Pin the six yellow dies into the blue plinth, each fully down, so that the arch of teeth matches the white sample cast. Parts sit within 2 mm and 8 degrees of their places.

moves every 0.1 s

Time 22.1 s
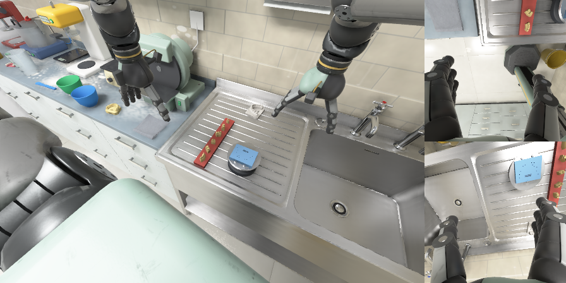C550 R569584342501600500417500556126t500425645i523574647m500574647r477574647e583500266 L457583353500600500582500443126t500576645i523426647m500426647r477426647e402494301

R500499498 L500499498
B499502496
B497506486
B494512472
B492519458
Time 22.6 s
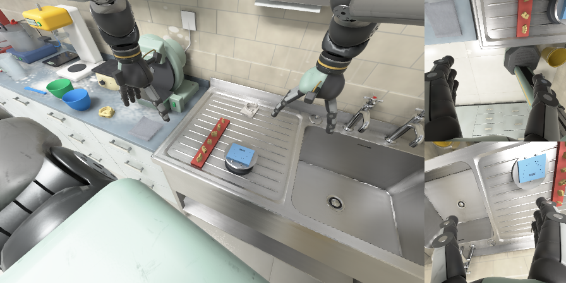C550 R568584342500600500417500556126t500425645i523574647m500574647r477574647e582500267 L456583353500600500582500443126t500576645i523426647m500426647r477426647e401494300

B490524447
B489528437
B488531432
B487532429
B487532428
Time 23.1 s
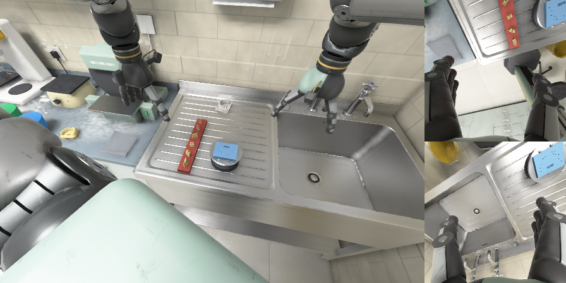C550 R569584342501600500417501556126t500425645i523574647m500574647r477574647e583500268 L457583353500600500582500443126t500576645i523426647m500426647r477426647e402494299

B488530431
B489529435
B490525445
B492520456
B494513468
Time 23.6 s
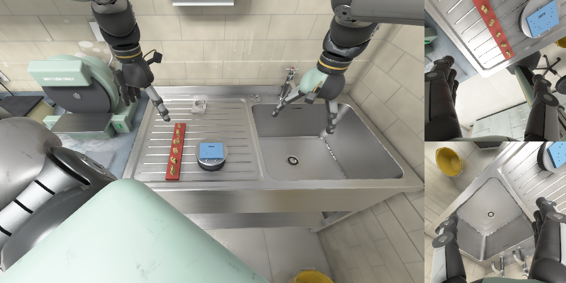C550 R569584342501600500417501556126t500425645i523574647m500574647r477574647e584500267 L457583353500600500582500443126t500576645i523426647m500426647r477426647e403494300

B496507481
hold
hold
hold
hold
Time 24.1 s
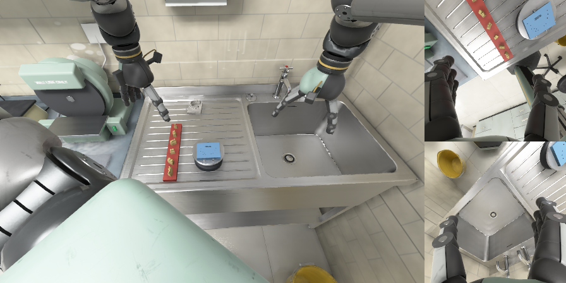C550 R569584342500600500417500556126t500425645i523574647m500574647r477574647e583500266 L457583353500600500582500443126t500576645i523426647m500426647r477426647e402494301

hold
Li500499500r500499500
Li500492496r500492496
Li500484492r500484492
Li500481489r500481489
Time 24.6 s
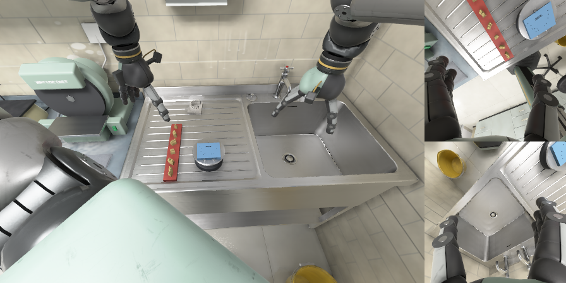C550 R569584342501600500417500556126t500425645i523574647m500574647r477574647e583500266 L457583353500600500582500443126t500576645i523415642m500426647r477415642e402494301

Li500485491r500485491
Li500487491r500487491
Li500490493r500490493
hold
hold
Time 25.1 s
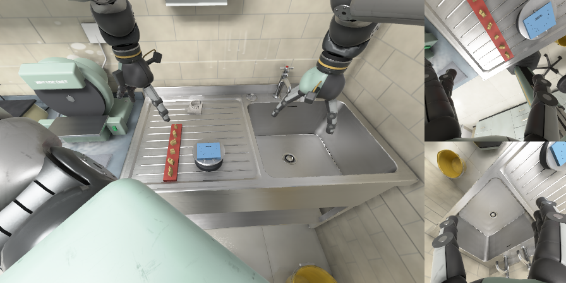C550 R569584342501600500417501556126t500425645i523574647m500574647r477574647e583500266 L457583353500600500582500443126t500576645i523399631m500426647r477399631e402494301

L502507496500498500500t500497500m500503500
L503518493500495500500t500493500i500498498m500507500r500498498
L503533488500490500500t500491500m500510500
L504547485500486500500t500489500m500510500
L506558481500483500500t500490500m500510500
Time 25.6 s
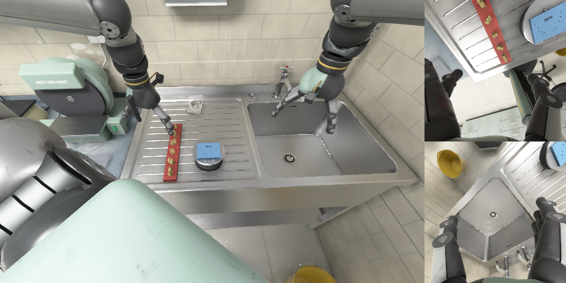C550 R569584342501600500417500556126t500425645i523574647m500574647r477574647e583500266 L458600348500600500591500458109t500565645i523400631m500438647r477400631e400501307

L508564479501480501500t500492500m500510500
L508564477501479501500t500494500m500511500
L508558477501479500500t500494500m500511500
L507546479501481500500t500494499m500511500
L505531483501484500500t500493499m500511500
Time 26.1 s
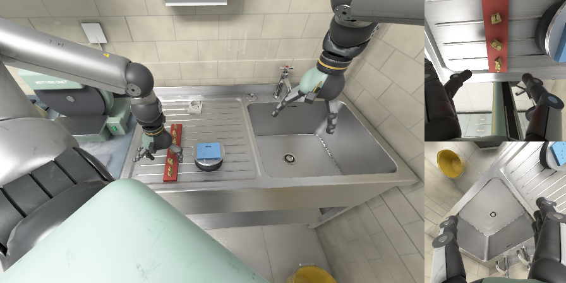C551 R569584342501600500417501556126t500425645i523574647m500574647r477574647e583500265 L462631337500600500600500495084t500555645i523400631m500454647r477400631e400520323

L503519487501489500500t500492499m500511500
L503511491500493500500t500492500m500512500
L502506496t500491500m500512500e504502505
L501503499t500491500m500512500
L500501499t500491500m500511500
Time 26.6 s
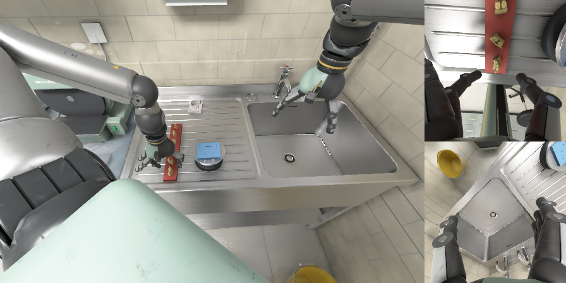C550 R569584342501600500417500556126t500425645i523574647m500574647r477574647e583500266 L463636335500600500600500504055t500544645i523400631m500471647r477400631e402524327

Lt500491500m500506500
Lt500490500m500504500
Lt500489500
Lt500488500
Lt500497499i500498498m500505498r500498498
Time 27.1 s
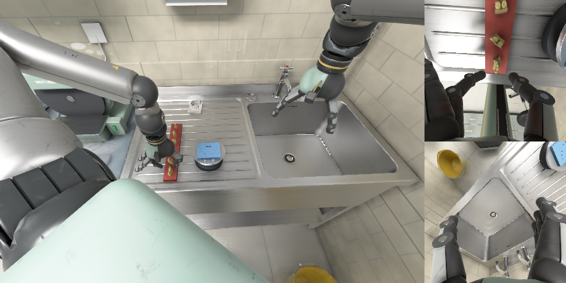C550 R569584342501600500417501556126t500425645i523574647m500574647r477574647e583500266 L463636334500600500600500504036t500530645i523400631m500476647r477400631e402524327

Lt500492498i500501500m500515495r500501500
Lt500498500i500498498m500499500r500498498
L500498498t500498500m500498501
L500498497t500498501m500492503
Li500497498m500496501r500497498
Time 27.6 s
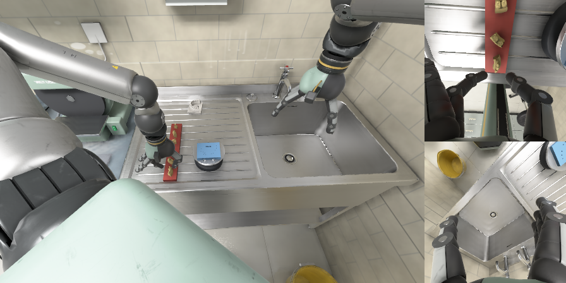C550 R569584342501600500417501556126t500425645i523574647m500574647r477574647e583500266 L463636334500600500600500504031t500527645i523401632m500478646r477401632e402524327

hold
Li500496497r500496497
hold
L501503499t500496500m500504500
L502512500t500495500m500505500
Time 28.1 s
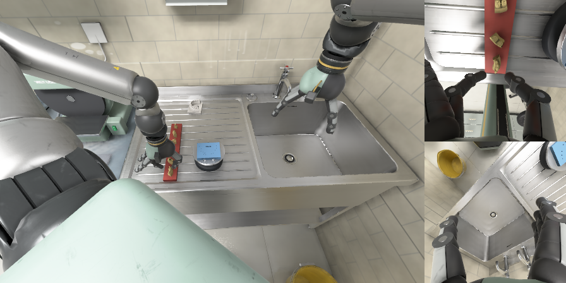C550 R569584342501600500417500556126t500425645i523574647m500574647r477574647e583500266 L464637334500600500600500504028t500524645i523398630m500478647r477398630e402524327

L502517501501499500500t500495500m500505500
L502516501t500495500m500505500
L501514500t500495500m500505500
L501514499t500495500m500505500
L500511498t500495500m500505500
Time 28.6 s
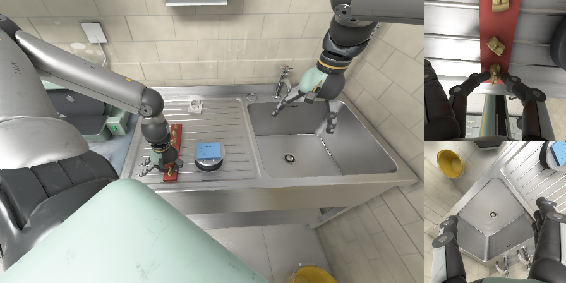C550 R569584342501600500417501556126t500425645i523574647m500574647r477574647e583500266 L464647335500600500600500505014t500517645i523399630m500486647r477399630e406529332

L500506498t500495500m500505500
L500502499t500499500m500501500
Lt500494498i500500499m500510496r500500499
Lt500489495i500503503m500518491r500503503
L500500498t500486493i500506505m500523488r500506505
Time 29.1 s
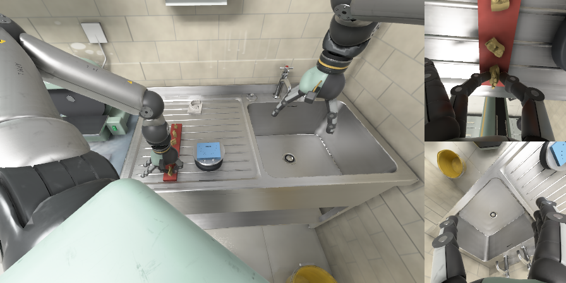C550 R569584342501600500417500556126t500425645i523574647m500574647r477574647e583500266 L464648335500600501600500505010t500515645i523402633m500487646r477402633e406530333

Li500507505m500522489r500507505
Lt500486494i500507505r500507505
Li500507505r500507505
L500497498i500507504r500507504
L500493499
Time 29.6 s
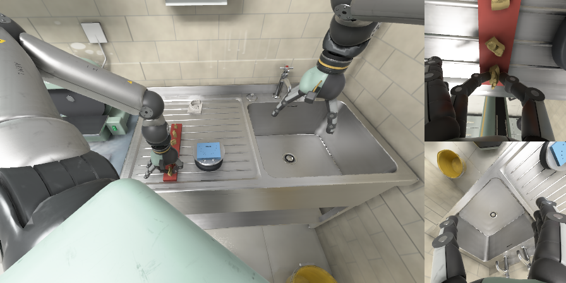C550 R569584342501600500417501556126t500425645i523574647m500574647r477574647e583500266 L464647335500600500600500505009t500514644i523413641m500488646r477413641e406530333

L500486499i500504503r500504503
L500478499i500506503m500522489r500506503
L502469499500502500500i500504502r500504502
L505460500500505500500i500501500r500501500
L510457502500511500500i500502500r500502500
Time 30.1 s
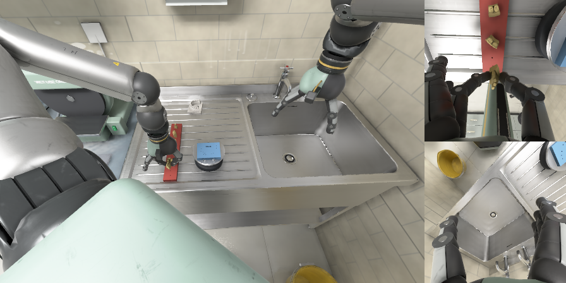C550 R569584342501600500417501556126t500425645i523574647m500574647r477574647e583500266 L466631335500600501600500499009t500514644i523417643m500488646r477417643e403523327

L516458503500519500500
L521466504500526500500i500504502r500504502
L526478506500531500500
L528489507500534500500
L529495508500534500500
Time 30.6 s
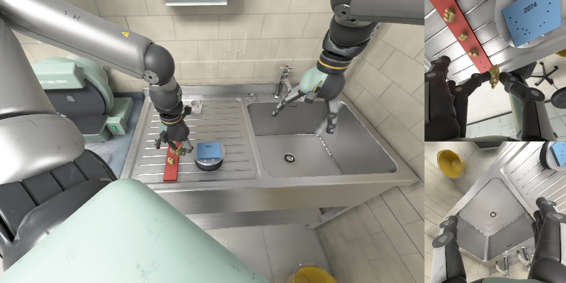C550 R569584342501600500417501556126t500425645i523574647m500574647r477574647e583500266 L479619339500600501585500447009t500514644i523421645m500488646r477421645e414508328

L529498508500534500500
L529499507500535500500
L528499506500535500500
L528498506500535500500
L527499506500533500500e525501511
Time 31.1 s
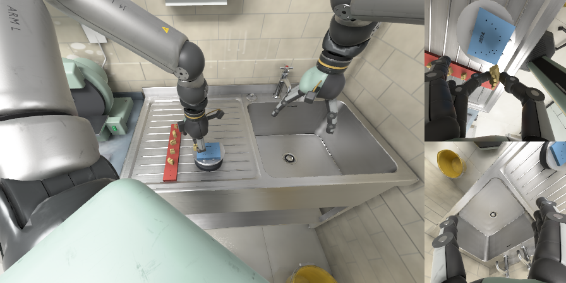C550 R569584342501600500417501556126t500425645i523574647m500574647r477574647e582499266 L495619343500600501533501406009t500514644i523422645m500488646r477422645e433501334

L524499505501528500500e519506512
L517501504500521500500e515506509
L512503503500515500500e510509509
L508506501500510500500e506511509
L503509499
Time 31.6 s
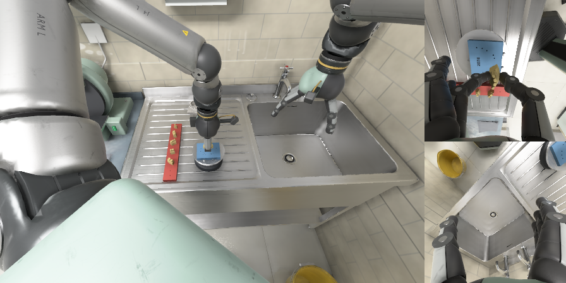C550 R568584342501600500417501556126t500425645i523574647m500574647r477574647e582499265 L502621345500600501502501400009t500514644i523422645m500488646r477422645e440505339

L501508498501501499500
hold
hold
L500499499500500500500
hold
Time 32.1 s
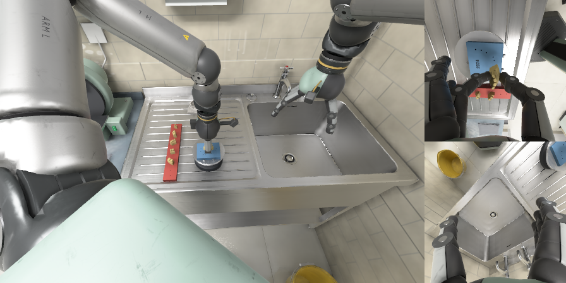C550 R569584342501600500417500556126t500425645i523574647m500574647r477574647e583499266 L502623345501600501502501400009t500514644i523422645m500488646r477422645e441507340

hold
hold
L500500498
L500502498
L500504498
L500504498
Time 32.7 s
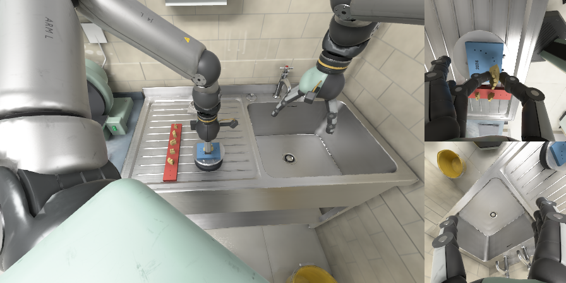C550 R569584342501600500417501556126t500425645i523574647m500574647r477574647e583499266 L502624345501600501502501400009t500514644i523422645m500488646r477422645e441507340

L500504498
L500505498501500500500
L500505499
L500505498501500499500
L500504498
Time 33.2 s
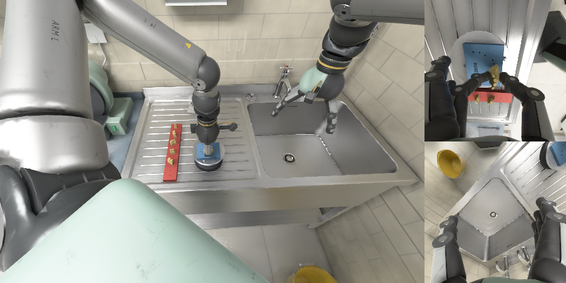C550 R569584342501600500417500556126t500425645i523574647m500574647r477574647e582499266 L502628345501600502502502400009t500514644i523422645m500488646r477422645e442509341

L499504499
L499503499
L500501499
hold
L501499498
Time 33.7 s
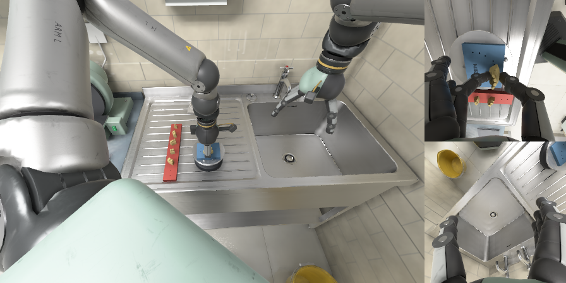C550 R569584342501600500417501556126t500425645i523574647m500574647r477574647e582499265 L502629345502600503502503400009t500514644i523422645m500488646r477422645e442510342

hold
L501500497
L500500498
hold
L499499499
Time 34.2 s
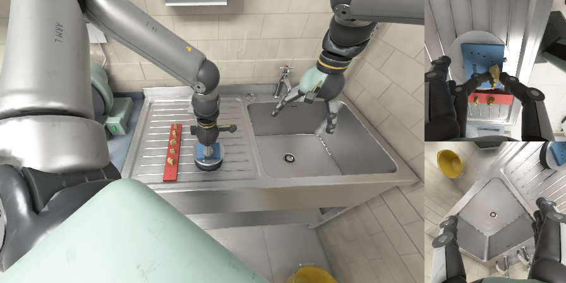C550 R569584342501600500417500556126t500425645i523574647m500574647r477574647e582499265 L502629345502600503502503400009t500514644i523422645m500488646r477422645e442510342

L500499499
hold
L501500499
L501500498
L500501498
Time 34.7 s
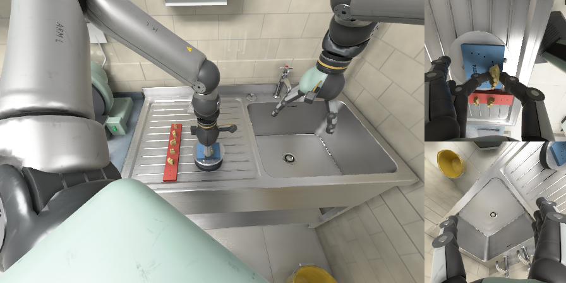C550 R569584342501600500417500556126t500425645i523574647m500574647r477574647e582499266 L502630345502600503502503400009t500514644i523422645m500488646r477422645e443510342

L500502499
L500503499
L500504498
L500504499
L500503499
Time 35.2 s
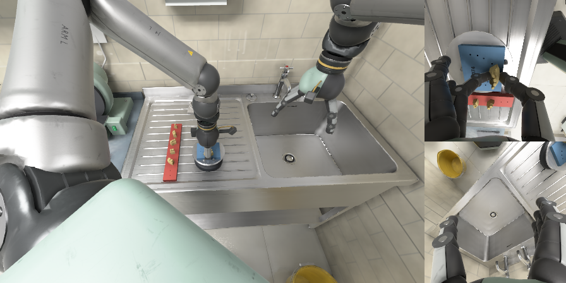C550 R569584342501600500417501556126t500425645i523574647m500574647r477574647e582499266 L502632345502600502502502400009t500514644i523422645m500488646r477422645e443511343

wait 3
Lt500491497m500515494
L500499499t500498499m500504499
Lt500501500m500499500
L500500499
Lm500499500
L500499498t500501500
L500498498t500503500m500496500
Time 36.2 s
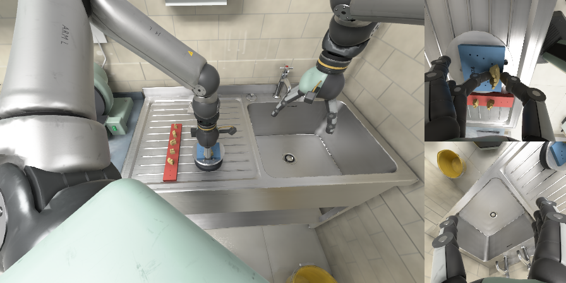C550 R569584342501600500417501556126t500425645i523574647m500574647r477574647e582500266 L502632345502600503502503400014t500517645i523422645m500485646r477422645e444511343

L500496499t500506500i500490495m500493500r500490495
L500493499i500486492r500486492
L500489498t500503500i500486492m500496500r500486492
L501483498i500488492m500499500r500488492
L500480499500499500500i500490492r500490492
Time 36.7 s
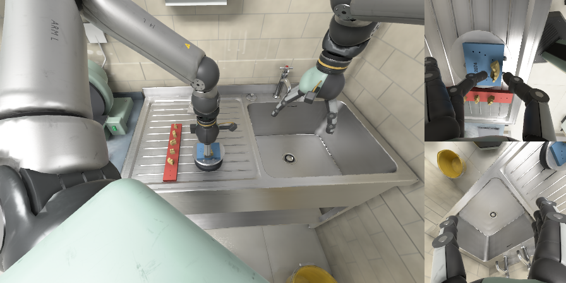C550 R569584342501600500417500556126t500425645i523574647m500574647r477574647e583499265 L502626345502600503502503400025t500522645i523404635m500479646r477404635e442509341

L496482504500496500500i500494495r500494495
L491487509500492500500e486500497
L484492520500486500500i500496496r500496496e481506498
L476497530499479500500e478510498
L469499538499473500500e476513498
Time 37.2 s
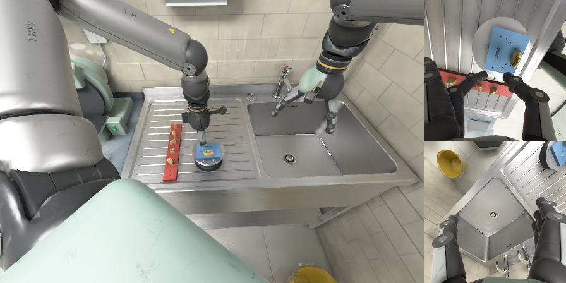C550 R568584342501600500417500556126t500425645i523574647m500574647r477574647e582500266 L493622357501600502529501404025t500522645i523403634m500479646r477403634e432509339

L464499544500469500500i500495496r500495496
L463499545500467500500
L463501546500467500500
L463514546500467501500
L463527545500468501500i500498498r500498498
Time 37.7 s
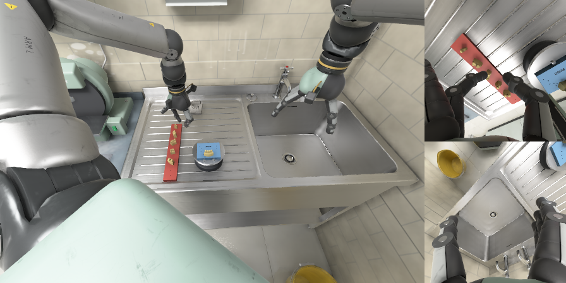C550 R569584342501600500417500556126t500425645i523574647m500574647r477574647e583500266 L473626383501600500580500440025t500522645i523399630m500479646r477399630e422517338

L466533542500471501500e505525513
L473531534501476500500
L481522523501483500500i500498498r500498498
L489512513501490500500
L496505504501496501500i500497497r500497497
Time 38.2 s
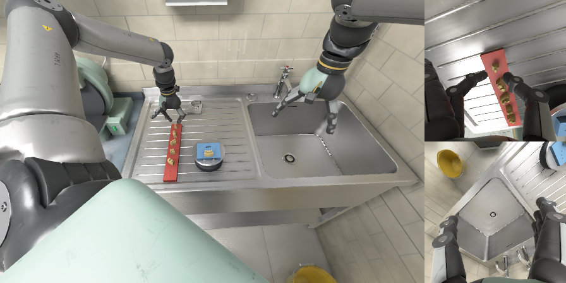C551 R569584341501600500417501556126t500425645i523574647m500574647r477574647e583499265 L461639397500600499595499470025t500522645i523399631m500479646r477399631e425527343

L500503499
L501500499501500500500
hold
hold
hold
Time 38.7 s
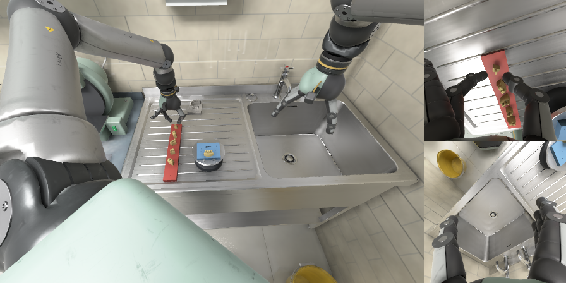C551 R569584341501600500417501556126t500425645i523574647m500574647r477574647e583500265 L461640397500600500596500471025t500522645i523399631m500479646r477399631e425527343

L500506497t500499500i500498498m500501500r500498498
L501512496t500495500m500505500
L501515497
L501514499t500495500m500505500
L499510498t500495500m500505500e509502504
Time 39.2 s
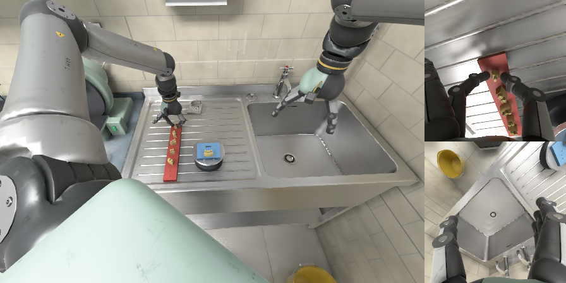C551 R569584341501600500417500556126t500425645i523574647m500574647r477574647e583499265 L461647397500600500596500471015t500517645i523400632m500484646r477400632e427530345

L500505498t500495500m500505500e509498503
Lt500501500m500505500
Lt500498499m500504498
Lt500492496i500500499m500513494r500500499
Lt500486494i500503503m500519491r500503503
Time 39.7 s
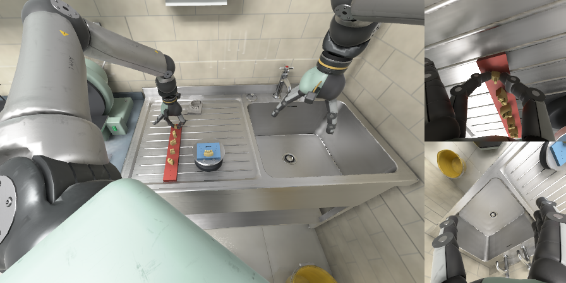C550 R569584341501600500417500556126t500425645i523574647m500574647r477574647e583499265 L461648397500600500596500471010t500516644i523402633m500488646r477402633e428529345

Lt500485493i500506504m500520490r500506504
Lt500486494i500506504r500506504
L500499498i500506504r500506504
Li500507504r500507504
L500496498i500507504r500507504
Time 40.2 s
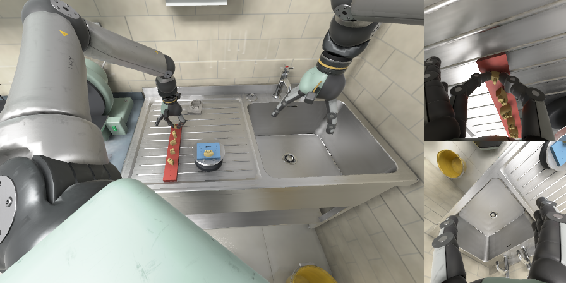C551 R569584341501600500417500556126t500425645i523574647m500574647r477574647e583499265 L461648397500600500596500471009t500515644i523411639m500488646r477411639e428529345

L500492499i500507504r500507504
L500485499i500507504r500507504
L500477498i500507504r500507504
L502469495500498500500
L506462491500495500500
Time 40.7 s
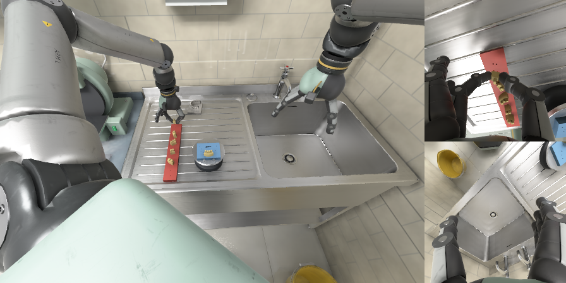C551 R569584341501600500417501556126t500425645i523574647m500574647r477574647e583499265 L462637396501600500596500473009t500515644i523420645m500488646r477420645e426524342

L511459483500489500500
L518460474499482501500e492487491
L525466466499477501500
L530476458499471501500
L532487454499468501500
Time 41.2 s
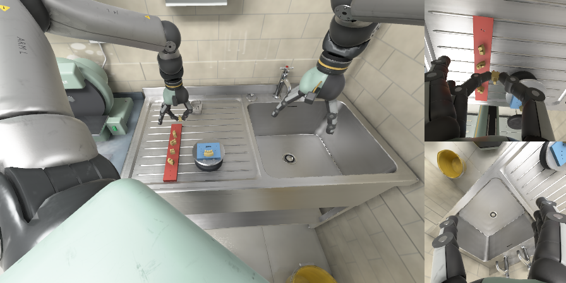C550 R569584341501600500417501556126t500425645i523574647m500574647r477574647e583500265 L474620379499600500599501514009t500515644i523421645m500488646r477421645e420517337

L534495453499468501500
L534499453499468501500
L534499453499468501500
L531499457499470501500
L527500461499473501500e519499508
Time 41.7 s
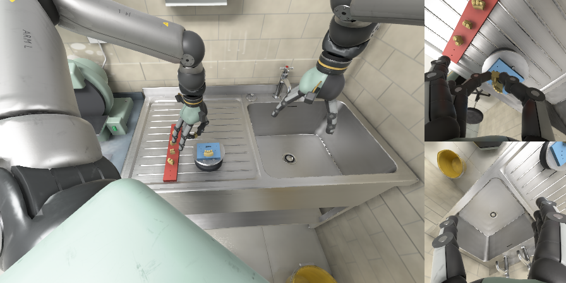C550 R569584342501600500417501556126t500425645i523574647m500574647r477574647e583500266 L491619355498600498575503566009t500514644i523421645m500488646r477421645e427514339

L521501470500479501500
L515503478500485500500
L509506487499491500500
L504508493499496500500
L502507496
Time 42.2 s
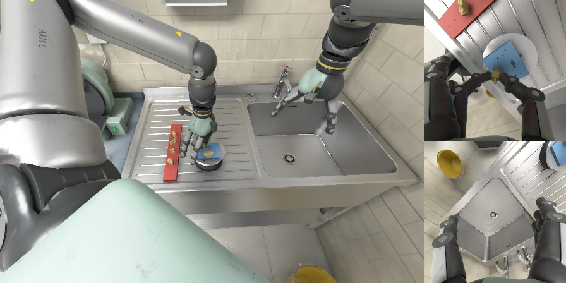C550 R569584342501600500417501556126t500425645i523574647m500574647r477574647e583500266 L497622347497600496560504580009t500514644i523421645m500488646r477421645e434515342

hold
L500500499
hold
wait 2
L500500499
L501502498
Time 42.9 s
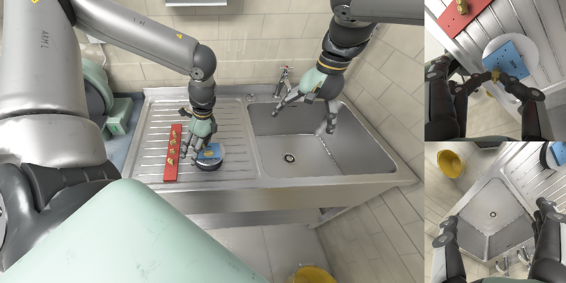C550 R569584342501600500417500556126t500425645i523574647m500574647r477574647e583500266 L497623347498600496560504580009t500514644i523421645m500488646r477421645e434515342

L501504498500500499500
L500505498
L500505498
L500505498
L501505499
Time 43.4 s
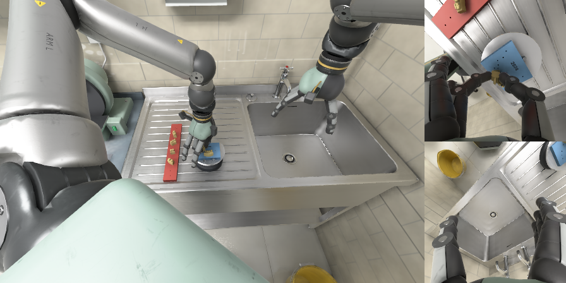C550 R569584342501600500417501556126t500425645i523574647m500574647r477574647e583500266 L497627347499600496560504580009t500514644i523421645m500488646r477421645e434517343

L501504499
L500504498
L501504497
L501503497
L501501499
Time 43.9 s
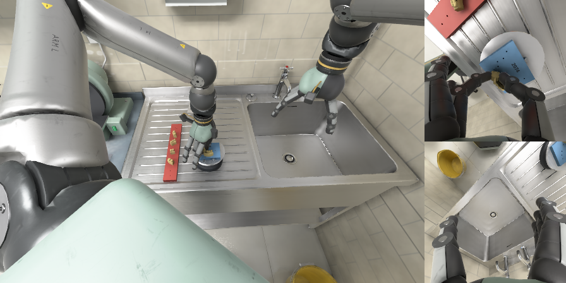C550 R569584342501600500417500556126t500425645i523574647m500574647r477574647e583500265 L498629347499600496560504580009t500514644i523421645m500488646r477421645e436518344

hold
L500500499
L499500498
hold
L500499497
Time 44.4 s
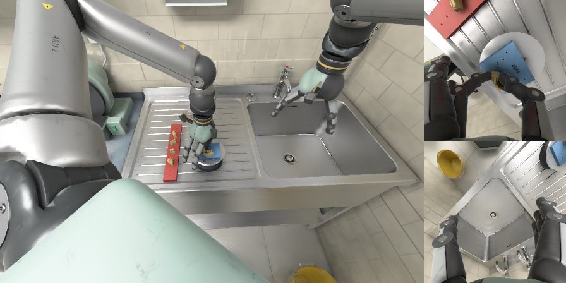C550 R569584342501600500417500556126t500425645i523574647m500574647r477574647e583500265 L498629347499600496560504580009t500514644i523421645m500488646r477421645e435518344

L501499498
hold
L501499499
L501500500
L500500499
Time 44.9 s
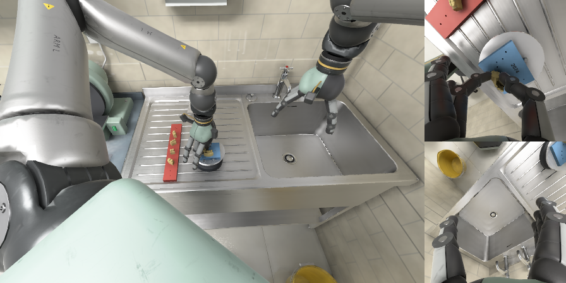C550 R569584342501600500417500556126t500425645i523574647m500574647r477574647e583500266 L498630347499600496560504580009t500514644i523421645m500488646r477421645e436518344

L499500498
L499501498
L500502498
L501503498
L500504499
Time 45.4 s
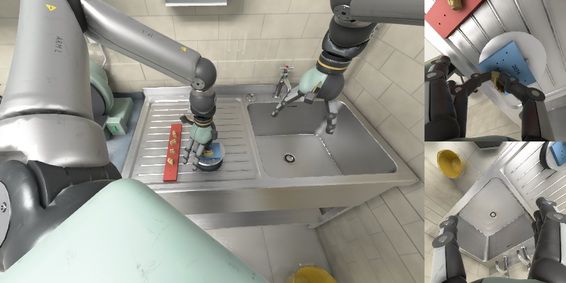C550 R569584342501600500417501556126t500425645i523574647m500574647r477574647e583500266 L498631347499600496560504580009t500514644i523421645m500488646r477421645e436519345

L500504499
L500503498
hold
hold
L500500498t500492497i500501500m500514494r500501500
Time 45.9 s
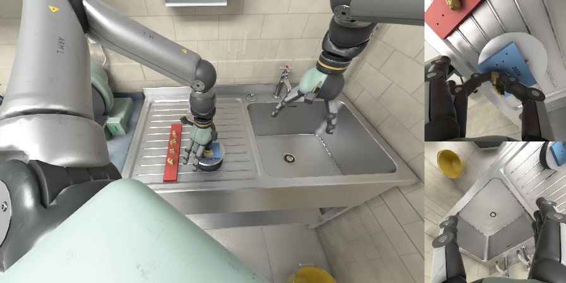C550 R569584342501600500417500556126t500425645i523574647m500574647r477574647e583500266 L498632347499600496560504580009t500514644i523421645m500488646r477421645e437519345

Lt500498499i500501500m500503499r500501500
Lt500501500i500499500m500499500r500499500
Li500499500r500499500
Lt500501500
L500499498t500502500m500500499
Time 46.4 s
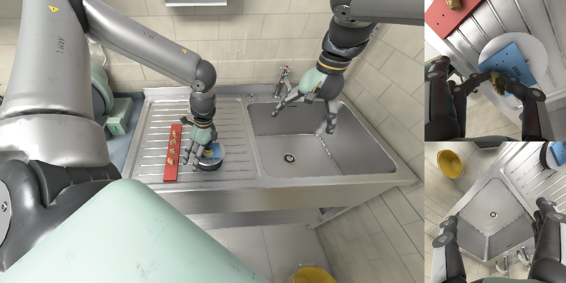C550 R569584342501600500417500556126t500425645i523574647m500574647r477574647e583500266 L498632347499600496560504580012t500515644i523421645m500485646r477421645e436519345

L500498499t500505500m500497499
L500497499t500506501m500496500
L500493498t500504500i500499499r500499499
L500488498t500502501i500488493m500497501r500488493
L501483498t500502501i500486492r500486492
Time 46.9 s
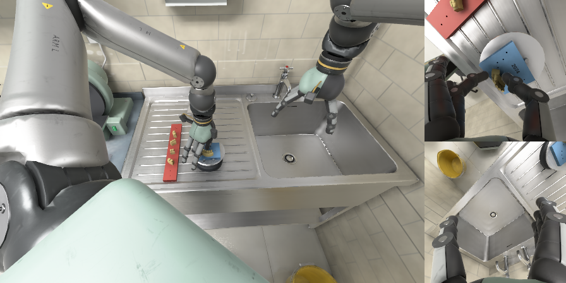C550 R569584342501600500417501556126t500425645i523574647m500574647r477574647e583500265 L498629347499600496560504580022t500521644i523415642m500481646r477415642e436518344

L500480499500499500500i500485490r500485490e495495496
L494483500500495501500i500488491m500499500r500488491
L487487503501491501500i500490492r500490492
L476493507501483500500
L466497510501474500500i500496497r500496497
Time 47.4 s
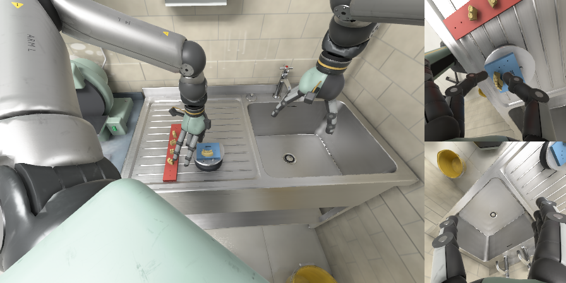C550 R568584342500600500417500556126t500425645i523574647m500574647r477574647e582500266 L489622350499600497542503591024t500522645i523399630m500480646r477399630e426517341

L455499514502467501500
L449503516502464501500e457513480
L452523514502465500500e467519484
L461542511502471501500
L472541508502480501500
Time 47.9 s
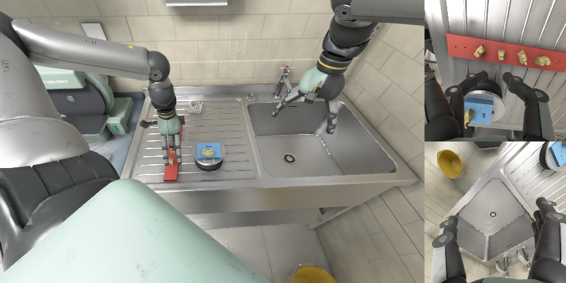C550 R569584342501600500417500556126t500425645i523574647m500574647r477574647e583500266 L466634358500600499484501599024t500522645i523397629m500480646r477398629e406529332

L482529505502487501500
L492515501501494500500
L498505499501498500500
hold
L500499498
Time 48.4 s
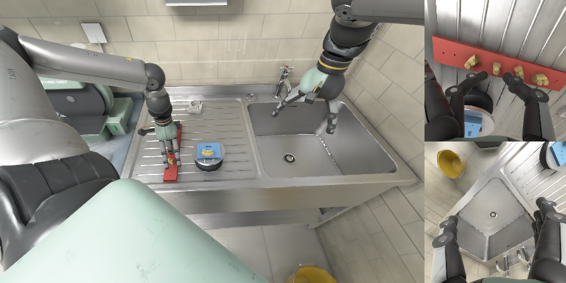C550 R569584342501600500417500556126t500425645i523574647m500574647r477574647e583500266 L463640359500600500475500597024t500522645i523398629m500480646r477398629e404534332

hold
hold
L500505500t500497500m500503500
L501511501t500495500m500504500
L501513500t500495500m500504500
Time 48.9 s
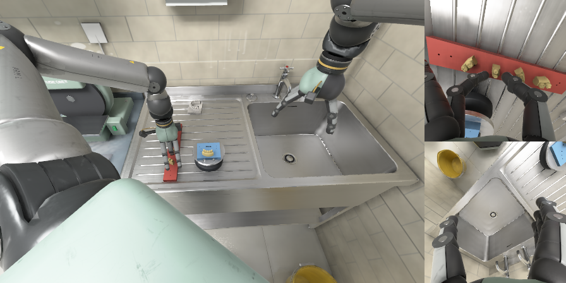C550 R569584342501600500417501556126t500425645i523574647m500574647r477574647e583500266 L463644360500600500475500597019t500519645i523398629m500483646r477398629e405534333

L500513499t500495500m500505500
L500510499t500495500m500504500
L500505498t500495500m500505500
L500501498t500499500m500501500
L500500498500499500500t500495497i500501501m500510496r500501501
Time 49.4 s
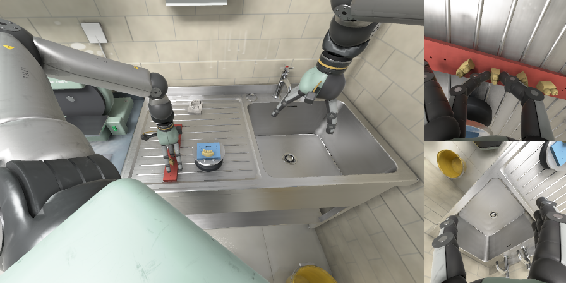C550 R569584342501600500417500556126t500425645i523574647m500574647r477574647e583500266 L463648360500600500475500597012t500515645i523398629m500485647r477398629e407534334

Lt500489495i500504504m500518492r500504504
Lt500486493i500508506m500522489r500508506
Li500507506m500521490r500507506
Lt500486494i500506505r500506505
L500498499i500507505r500507505
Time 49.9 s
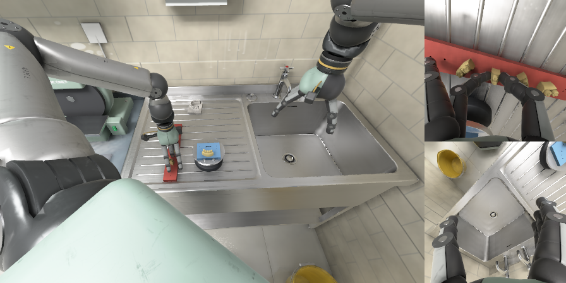C550 R569584342501600500417501556126t500425645i523574647m500574647r477574647e583500265 L463648360500600500474500597009t500514644i523406636m500487646r477406636e407534334

L500494499i500506504r500506504
L500489498
L500482498i500504503m500521490r500504503
L501474498500501500500i500505503r500505503
L504464497500504500500
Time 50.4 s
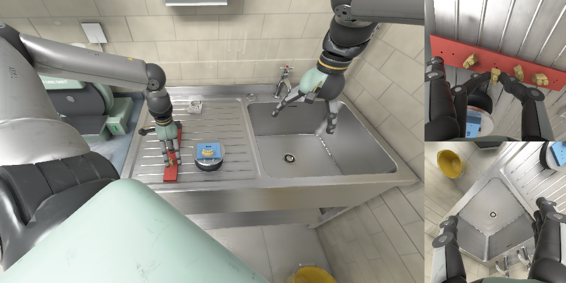C550 R569584342501600500417501556126t500425645i523574647m500574647r477574647e583500265 L463639360500600500476500597009t500514644i523414642m500487646r477414642e404533332

L509456496500509500500i500501500r500501500
L517453494500517501500i500501500r500501500e513466499
L524456491500524501500i500502501r500502501e523458502
L531471489499531501500i500504502r500504502e530463507
L535489488499536501500
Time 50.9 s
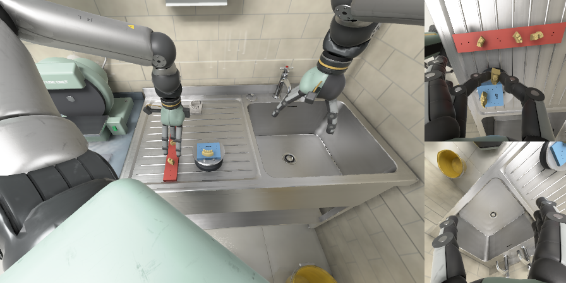C550 R569584342501600500417500556126t500425645i523574647m500574647r477574647e583500266 L476619356499600500519500598009t500514644i523418643m500487646r477418643e411517332

L536498488499538501500
L536499488499538500500i500503501r500502501
L532499489499533500500e532493512
L527499490500527500500
L520501492500521500500i500502501r500502500
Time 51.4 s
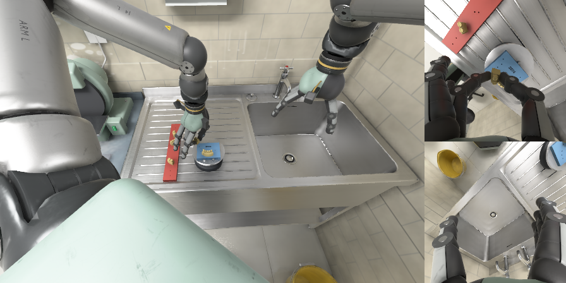C550 R569584342501600500417501556126t500425645i523574647m500574647r477574647e583500265 L493619350497600501573502568009t500514644i523421645m500487646r477420644e430509338

L513503494500514499500
L507507496500507499500r500502501
L503509498500503500500
L501506499
hold
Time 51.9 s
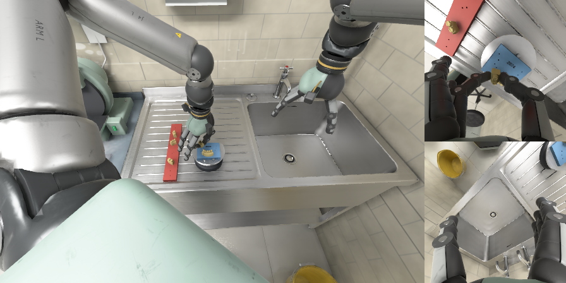C551 R569584342501600500417501556126t500425645i523574647m500574647r477574647e583500265 L496623349498600501580502560009t500514644i523423645m500487646r477422645e436509340

hold
hold
hold
L500501499499500500500
L500504499
L500505499499500501500
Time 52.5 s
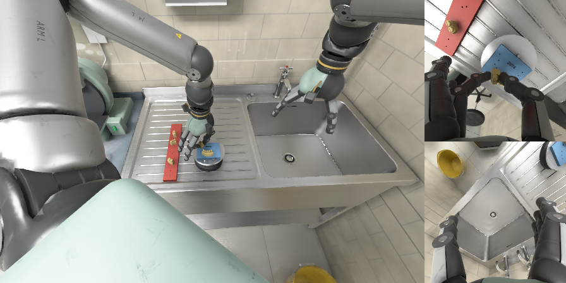C550 R569584342501600500417500556126t500425645i523574647m500574647r477574647e583500266 L495624349498600500580502560009t500514644i523423645m500487646r477422646e436509340

L500505498
L501504498
L501504498
L500504498
L500505498
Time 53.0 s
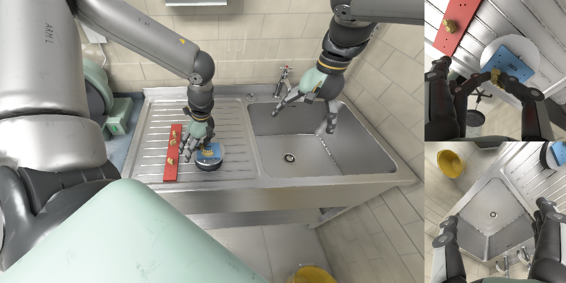C550 R569584342501600500417500556126t500425645i523574647m500574647r477574647e583500266 L495627349497600499580503560009t500514644i523423645m500487646r477422646e438511341

L501505498
L501504497
L501502498
hold
L500499499
hold
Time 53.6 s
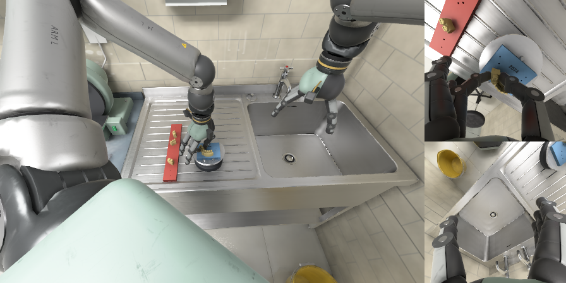C550 R569584342501600500417500556126t500425645i523574647m500574647r477574647e583500266 L496629349497600499580503560009t500514644i523423645m500487646r477422646e439512342

L499499498
hold
L500500498
L501500498
L502499499
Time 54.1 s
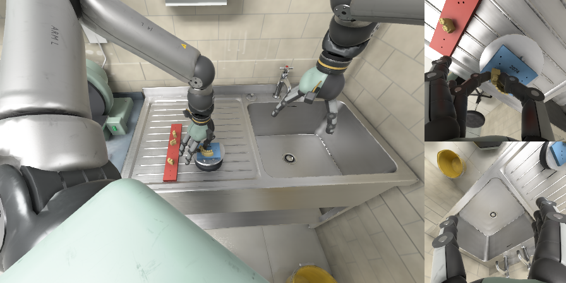C550 R569584342501600500417501556126t500425645i523574647m500574647r477574647e583500266 L496629349497600499580503560009t500514644i523423645m500487646r477422646e439512342

hold
L500500499
hold
L499500498
L500501498
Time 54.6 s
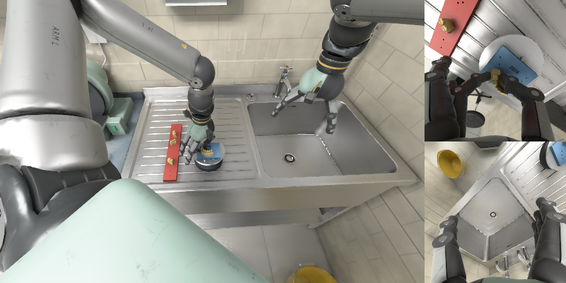C550 R569584342501600500417501556126t500425645i523574647m500574647r477574647e583500265 L496630349497600499580503560009t500514644i523423645m500487646r477422646e439512342

L500503498
L500504499
L500503499
L500503499
hold
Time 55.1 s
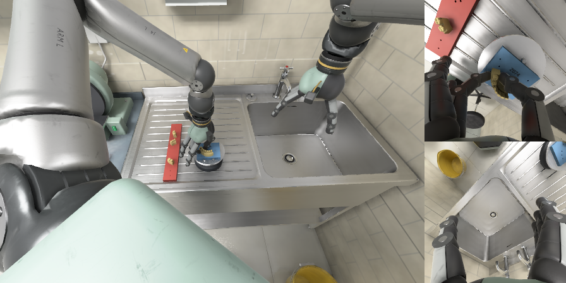C550 R569584342501600500417500556126t500425645i523574647m500574647r477574647e583500266 L496632349497600499580503560009t500514644i523423645m500487646r477422646e440513343

L500500498
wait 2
Lt500492497m500515494
Lt500498500m500504499
Lt500501500m500499500
hold
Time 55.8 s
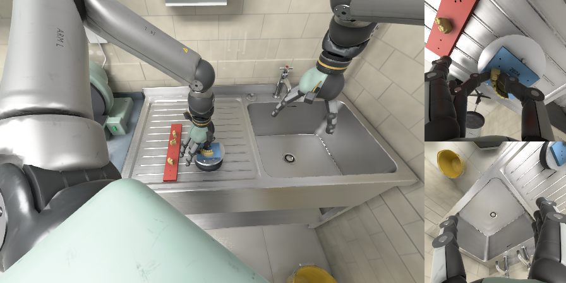C550 R569584342501600500417500556126t500425645i523574647m500574647r477574647e583500266 L496632349497600499580503560011t500514644i523423645m500485647r477422646e440513343

Lt500501500m500500499
L500499498t500502500m500500499
L500498498t500505500m500497499
L500497499t500508501i500490495m500495500r500490495
L500493499i500486492r500486492
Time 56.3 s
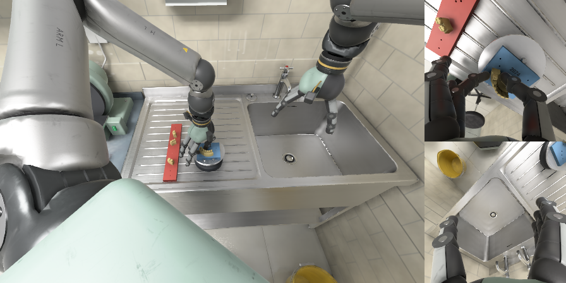C550 R569584342501600500417501556126t500425645i523574647m500574647r477574647e583500265 L496632349497600499580503560018t500518644i523421645m500482646r477421645e439513343

L500488498t500504501i500483489r500486492
L501483498i500487491r500487491
L500480499500499500500i500488491r500488491
L497482501500495500500i500492494r500491493
L493487503500490500500r500494495
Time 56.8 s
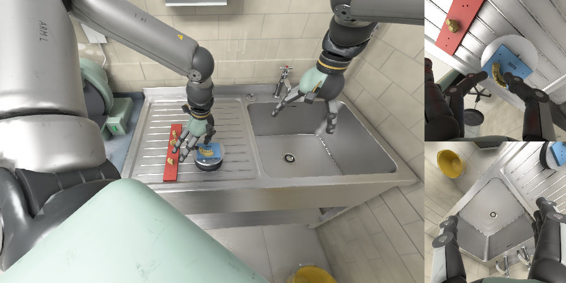C550 R569584342501600500417500556126t500425645i523574647m500574647r477574647e583500266 L495623349497600499578503563025t500522645i523400631m500480646r477400632e436509340

L486493508501482500500i500497498e483506498
L480497513501475500500
L475499517501467500500r500498498
L471499520501461500500
L469499520501459500500
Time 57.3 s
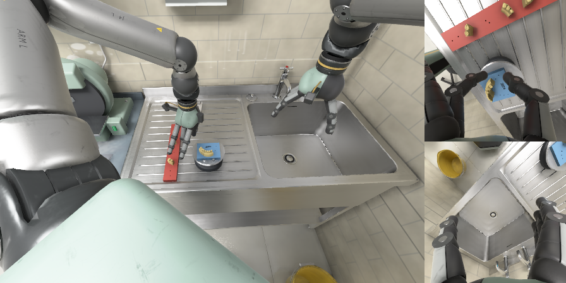C550 R569584342501600500417500556126t500425645i523574647m500574647r477574647e583500266 L484622358498600498535502594025t500522645i523397629m500480646r477399631e423514337

L469500520502460500500
L469507520502460501500e478521496
L469516520501460501500e481524498
L473530518501465500500e488523501
L477540515502470500500
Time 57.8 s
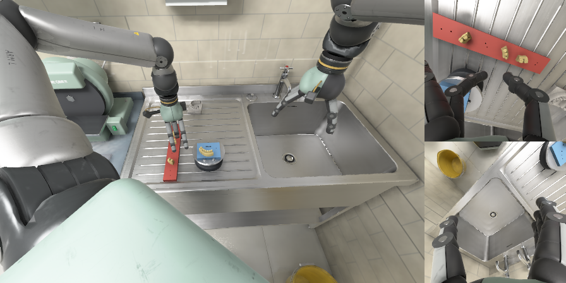C550 R569584342501600500417500556126t500425645i523574647m500574647r477574647e583500266 L467629370500600499463501593025t500522645i523397629m500480646r477399631e411525335

L484532510502479500500
L491516505501488500500
L496507501501494500500
L499503498
hold
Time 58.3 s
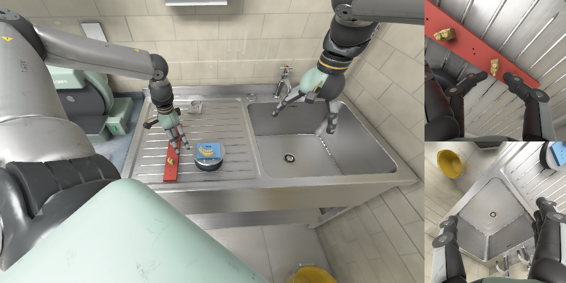C550 R569584341501600500417500556126t500425645i523574647m500574647r477574647e583499265 L462640373500600500442500582025t500522645i523397629m500480646r477399631e410530335

hold
hold
L500505498t500496500m500502501r500498498
L500512497t500495500m500504501
L500515497t500495500
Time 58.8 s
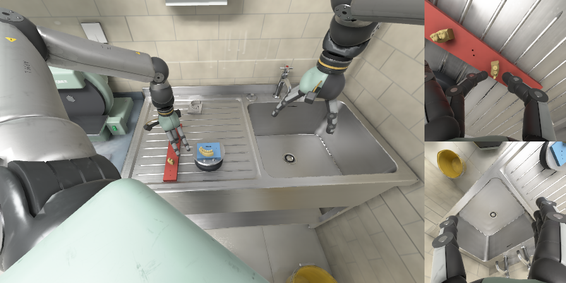C550 R569584342501600500417501556126t500425645i523574647m500574647r477574647e583499265 L462643373500600500443500582021t500520645i523397629m500481647r477399631e411531336

L500514498t500495500m500506500r500498498
L500510499t500495500m500506500
L500506499t500495500m500506500
Lt500499500m500502499
Lt500495498i500501501m500510496r500499499
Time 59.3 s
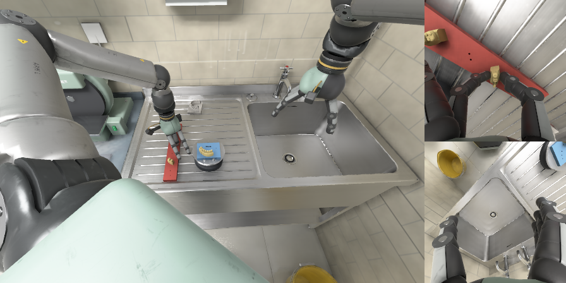C550 R569584342501600500417500556126t500425645i523574647m500574647r477574647e583499266 L462648373500600500443500582012t500515646i523397629m500486647r477400631e412532338

Lt500489495i500504504m500518492r500502501
Lt500485493i500508506m500523489r500505504
Li500507506r500506505
Li500506505r500505503
L500499498t500486494i500507505r500503502
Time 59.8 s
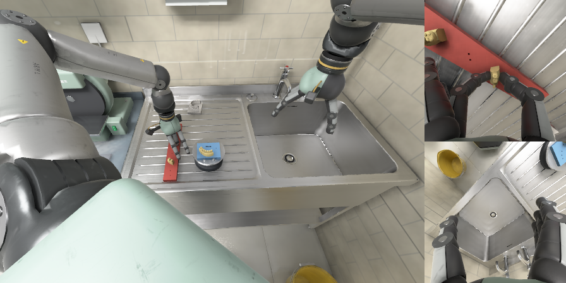C550 R569584342501600500417501556126t500425645i523574647m500574647r477574647e583500265 L462648373500600500443500582009t500514644i523404635m500487646r477408638e412532338

L500495498r500502501
L500490498r500506503
L500481498500499500500i500505503
L501474498500500500500i500505503r500506503
L503468497500504500500i500505503r500506503
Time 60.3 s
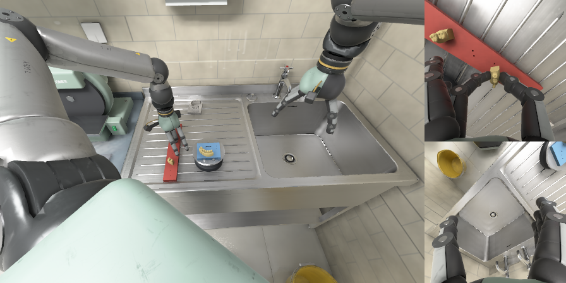C551 R569584341501600500417501556126t500425645i523574647m500574647r477574647e583499265 L462641373500600500443500582009t500514644i523413641m500487646r477416642e410530335

L506465496500509500500i500504502r500506503
L511464494500518500500e502487497
L515465491500526501500
L519470489499533501500i500503501r500502501
L522476487499538500500
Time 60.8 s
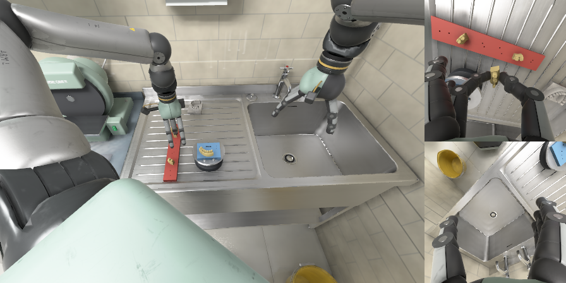C550 R569584342501600500417501556126t500425645i523574647m500574647r477574647e583500265 L469623369500600500478500598009t500514644i523418643m500487646r477421645e411522333

L524485487500540500500i500503501
L523493487500540500500i500503501
L523497486499540500500e520489507
L523498487499540500500
L523499487500541500500
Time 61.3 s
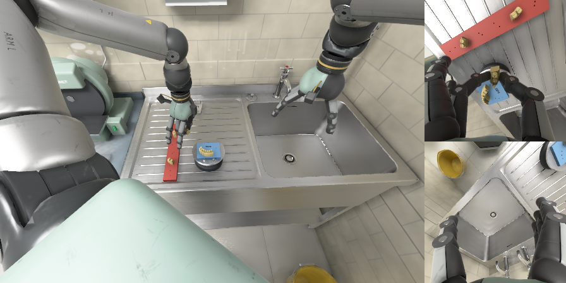C550 R569584342501600500417501556126t500425645i523574647m500574647r477574647e583500265 L482619363499600500553500585009t500514644i523422645m500487646r477422645e421514336

L524499487500540499500
L524499486499540499500
L523498487500540500500
L523498487500540500500
L524499486499541500500e524494505
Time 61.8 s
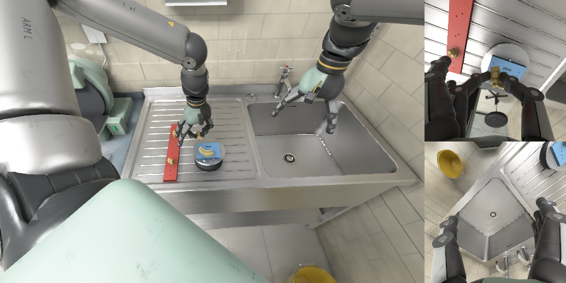C550 R569584342501600500417501556126t500425645i523574647m500574647r477574647e583500265 L494619356500600501597500524009t500514644i523422645m500487646r477422645e433506338

L524499487499541500500
L523499487500540500500e520501506
L521499488500535499500e516503506
L517500490500529499500e513505506
L512501492500522500500e510509507
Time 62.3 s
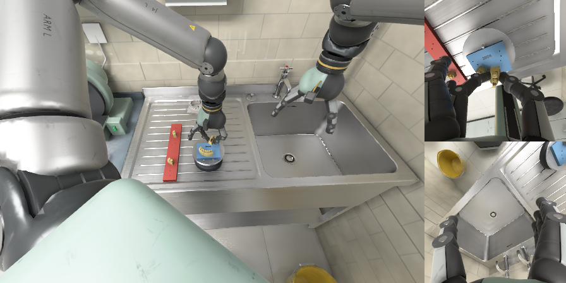C550 R568584342501600500417501556126t500425645i523574647m500574647r477574647e582500266 L506619350500600501590500456009t500514644i523422645m500487646r477422645e443506340

L508504494500514500500e508508506
L505507496500508500500e507506505
L502508498500504500500
L500506498
hold
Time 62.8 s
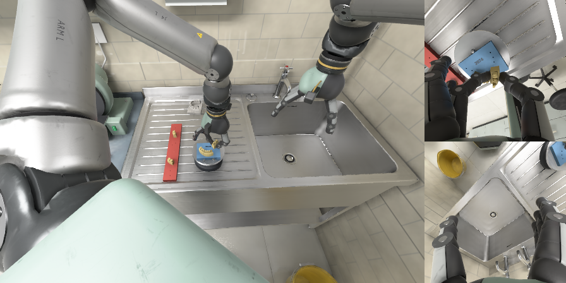C550 R568584342501600500417501556126t500425645i523574647m500574647r477574647e582500265 L508623349500600500582500443009t500514644i523422645m500487646r477422645e446509342

hold
hold
L500500499
L499502499502500500500
L499504498
L499504498
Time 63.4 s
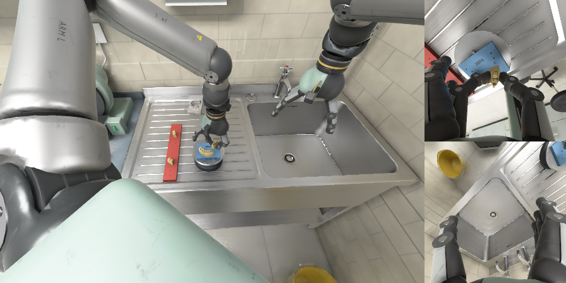C550 R569584342501600500417500556126t500425645i523574647m500574647r477574647e582499265 L508624349500600502582501443009t500514644i523422645m500487646r477422645e446510343

L500504498
L500505498
L500505498
L500504499
L500504498
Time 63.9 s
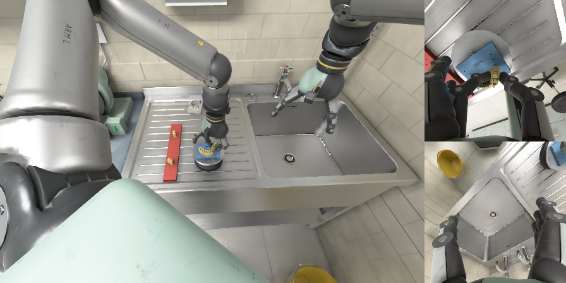C550 R569584342501600500417501556126t500425645i523574647m500574647r477574647e582499265 L508627349500600502582501443009t500514644i523422645m500487646r477422645e447511344

L499504497
L499504497
hold
L500500499
L500499500
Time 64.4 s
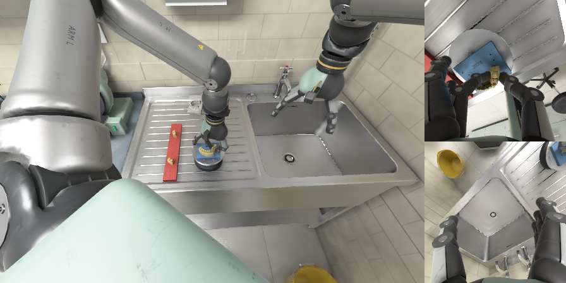C550 R568584342501600500417501556126t500425645i523574647m500574647r477574647e582499265 L508629348500600502582501443009t500514644i523422645m500487646r477422645e447512344

L501499499
L501499498
hold
L500500498
L499500498
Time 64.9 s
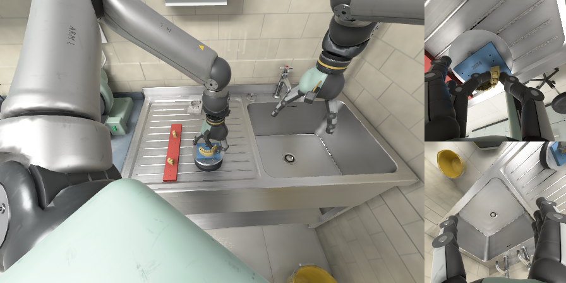C550 R569584342501600500417500556126t500425645i523574647m500574647r477574647e582499265 L508629348500600502582501443009t500514644i523422645m500487646r477422645e448512344

hold
L499499499
L500499499
L501500499
L501501499
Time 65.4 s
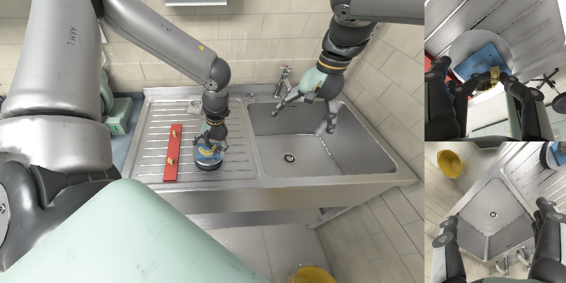C550 R568584342501600500417500556126t500425645i523574647m500574647r477574647e582499266 L508630348500600502582501443009t500514644i523422645m500487646r477422645e447512344

L500502498
L500503498
L500503498
L500504499
L500503499
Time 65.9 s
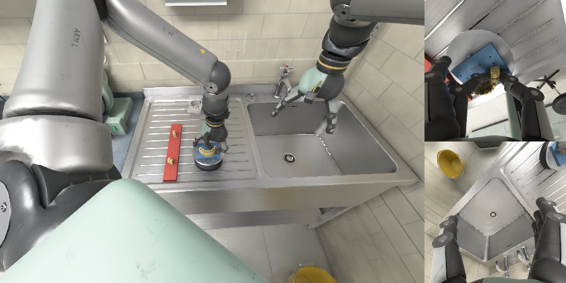C550 R568584342501600500417500556126t500425645i523574647m500574647r477574647e582499266 L508632349500600502582501443009t500514644i523422645m500487646r477422645e448513345

L500501498
hold
hold
Lt500490496m500516493
Lt500497499m500505498
Lt500501500m500499500
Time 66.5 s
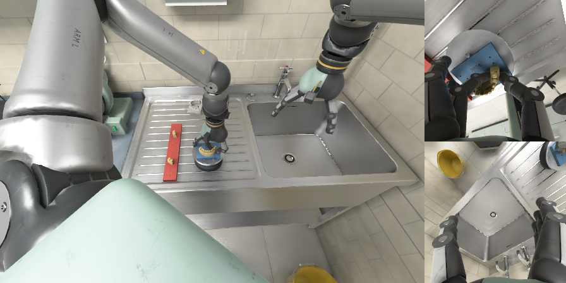C550 R568584342501600500417500556126t500425645i523574647m500574647r477574647e582500266 L508632348500600502582501443010t500514644i523422645m500486647r477422645e448513345

hold
Lt500501500
L500499499t500502500m500500499
L500498499t500504500m500497500
L500497498t500507500i500491495m500494500r500491495
L500493498t500507500i500483491r500485491
L500488498t500504500m500497500r500483490
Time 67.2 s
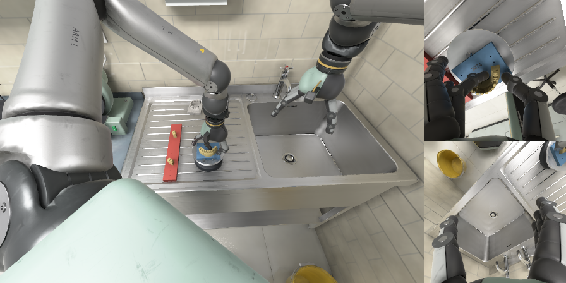C551 R568584342501600500417501556126t500425645i523574647m500574647r477574647e582499265 L507631348500600502582501443022t500521644i523415641m500481647r477415642e448513345

L501483498i500487492r500484490
L500480499501499501500i500490492r500489492
L497483499501496501500
L493487498500492500500r500496497
L485493497500484499500i500496496e480505499
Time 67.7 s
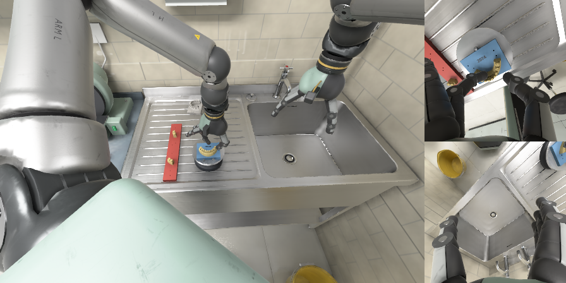C550 R568584342501600500417500556126t500425645i523574647m500574647r477574647e582500266 L506622349500600503586502449025t500522644i523401632m500480647r477398630e444508342

L477498497500478500500e475509499
L471499497500472500500
L468499497500467499500r500499499
L467499496500465499500
L466500496500465500500
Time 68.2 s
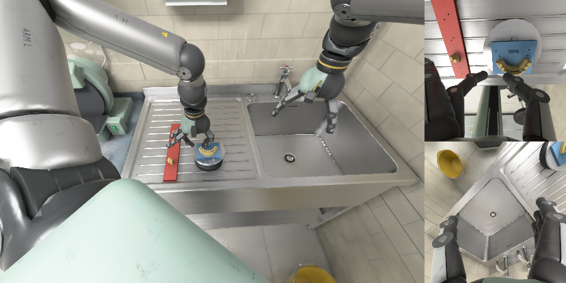C550 R569583342501600500417500556126t500425645i523574647m500574647r477574647e583499265 L491622348500600502600500501025t500522644i523401632m500480647r477399630e426514338

L466499497500465500500r500498498e464519490
L466501497500464500500e464525489
L465512496500465500500e469524488
L465523497500466500500e471523487
L470531497500469500500e478529491
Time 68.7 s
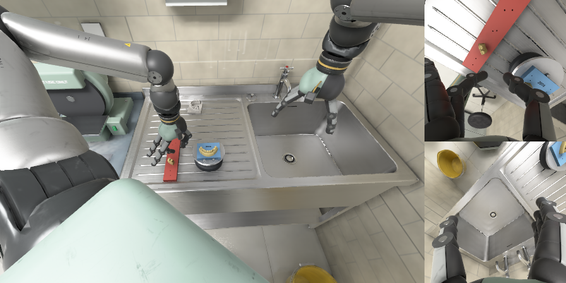C550 R569584342501600500417500556126t500425645i523574647m500574647r477574647e583500266 L472627347500600501578499563025t500522644i523401632m500480647r477399631e405527331

L476535497499474501500
L482526497500482501500
L489514498500489500500
L496506498
L499503498
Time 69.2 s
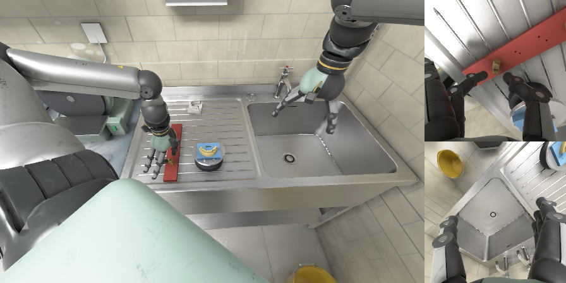C550 R569584342501600500417500556126t500425645i523574647m500574647r477574647e583500265 L463640347500600499555500584025t500522644i523401632m500480647r477399631e399539328

hold
L500499499
hold
hold
L499505499t500499501i500497497m500502500r500498498
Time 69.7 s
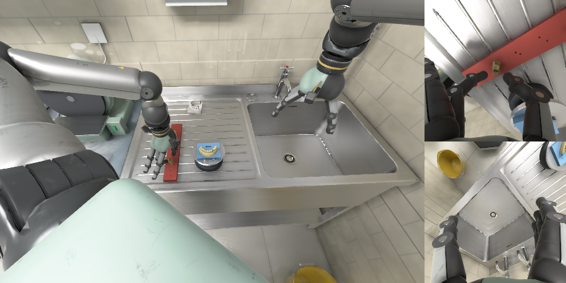C550 R569584342501600500417501556126t500425645i523574647m500574647r477574647e583500266 L463640347500600500555500583025t500522645i523401632m500480647r477399631e399539328

L499511500501499500500t500496501m500505500
L499514500t500496500m500505500
L500514499t500495500m500505500r500498498
L500510499t500494500m500505500
L500505499m500505500
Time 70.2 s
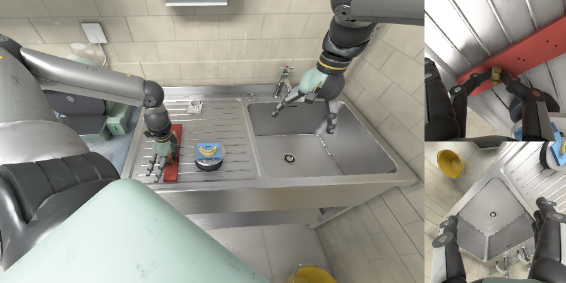C550 R569584342501600500417501556126t500425645i523574647m500574647r477574647e583500265 L463647347500600500554500584013t500517645i523402633m500486647r477400631e401538330

Lt500495500m500505500
Lt500495498i500497497m500508497r500498498
L500500498t500490495i500499500m500517492r500501501
L500500498t500486493i500503502m500523488r500504504
Li500505504r500507505
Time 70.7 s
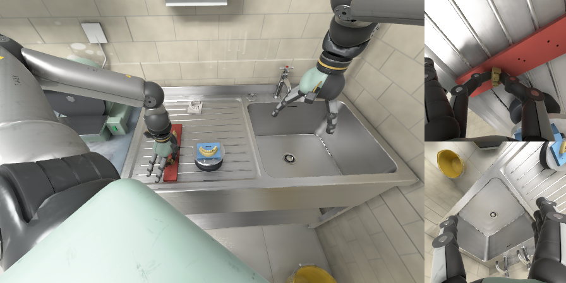C550 R569584342501600500417500556126t500425645i523574647m500574647r477574647e583500266 L463648347500600500554500584009t500515645i523404634m500488646r477403634e401538331

Lt500485494i500506505m500523489r500507505
L500498498i500507505r500507505
L500495498r500507504
L500489499r500507504
L500481499i500504502r500506503
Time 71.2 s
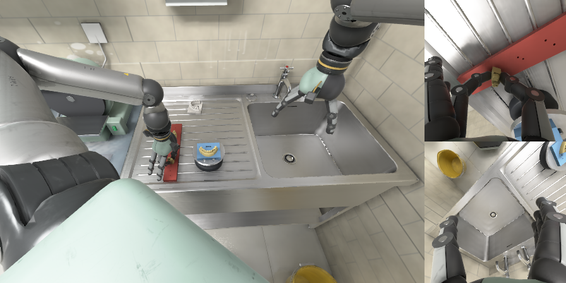C550 R569584342501600500417501556126t500425645i523574647m500574647r477574647e583500265 L463645347500600500554500584009t500515645i523411640m500488646r477414641e400538330

L501474499i500504503r500506503
L503467499500496500500i500505503r500506503e500486496
L507462499500491501500r500506503e508469500
L513460501500483501500i500499499e515457502
L520462502500475500500i500500499
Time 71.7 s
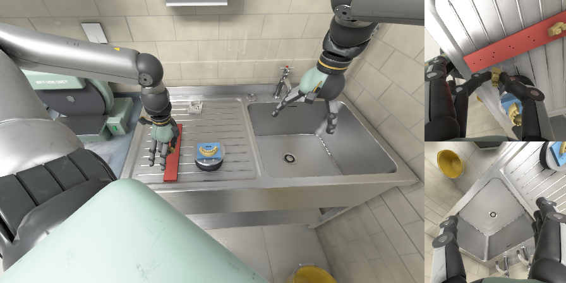C550 R569584342501600500417501556126t500425645i523574647m500574647r477574647e583500266 L467626348500600501537499593009t500515645i523415642m500488646r477422645e402528328

L526470504500467500500i500501500
L528481504500463500500i500503502
L530490504500461499500i500505502
L531496504500461499500
L531499504500461500500i500502501
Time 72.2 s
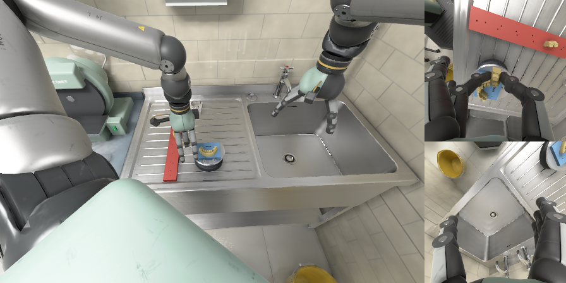C550 R569584342501600500417501556126t500425645i523574647m500574647r477574647e583500266 L483619350500600500468500595009t500515645i523421645m500488646r477422645e417514334

L531499504500461500500i500502501
L530499504501461499500
L530499504501461499500
L530499504500461499500e528503512
L530499503500462499500e525507512
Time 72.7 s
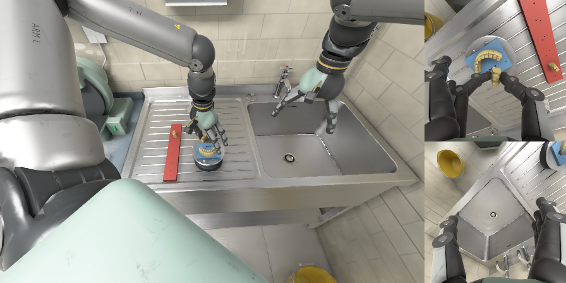C550 R569584342501600500417501556126t500425645i523574647m500574647r477574647e583500266 L500619353501600499413501549009t500515645i523422645m500488646r477422645e434511340

L527499503500466499500e524504509
L522499502500471500500e521503507
L516501501501479500500
L511504500501486499500
L506506499500492499500
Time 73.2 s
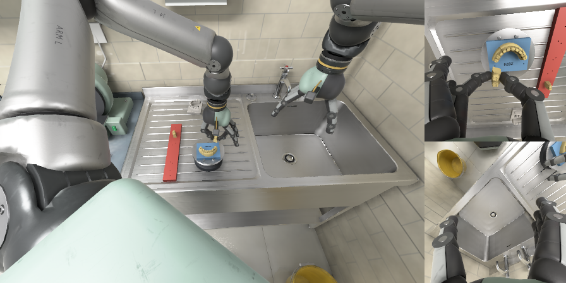C550 R568584342501600500417500556126t500425645i523574647m500574647r477574647e582499265 L509621355501600500400501508009t500515645i523422645m500488646r477422645e443513344

L502508499
L501506499
hold
L500499498
hold
L499499498500499500500
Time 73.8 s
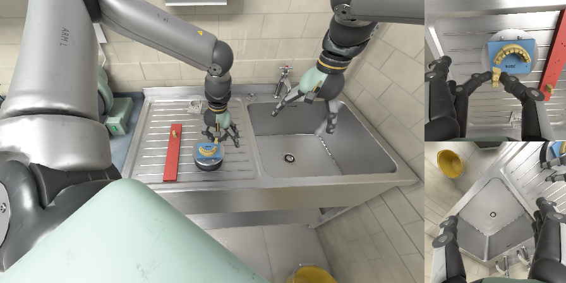C550 R569584342501600500417500556126t500425645i523574647m500574647r477574647e582499265 L510623355501600499400502507009t500515645i523422645m500488646r477422645e444514345

hold
L500499499
hold
L501501499500501499500
L501503500500501498500
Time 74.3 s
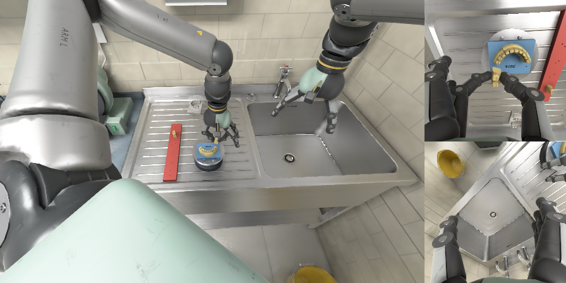C550 R569584342501600500417500556126t500425645i523574647m500574647r477574647e582499265 L510623355502600499400502507009t500515645i523422645m500488646r477422645e444514345

L500504500500501498500
L500505499
L500505498
L500505498
L500504498
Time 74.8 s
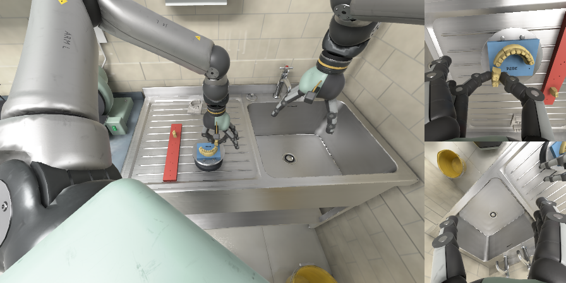C550 R569584342501600500417501556126t500425645i523574647m500574647r477574647e583499265 L510626355504600499400504508009t500515645i523422645m500488646r477422645e443516345

L500504498
L500504498
L500504497
L500502497
L500501498
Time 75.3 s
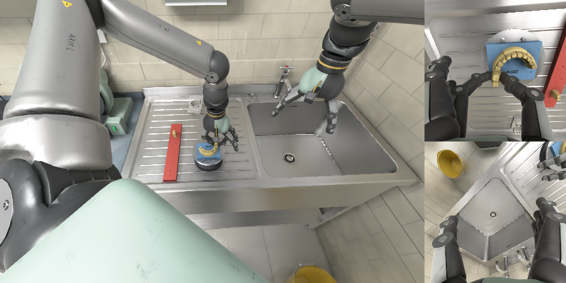C550 R569584342501600500417501556126t500425645i523574647m500574647r477574647e582499265 L510629355504600499400504508009t500515645i523422645m500488646r477422645e444517346

hold
L501499500
hold
L501499498
hold
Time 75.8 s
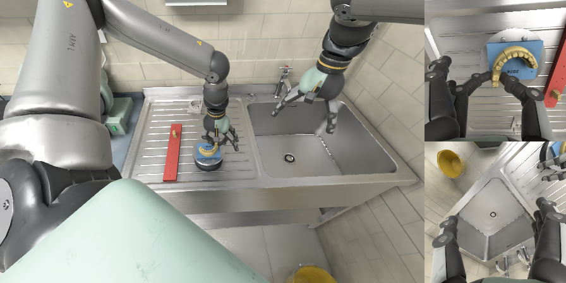C550 R569584342501600500417501556126t500425645i523574647m500574647r477574647e582499265 L510629355504600499400504508009t500515645i523422645m500488646r477422645e444517346

L500500497
L499500498
hold
hold
L500499499
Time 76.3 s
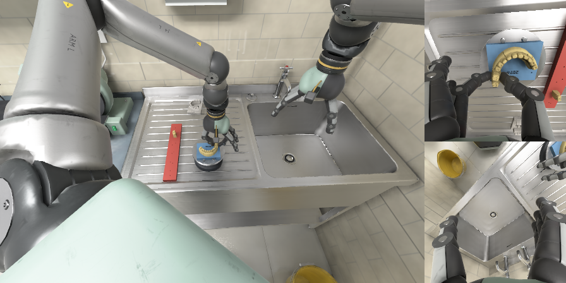C550 R569584342501600500417501556126t500425645i523574647m500574647r477574647e582499265 L510629355504600499400504508009t500515645i523422645m500488646r477422645e444517346

L501500499
L500502499
L500503498
L500503498
L500503498
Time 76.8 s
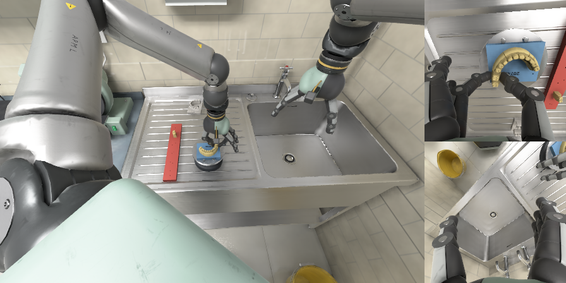C550 R569584342501600500417501556126t500425645i523574647m500574647r477574647e582499265 L510631355504600499400504508009t500515645i523422645m500488646r477422645e445518346

L500504499
hold
L500499498
hold
L500499499
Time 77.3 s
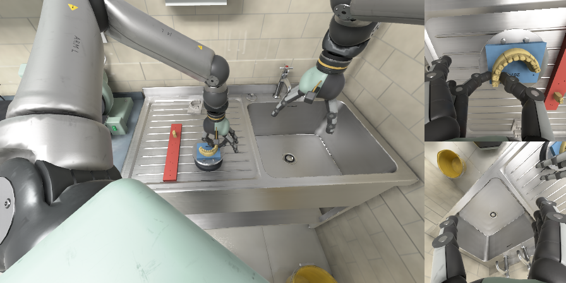C550 R569584342501600500417500556126t500425645i523574647m500574647r477574647e582500266 L510632355504600499400504508009t500514645i523422645m500488646r477422645e445518347

hold
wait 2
Lt500488495m500520490
Lt500495498m500509497
Lt500501500m500500501
Lm500499500
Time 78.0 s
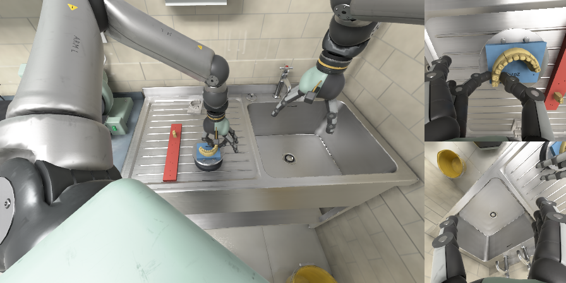C550 R569584342501600500417500556126t500425645i523574647m500574647r477574647e582499265 L510632355504600499400504508011t500515645i523422645m500487647r477422645e445518347

Lt500501500
L501498498t500501500m500500499
L501497499t500502500m500499499
L500496499t500506500i500494497m500494499r500494497
L500493498t500507500i500486492m500493500r500486492
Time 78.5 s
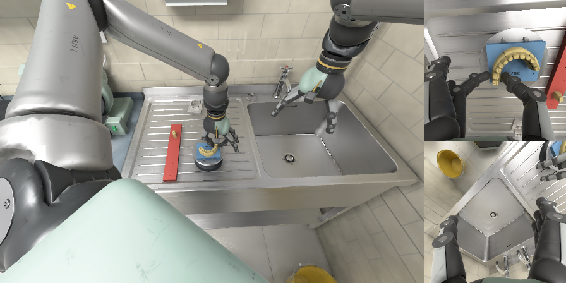C550 R569584342501600500417501556126t500425645i523574647m500574647r477574647e582499265 L510631355504600499400504508019t500519645i523420644m500483646r477419644e445518346

L500489498t500505500i500484491m500495500r500484490
L500483498t500502500i500485490r500487491
L500480499i500488491r500489492
L496484501500499500500i500491493
L490489505500497500500r500495496
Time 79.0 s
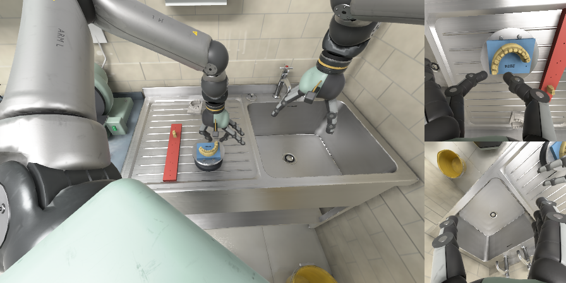C550 R568584342501600500417500556126t500425645i523574647m500574647r477574647e582499266 L508623356504600499400504507026t500523645i523399630m500479646r477401632e442514344

L480494511500495501500r500496497
L471498517500493501500
L464499522500492501500
L458499525500490501500e471511494
L455499526500489502500e470511493
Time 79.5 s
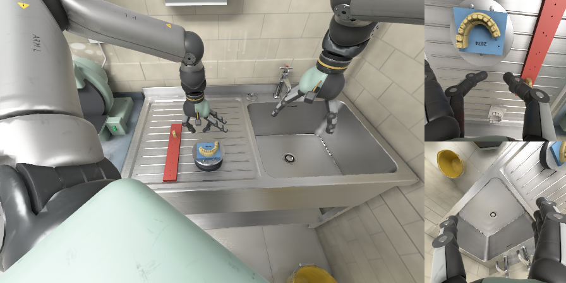C550 R569584342501600500417500556126t500425645i523574647m500574647r477574647e583499265 L490622368503600499400503491026t500523645i523398630m500479646r477397629e428517341

L455502526500490502500i500500499e475512494
L457513526501490502500
L456526526501490502500i500499499
L461532523500491501500
L468530519501492501500
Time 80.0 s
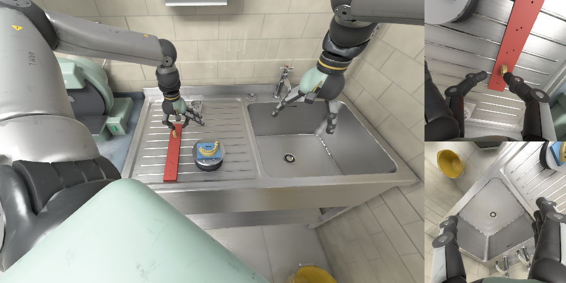C551 R569584342501600500417500556126t500425645i523574647m500574647r477574647e583500265 L467634382501600499404501473026t500523645i523397629m500479646r477398629e417526339

L477522513501495501500
L487512506501497501500
L494506502
L498503499
hold
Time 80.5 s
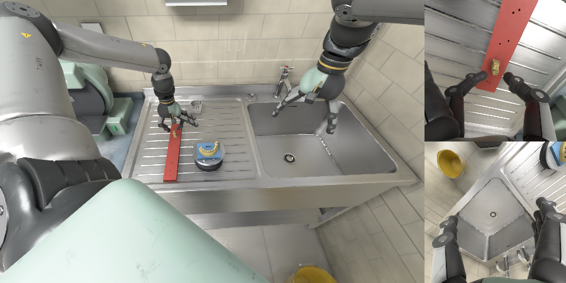C550 R569584341501600500417500556126t500425645i523574647m500574647r477574647e583499265 L461640385500600500405500469026t500523645i523397629m500479646r477398629e416530339

hold
hold
L501505498t500496500m500503500
L502512498500499500500t500495500m500505500
L501515499t500495500
L500514499t500495500m500505500
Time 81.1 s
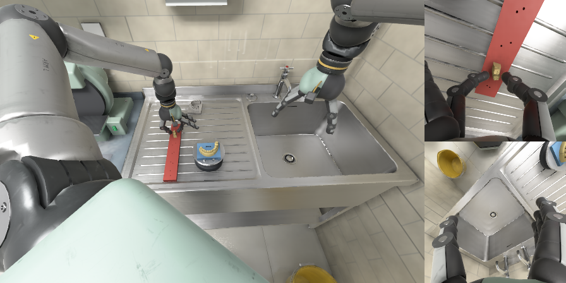C550 R569584341501600500417501556126t500425645i523574647m500574647r477574647e583500265 L462645385500600499405500468018t500519645i523397629m500483646r477398629e418531341

L500510498t500495500m500505500e508500504
L500505498t500495500m500505500e508496503
Lt500500499m500505500
Lt500496498i500501501m500505498
Lt500491496i500505504m500513494r500504504
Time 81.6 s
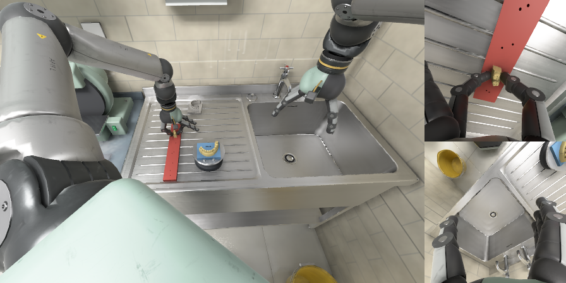C550 R569583341501600500417500556126t500425645i523574647m500574647r477574647e583499265 L462648385500600500405500468012t500517645i523397629m500487647r477398629e420530342

L500500499t500485494i500506505m500520490r500506505
Lt500485494i500506505m500520490r500506505
Lt500485494i500506505m500520490r500506505
L500498498i500506505r500506505
L500495498i500507505r500507505
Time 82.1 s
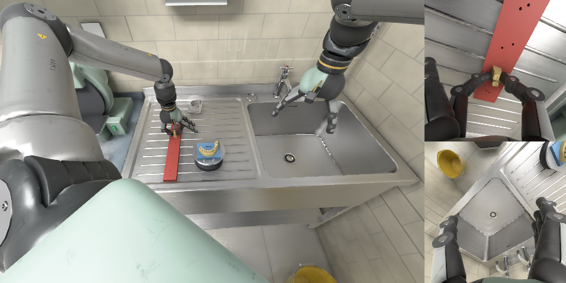C550 R569584341501600500417501556126t500425645i523574647m500574647r477574647e583499265 L462648385500600499405500468009t500515644i523406636m500488646r477405636e420530342

L500489499i500507505
L500481499
L501474498500501500500i500504502r500504502
L502470496500504500500i500501501r500504503
L503468495500509500500i500501500r500505503
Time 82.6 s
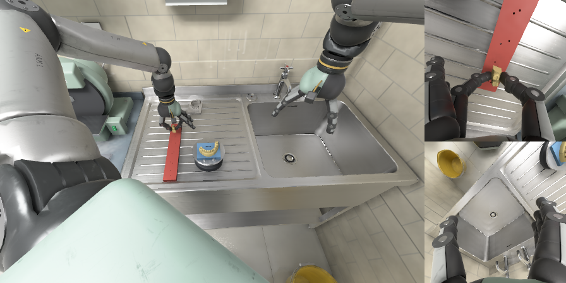C551 R569584341501600500417500556126t500425645i523574647m500574647r477574647e583499265 L462637385500600500404500471009t500515644i523413641m500488646r477413641e417526339

L506468493500517500500i500502501
L509468491500524500500i500502501r500500499
L511471488500531501500i500503502r500500499
L513476487500536501500i500503502r500502501
L513483486499538500500i500502501r500505503
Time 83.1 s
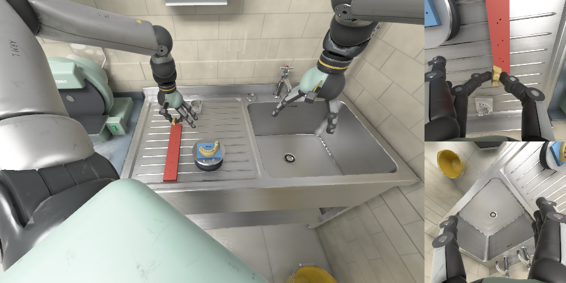C550 R569584341501600500417501556126t500425645i523574647m500574647r477574647e583499265 L467622380500600501402500520009t500515644i523416643m500488646r477416642e416517335

L513489486499538500500
L513494486500538500500
L513498486500539500500e507493501
L513499486499538500500t500486494i500501500e509494502
L513499486499539500500e511492502
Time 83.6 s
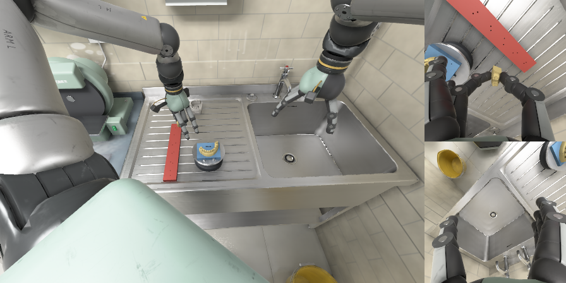C550 R569584342501600500417501556126t500425645i523574647m500574647r477574647e583499265 L474619373500600500441500581009t500515644i523417643m500488646r477421645e420512334

L513499486500538500500i500502501r500499499e511493502
L513498486500539500500i500503501e511492501
L513498486500539500500e512491501
L513499486500538500500r500502500
L514499486500539499500i500502501
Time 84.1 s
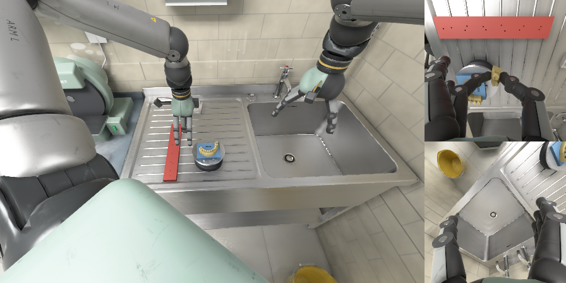C550 R569584342501600500417501556126t500425645i523574647m500574647r477574647e583499265 L482619366500600501511499599009t500515644i523421645m500488646r477420644e425507334

L513499486499539499500
L513498486500538500500
L513499486500538500500
L513499486500538500500
L513499486500538500500e508502504
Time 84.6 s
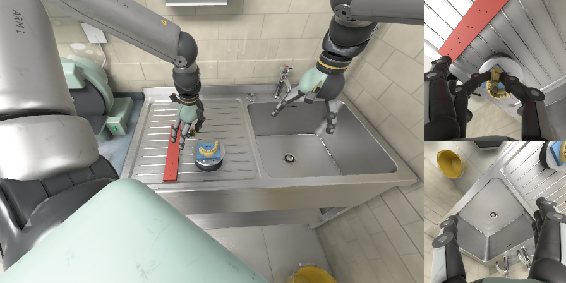C550 R569584342501600500417501556126t500425645i523574647m500574647r477574647e583500265 L489619359500600500574499567009t500515644i523423645m500488646r477422645e432502334

L512499487500534500500e505505505
L510499489500528500500e507502504
L507501492500521500500e505504505
L505504494500514500500e501510507
L503507496500507500500e502510507
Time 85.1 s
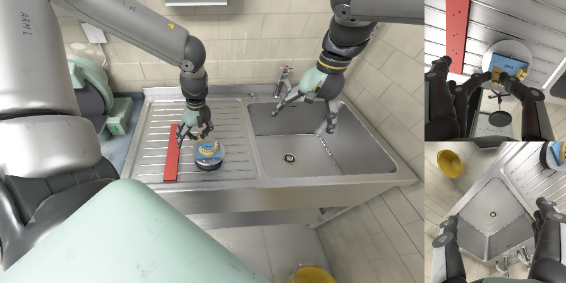C550 R569584342501600500417501556126t500425645i523574647m500574647r477574647e583499266 L493620355500600500597500524009t500515644i523423645m500488646r477422645e434504336

L501509497500503500500
hold
L500501498
hold
hold
L500500498
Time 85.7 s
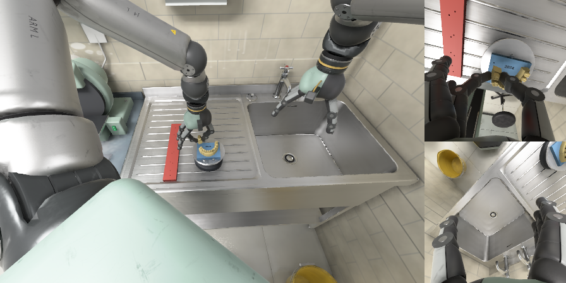C550 R569584342501600500417500556126t500425645i523574647m500574647r477574647e583499265 L494623354500600500598500522009t500515644i523423645m500488646r477422645e434506338

L500502498
L500504498499500501500
L500505498
L500505498
L500504498
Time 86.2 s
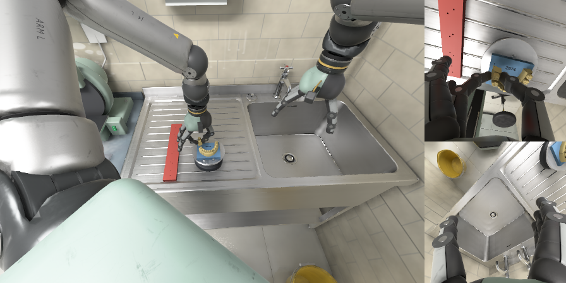C550 R569584342501600500417501556126t500425645i523574647m500574647r477574647e582499265 L494625354500600499598501522009t500515644i523423645m500488646r477422645e436507339

L500504498
L500505498
L500505498
L501504498
L501503497
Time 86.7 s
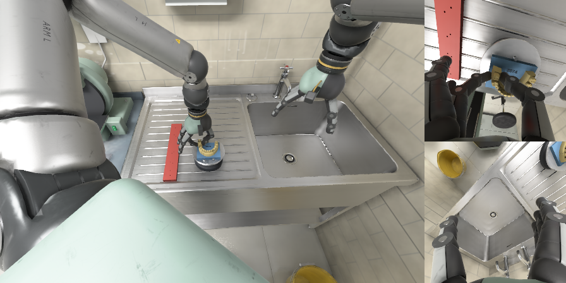C550 R569584342501600500417501556126t500425645i523574647m500574647r477574647e583499265 L494628354500600499598501522009t500515644i523423645m500488646r477422645e437509340

L501501498
hold
L500499499
L499499499
L499500499
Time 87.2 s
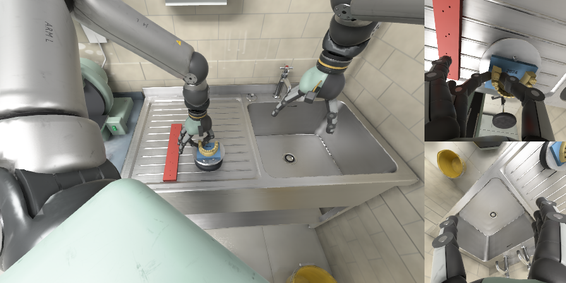C550 R569584342501600500417500556126t500425645i523574647m500574647r477574647e583499265 L494629354500600499598500522009t500515644i523423645m500488646r477422645e437509340

L499500498
hold
L501499498
hold
L501499499
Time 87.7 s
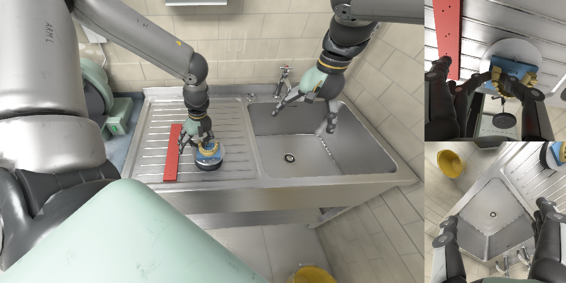C550 R569584342501600500417501556126t500425645i523574647m500574647r477574647e583499265 L494629354500600499598500522009t500515644i523423645m500488646r477422645e437509340

hold
L500500499
L500501499
L500502499
L500503498
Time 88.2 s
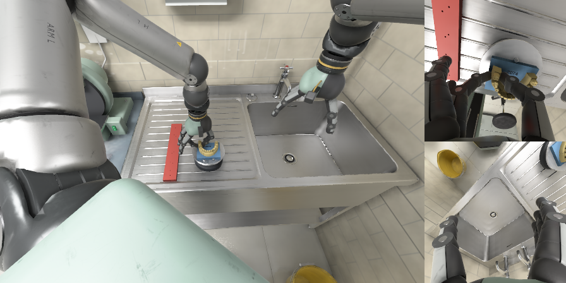C550 R569584342501600500417501556126t500425645i523574647m500574647r477574647e583499265 L494630354500600499598501522009t500515644i523423645m500488646r477422645e437509341

L500504498
L500504498
L500503499
hold
hold
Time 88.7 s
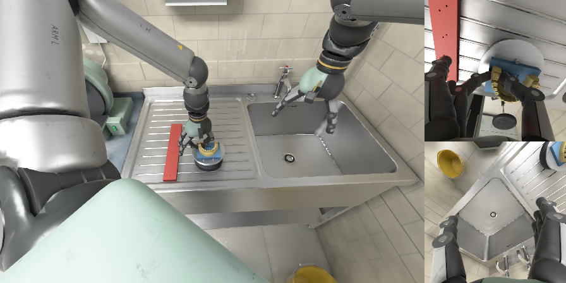C550 R569584342501600500417500556126t500425645i523574647m500574647r477574647e583499266 L494632354500600499598500522009t500514644i523423645m500487646r477422645e438510342

hold
L500500498t500491496m500516493
Lt500497499m500505498
Lt500501500m500499500
hold
Lt500501500
Lt500502500m500499500
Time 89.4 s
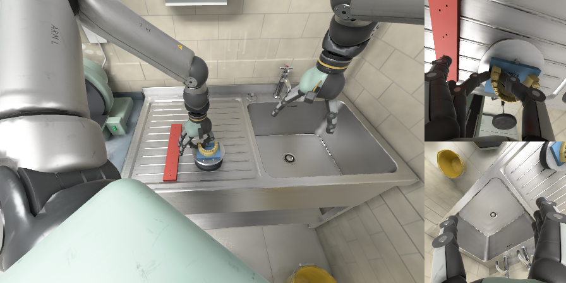C550 R569584342501600500417500556126t500425645i523574647m500574647r477574647e583499266 L494632354500600499598500522012t500515644i523423645m500485646r477422645e438510341

L500499499t500505500i500497499m500496500r500497499
L500497499t500508501i500489494m500494500r500489495
L500493498t500508501i500486492r500483491
L500488498t500504501i500483489r500484490
L501483498t500501500i500487491r500487491
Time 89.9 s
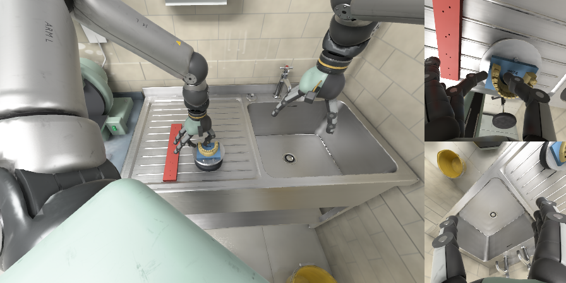C551 R569584342501600500417501556126t500425645i523574647m500574647r477574647e583499265 L494629354500600499598500522025t500523645i523407636m500480646r477406636e437509340

L500479498i500490492r500491493
L500472498i500493495r500494495
L501467499
L501465498
L500464498i500499499r500498498
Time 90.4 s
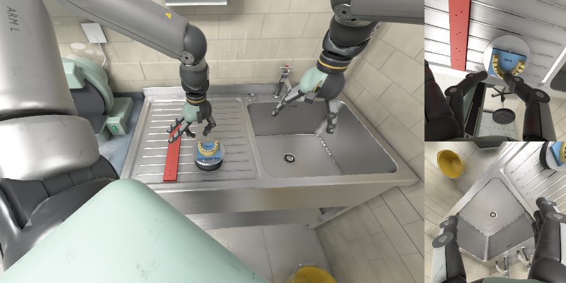C550 R569584342501600500417501556126t500425645i523574647m500574647r477574647e583499265 L494612354500600500598500522025t500522645i523398630m500479646r477400631e433502334

L500467499
L501471499r500497497e495492492
L501480499e497495495
L500488499
L500494498
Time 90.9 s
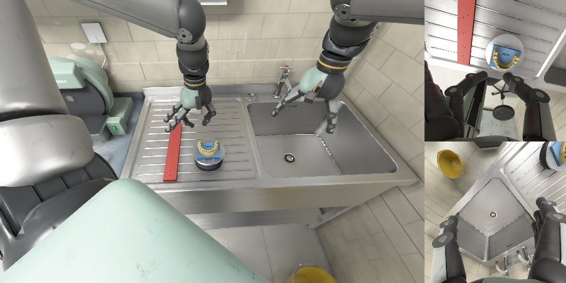C550 R569584342501600500417501556126t500425645i523574647m500574647r477574647e583499266 L494601354500600500598500522025t500522645i523397629m500479646r477400631e429497329

hold
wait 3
L500499499
hold
hold
hold
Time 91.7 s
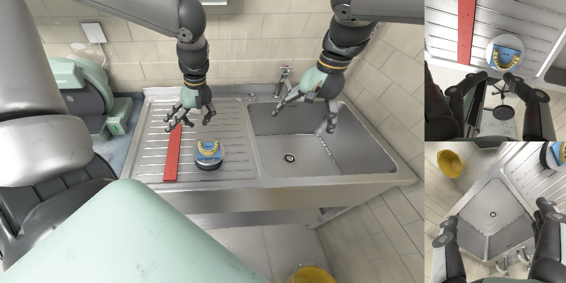C550 R569584342501600500417501556126t500425645i523574647m500574647r477574647e583499266 L494601354499600499598501522025t500522645i523397629m500479646r477400631e430497329

hold
hold
hold
hold
hold
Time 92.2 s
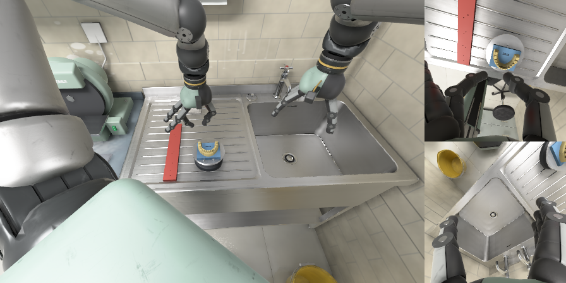C550 R569584342501600500417501556126t500425645i523574647m500574647r477574647e583499266 L494601354499600499598501522025t500522645i523397629m500479646r477400631e430497329

done
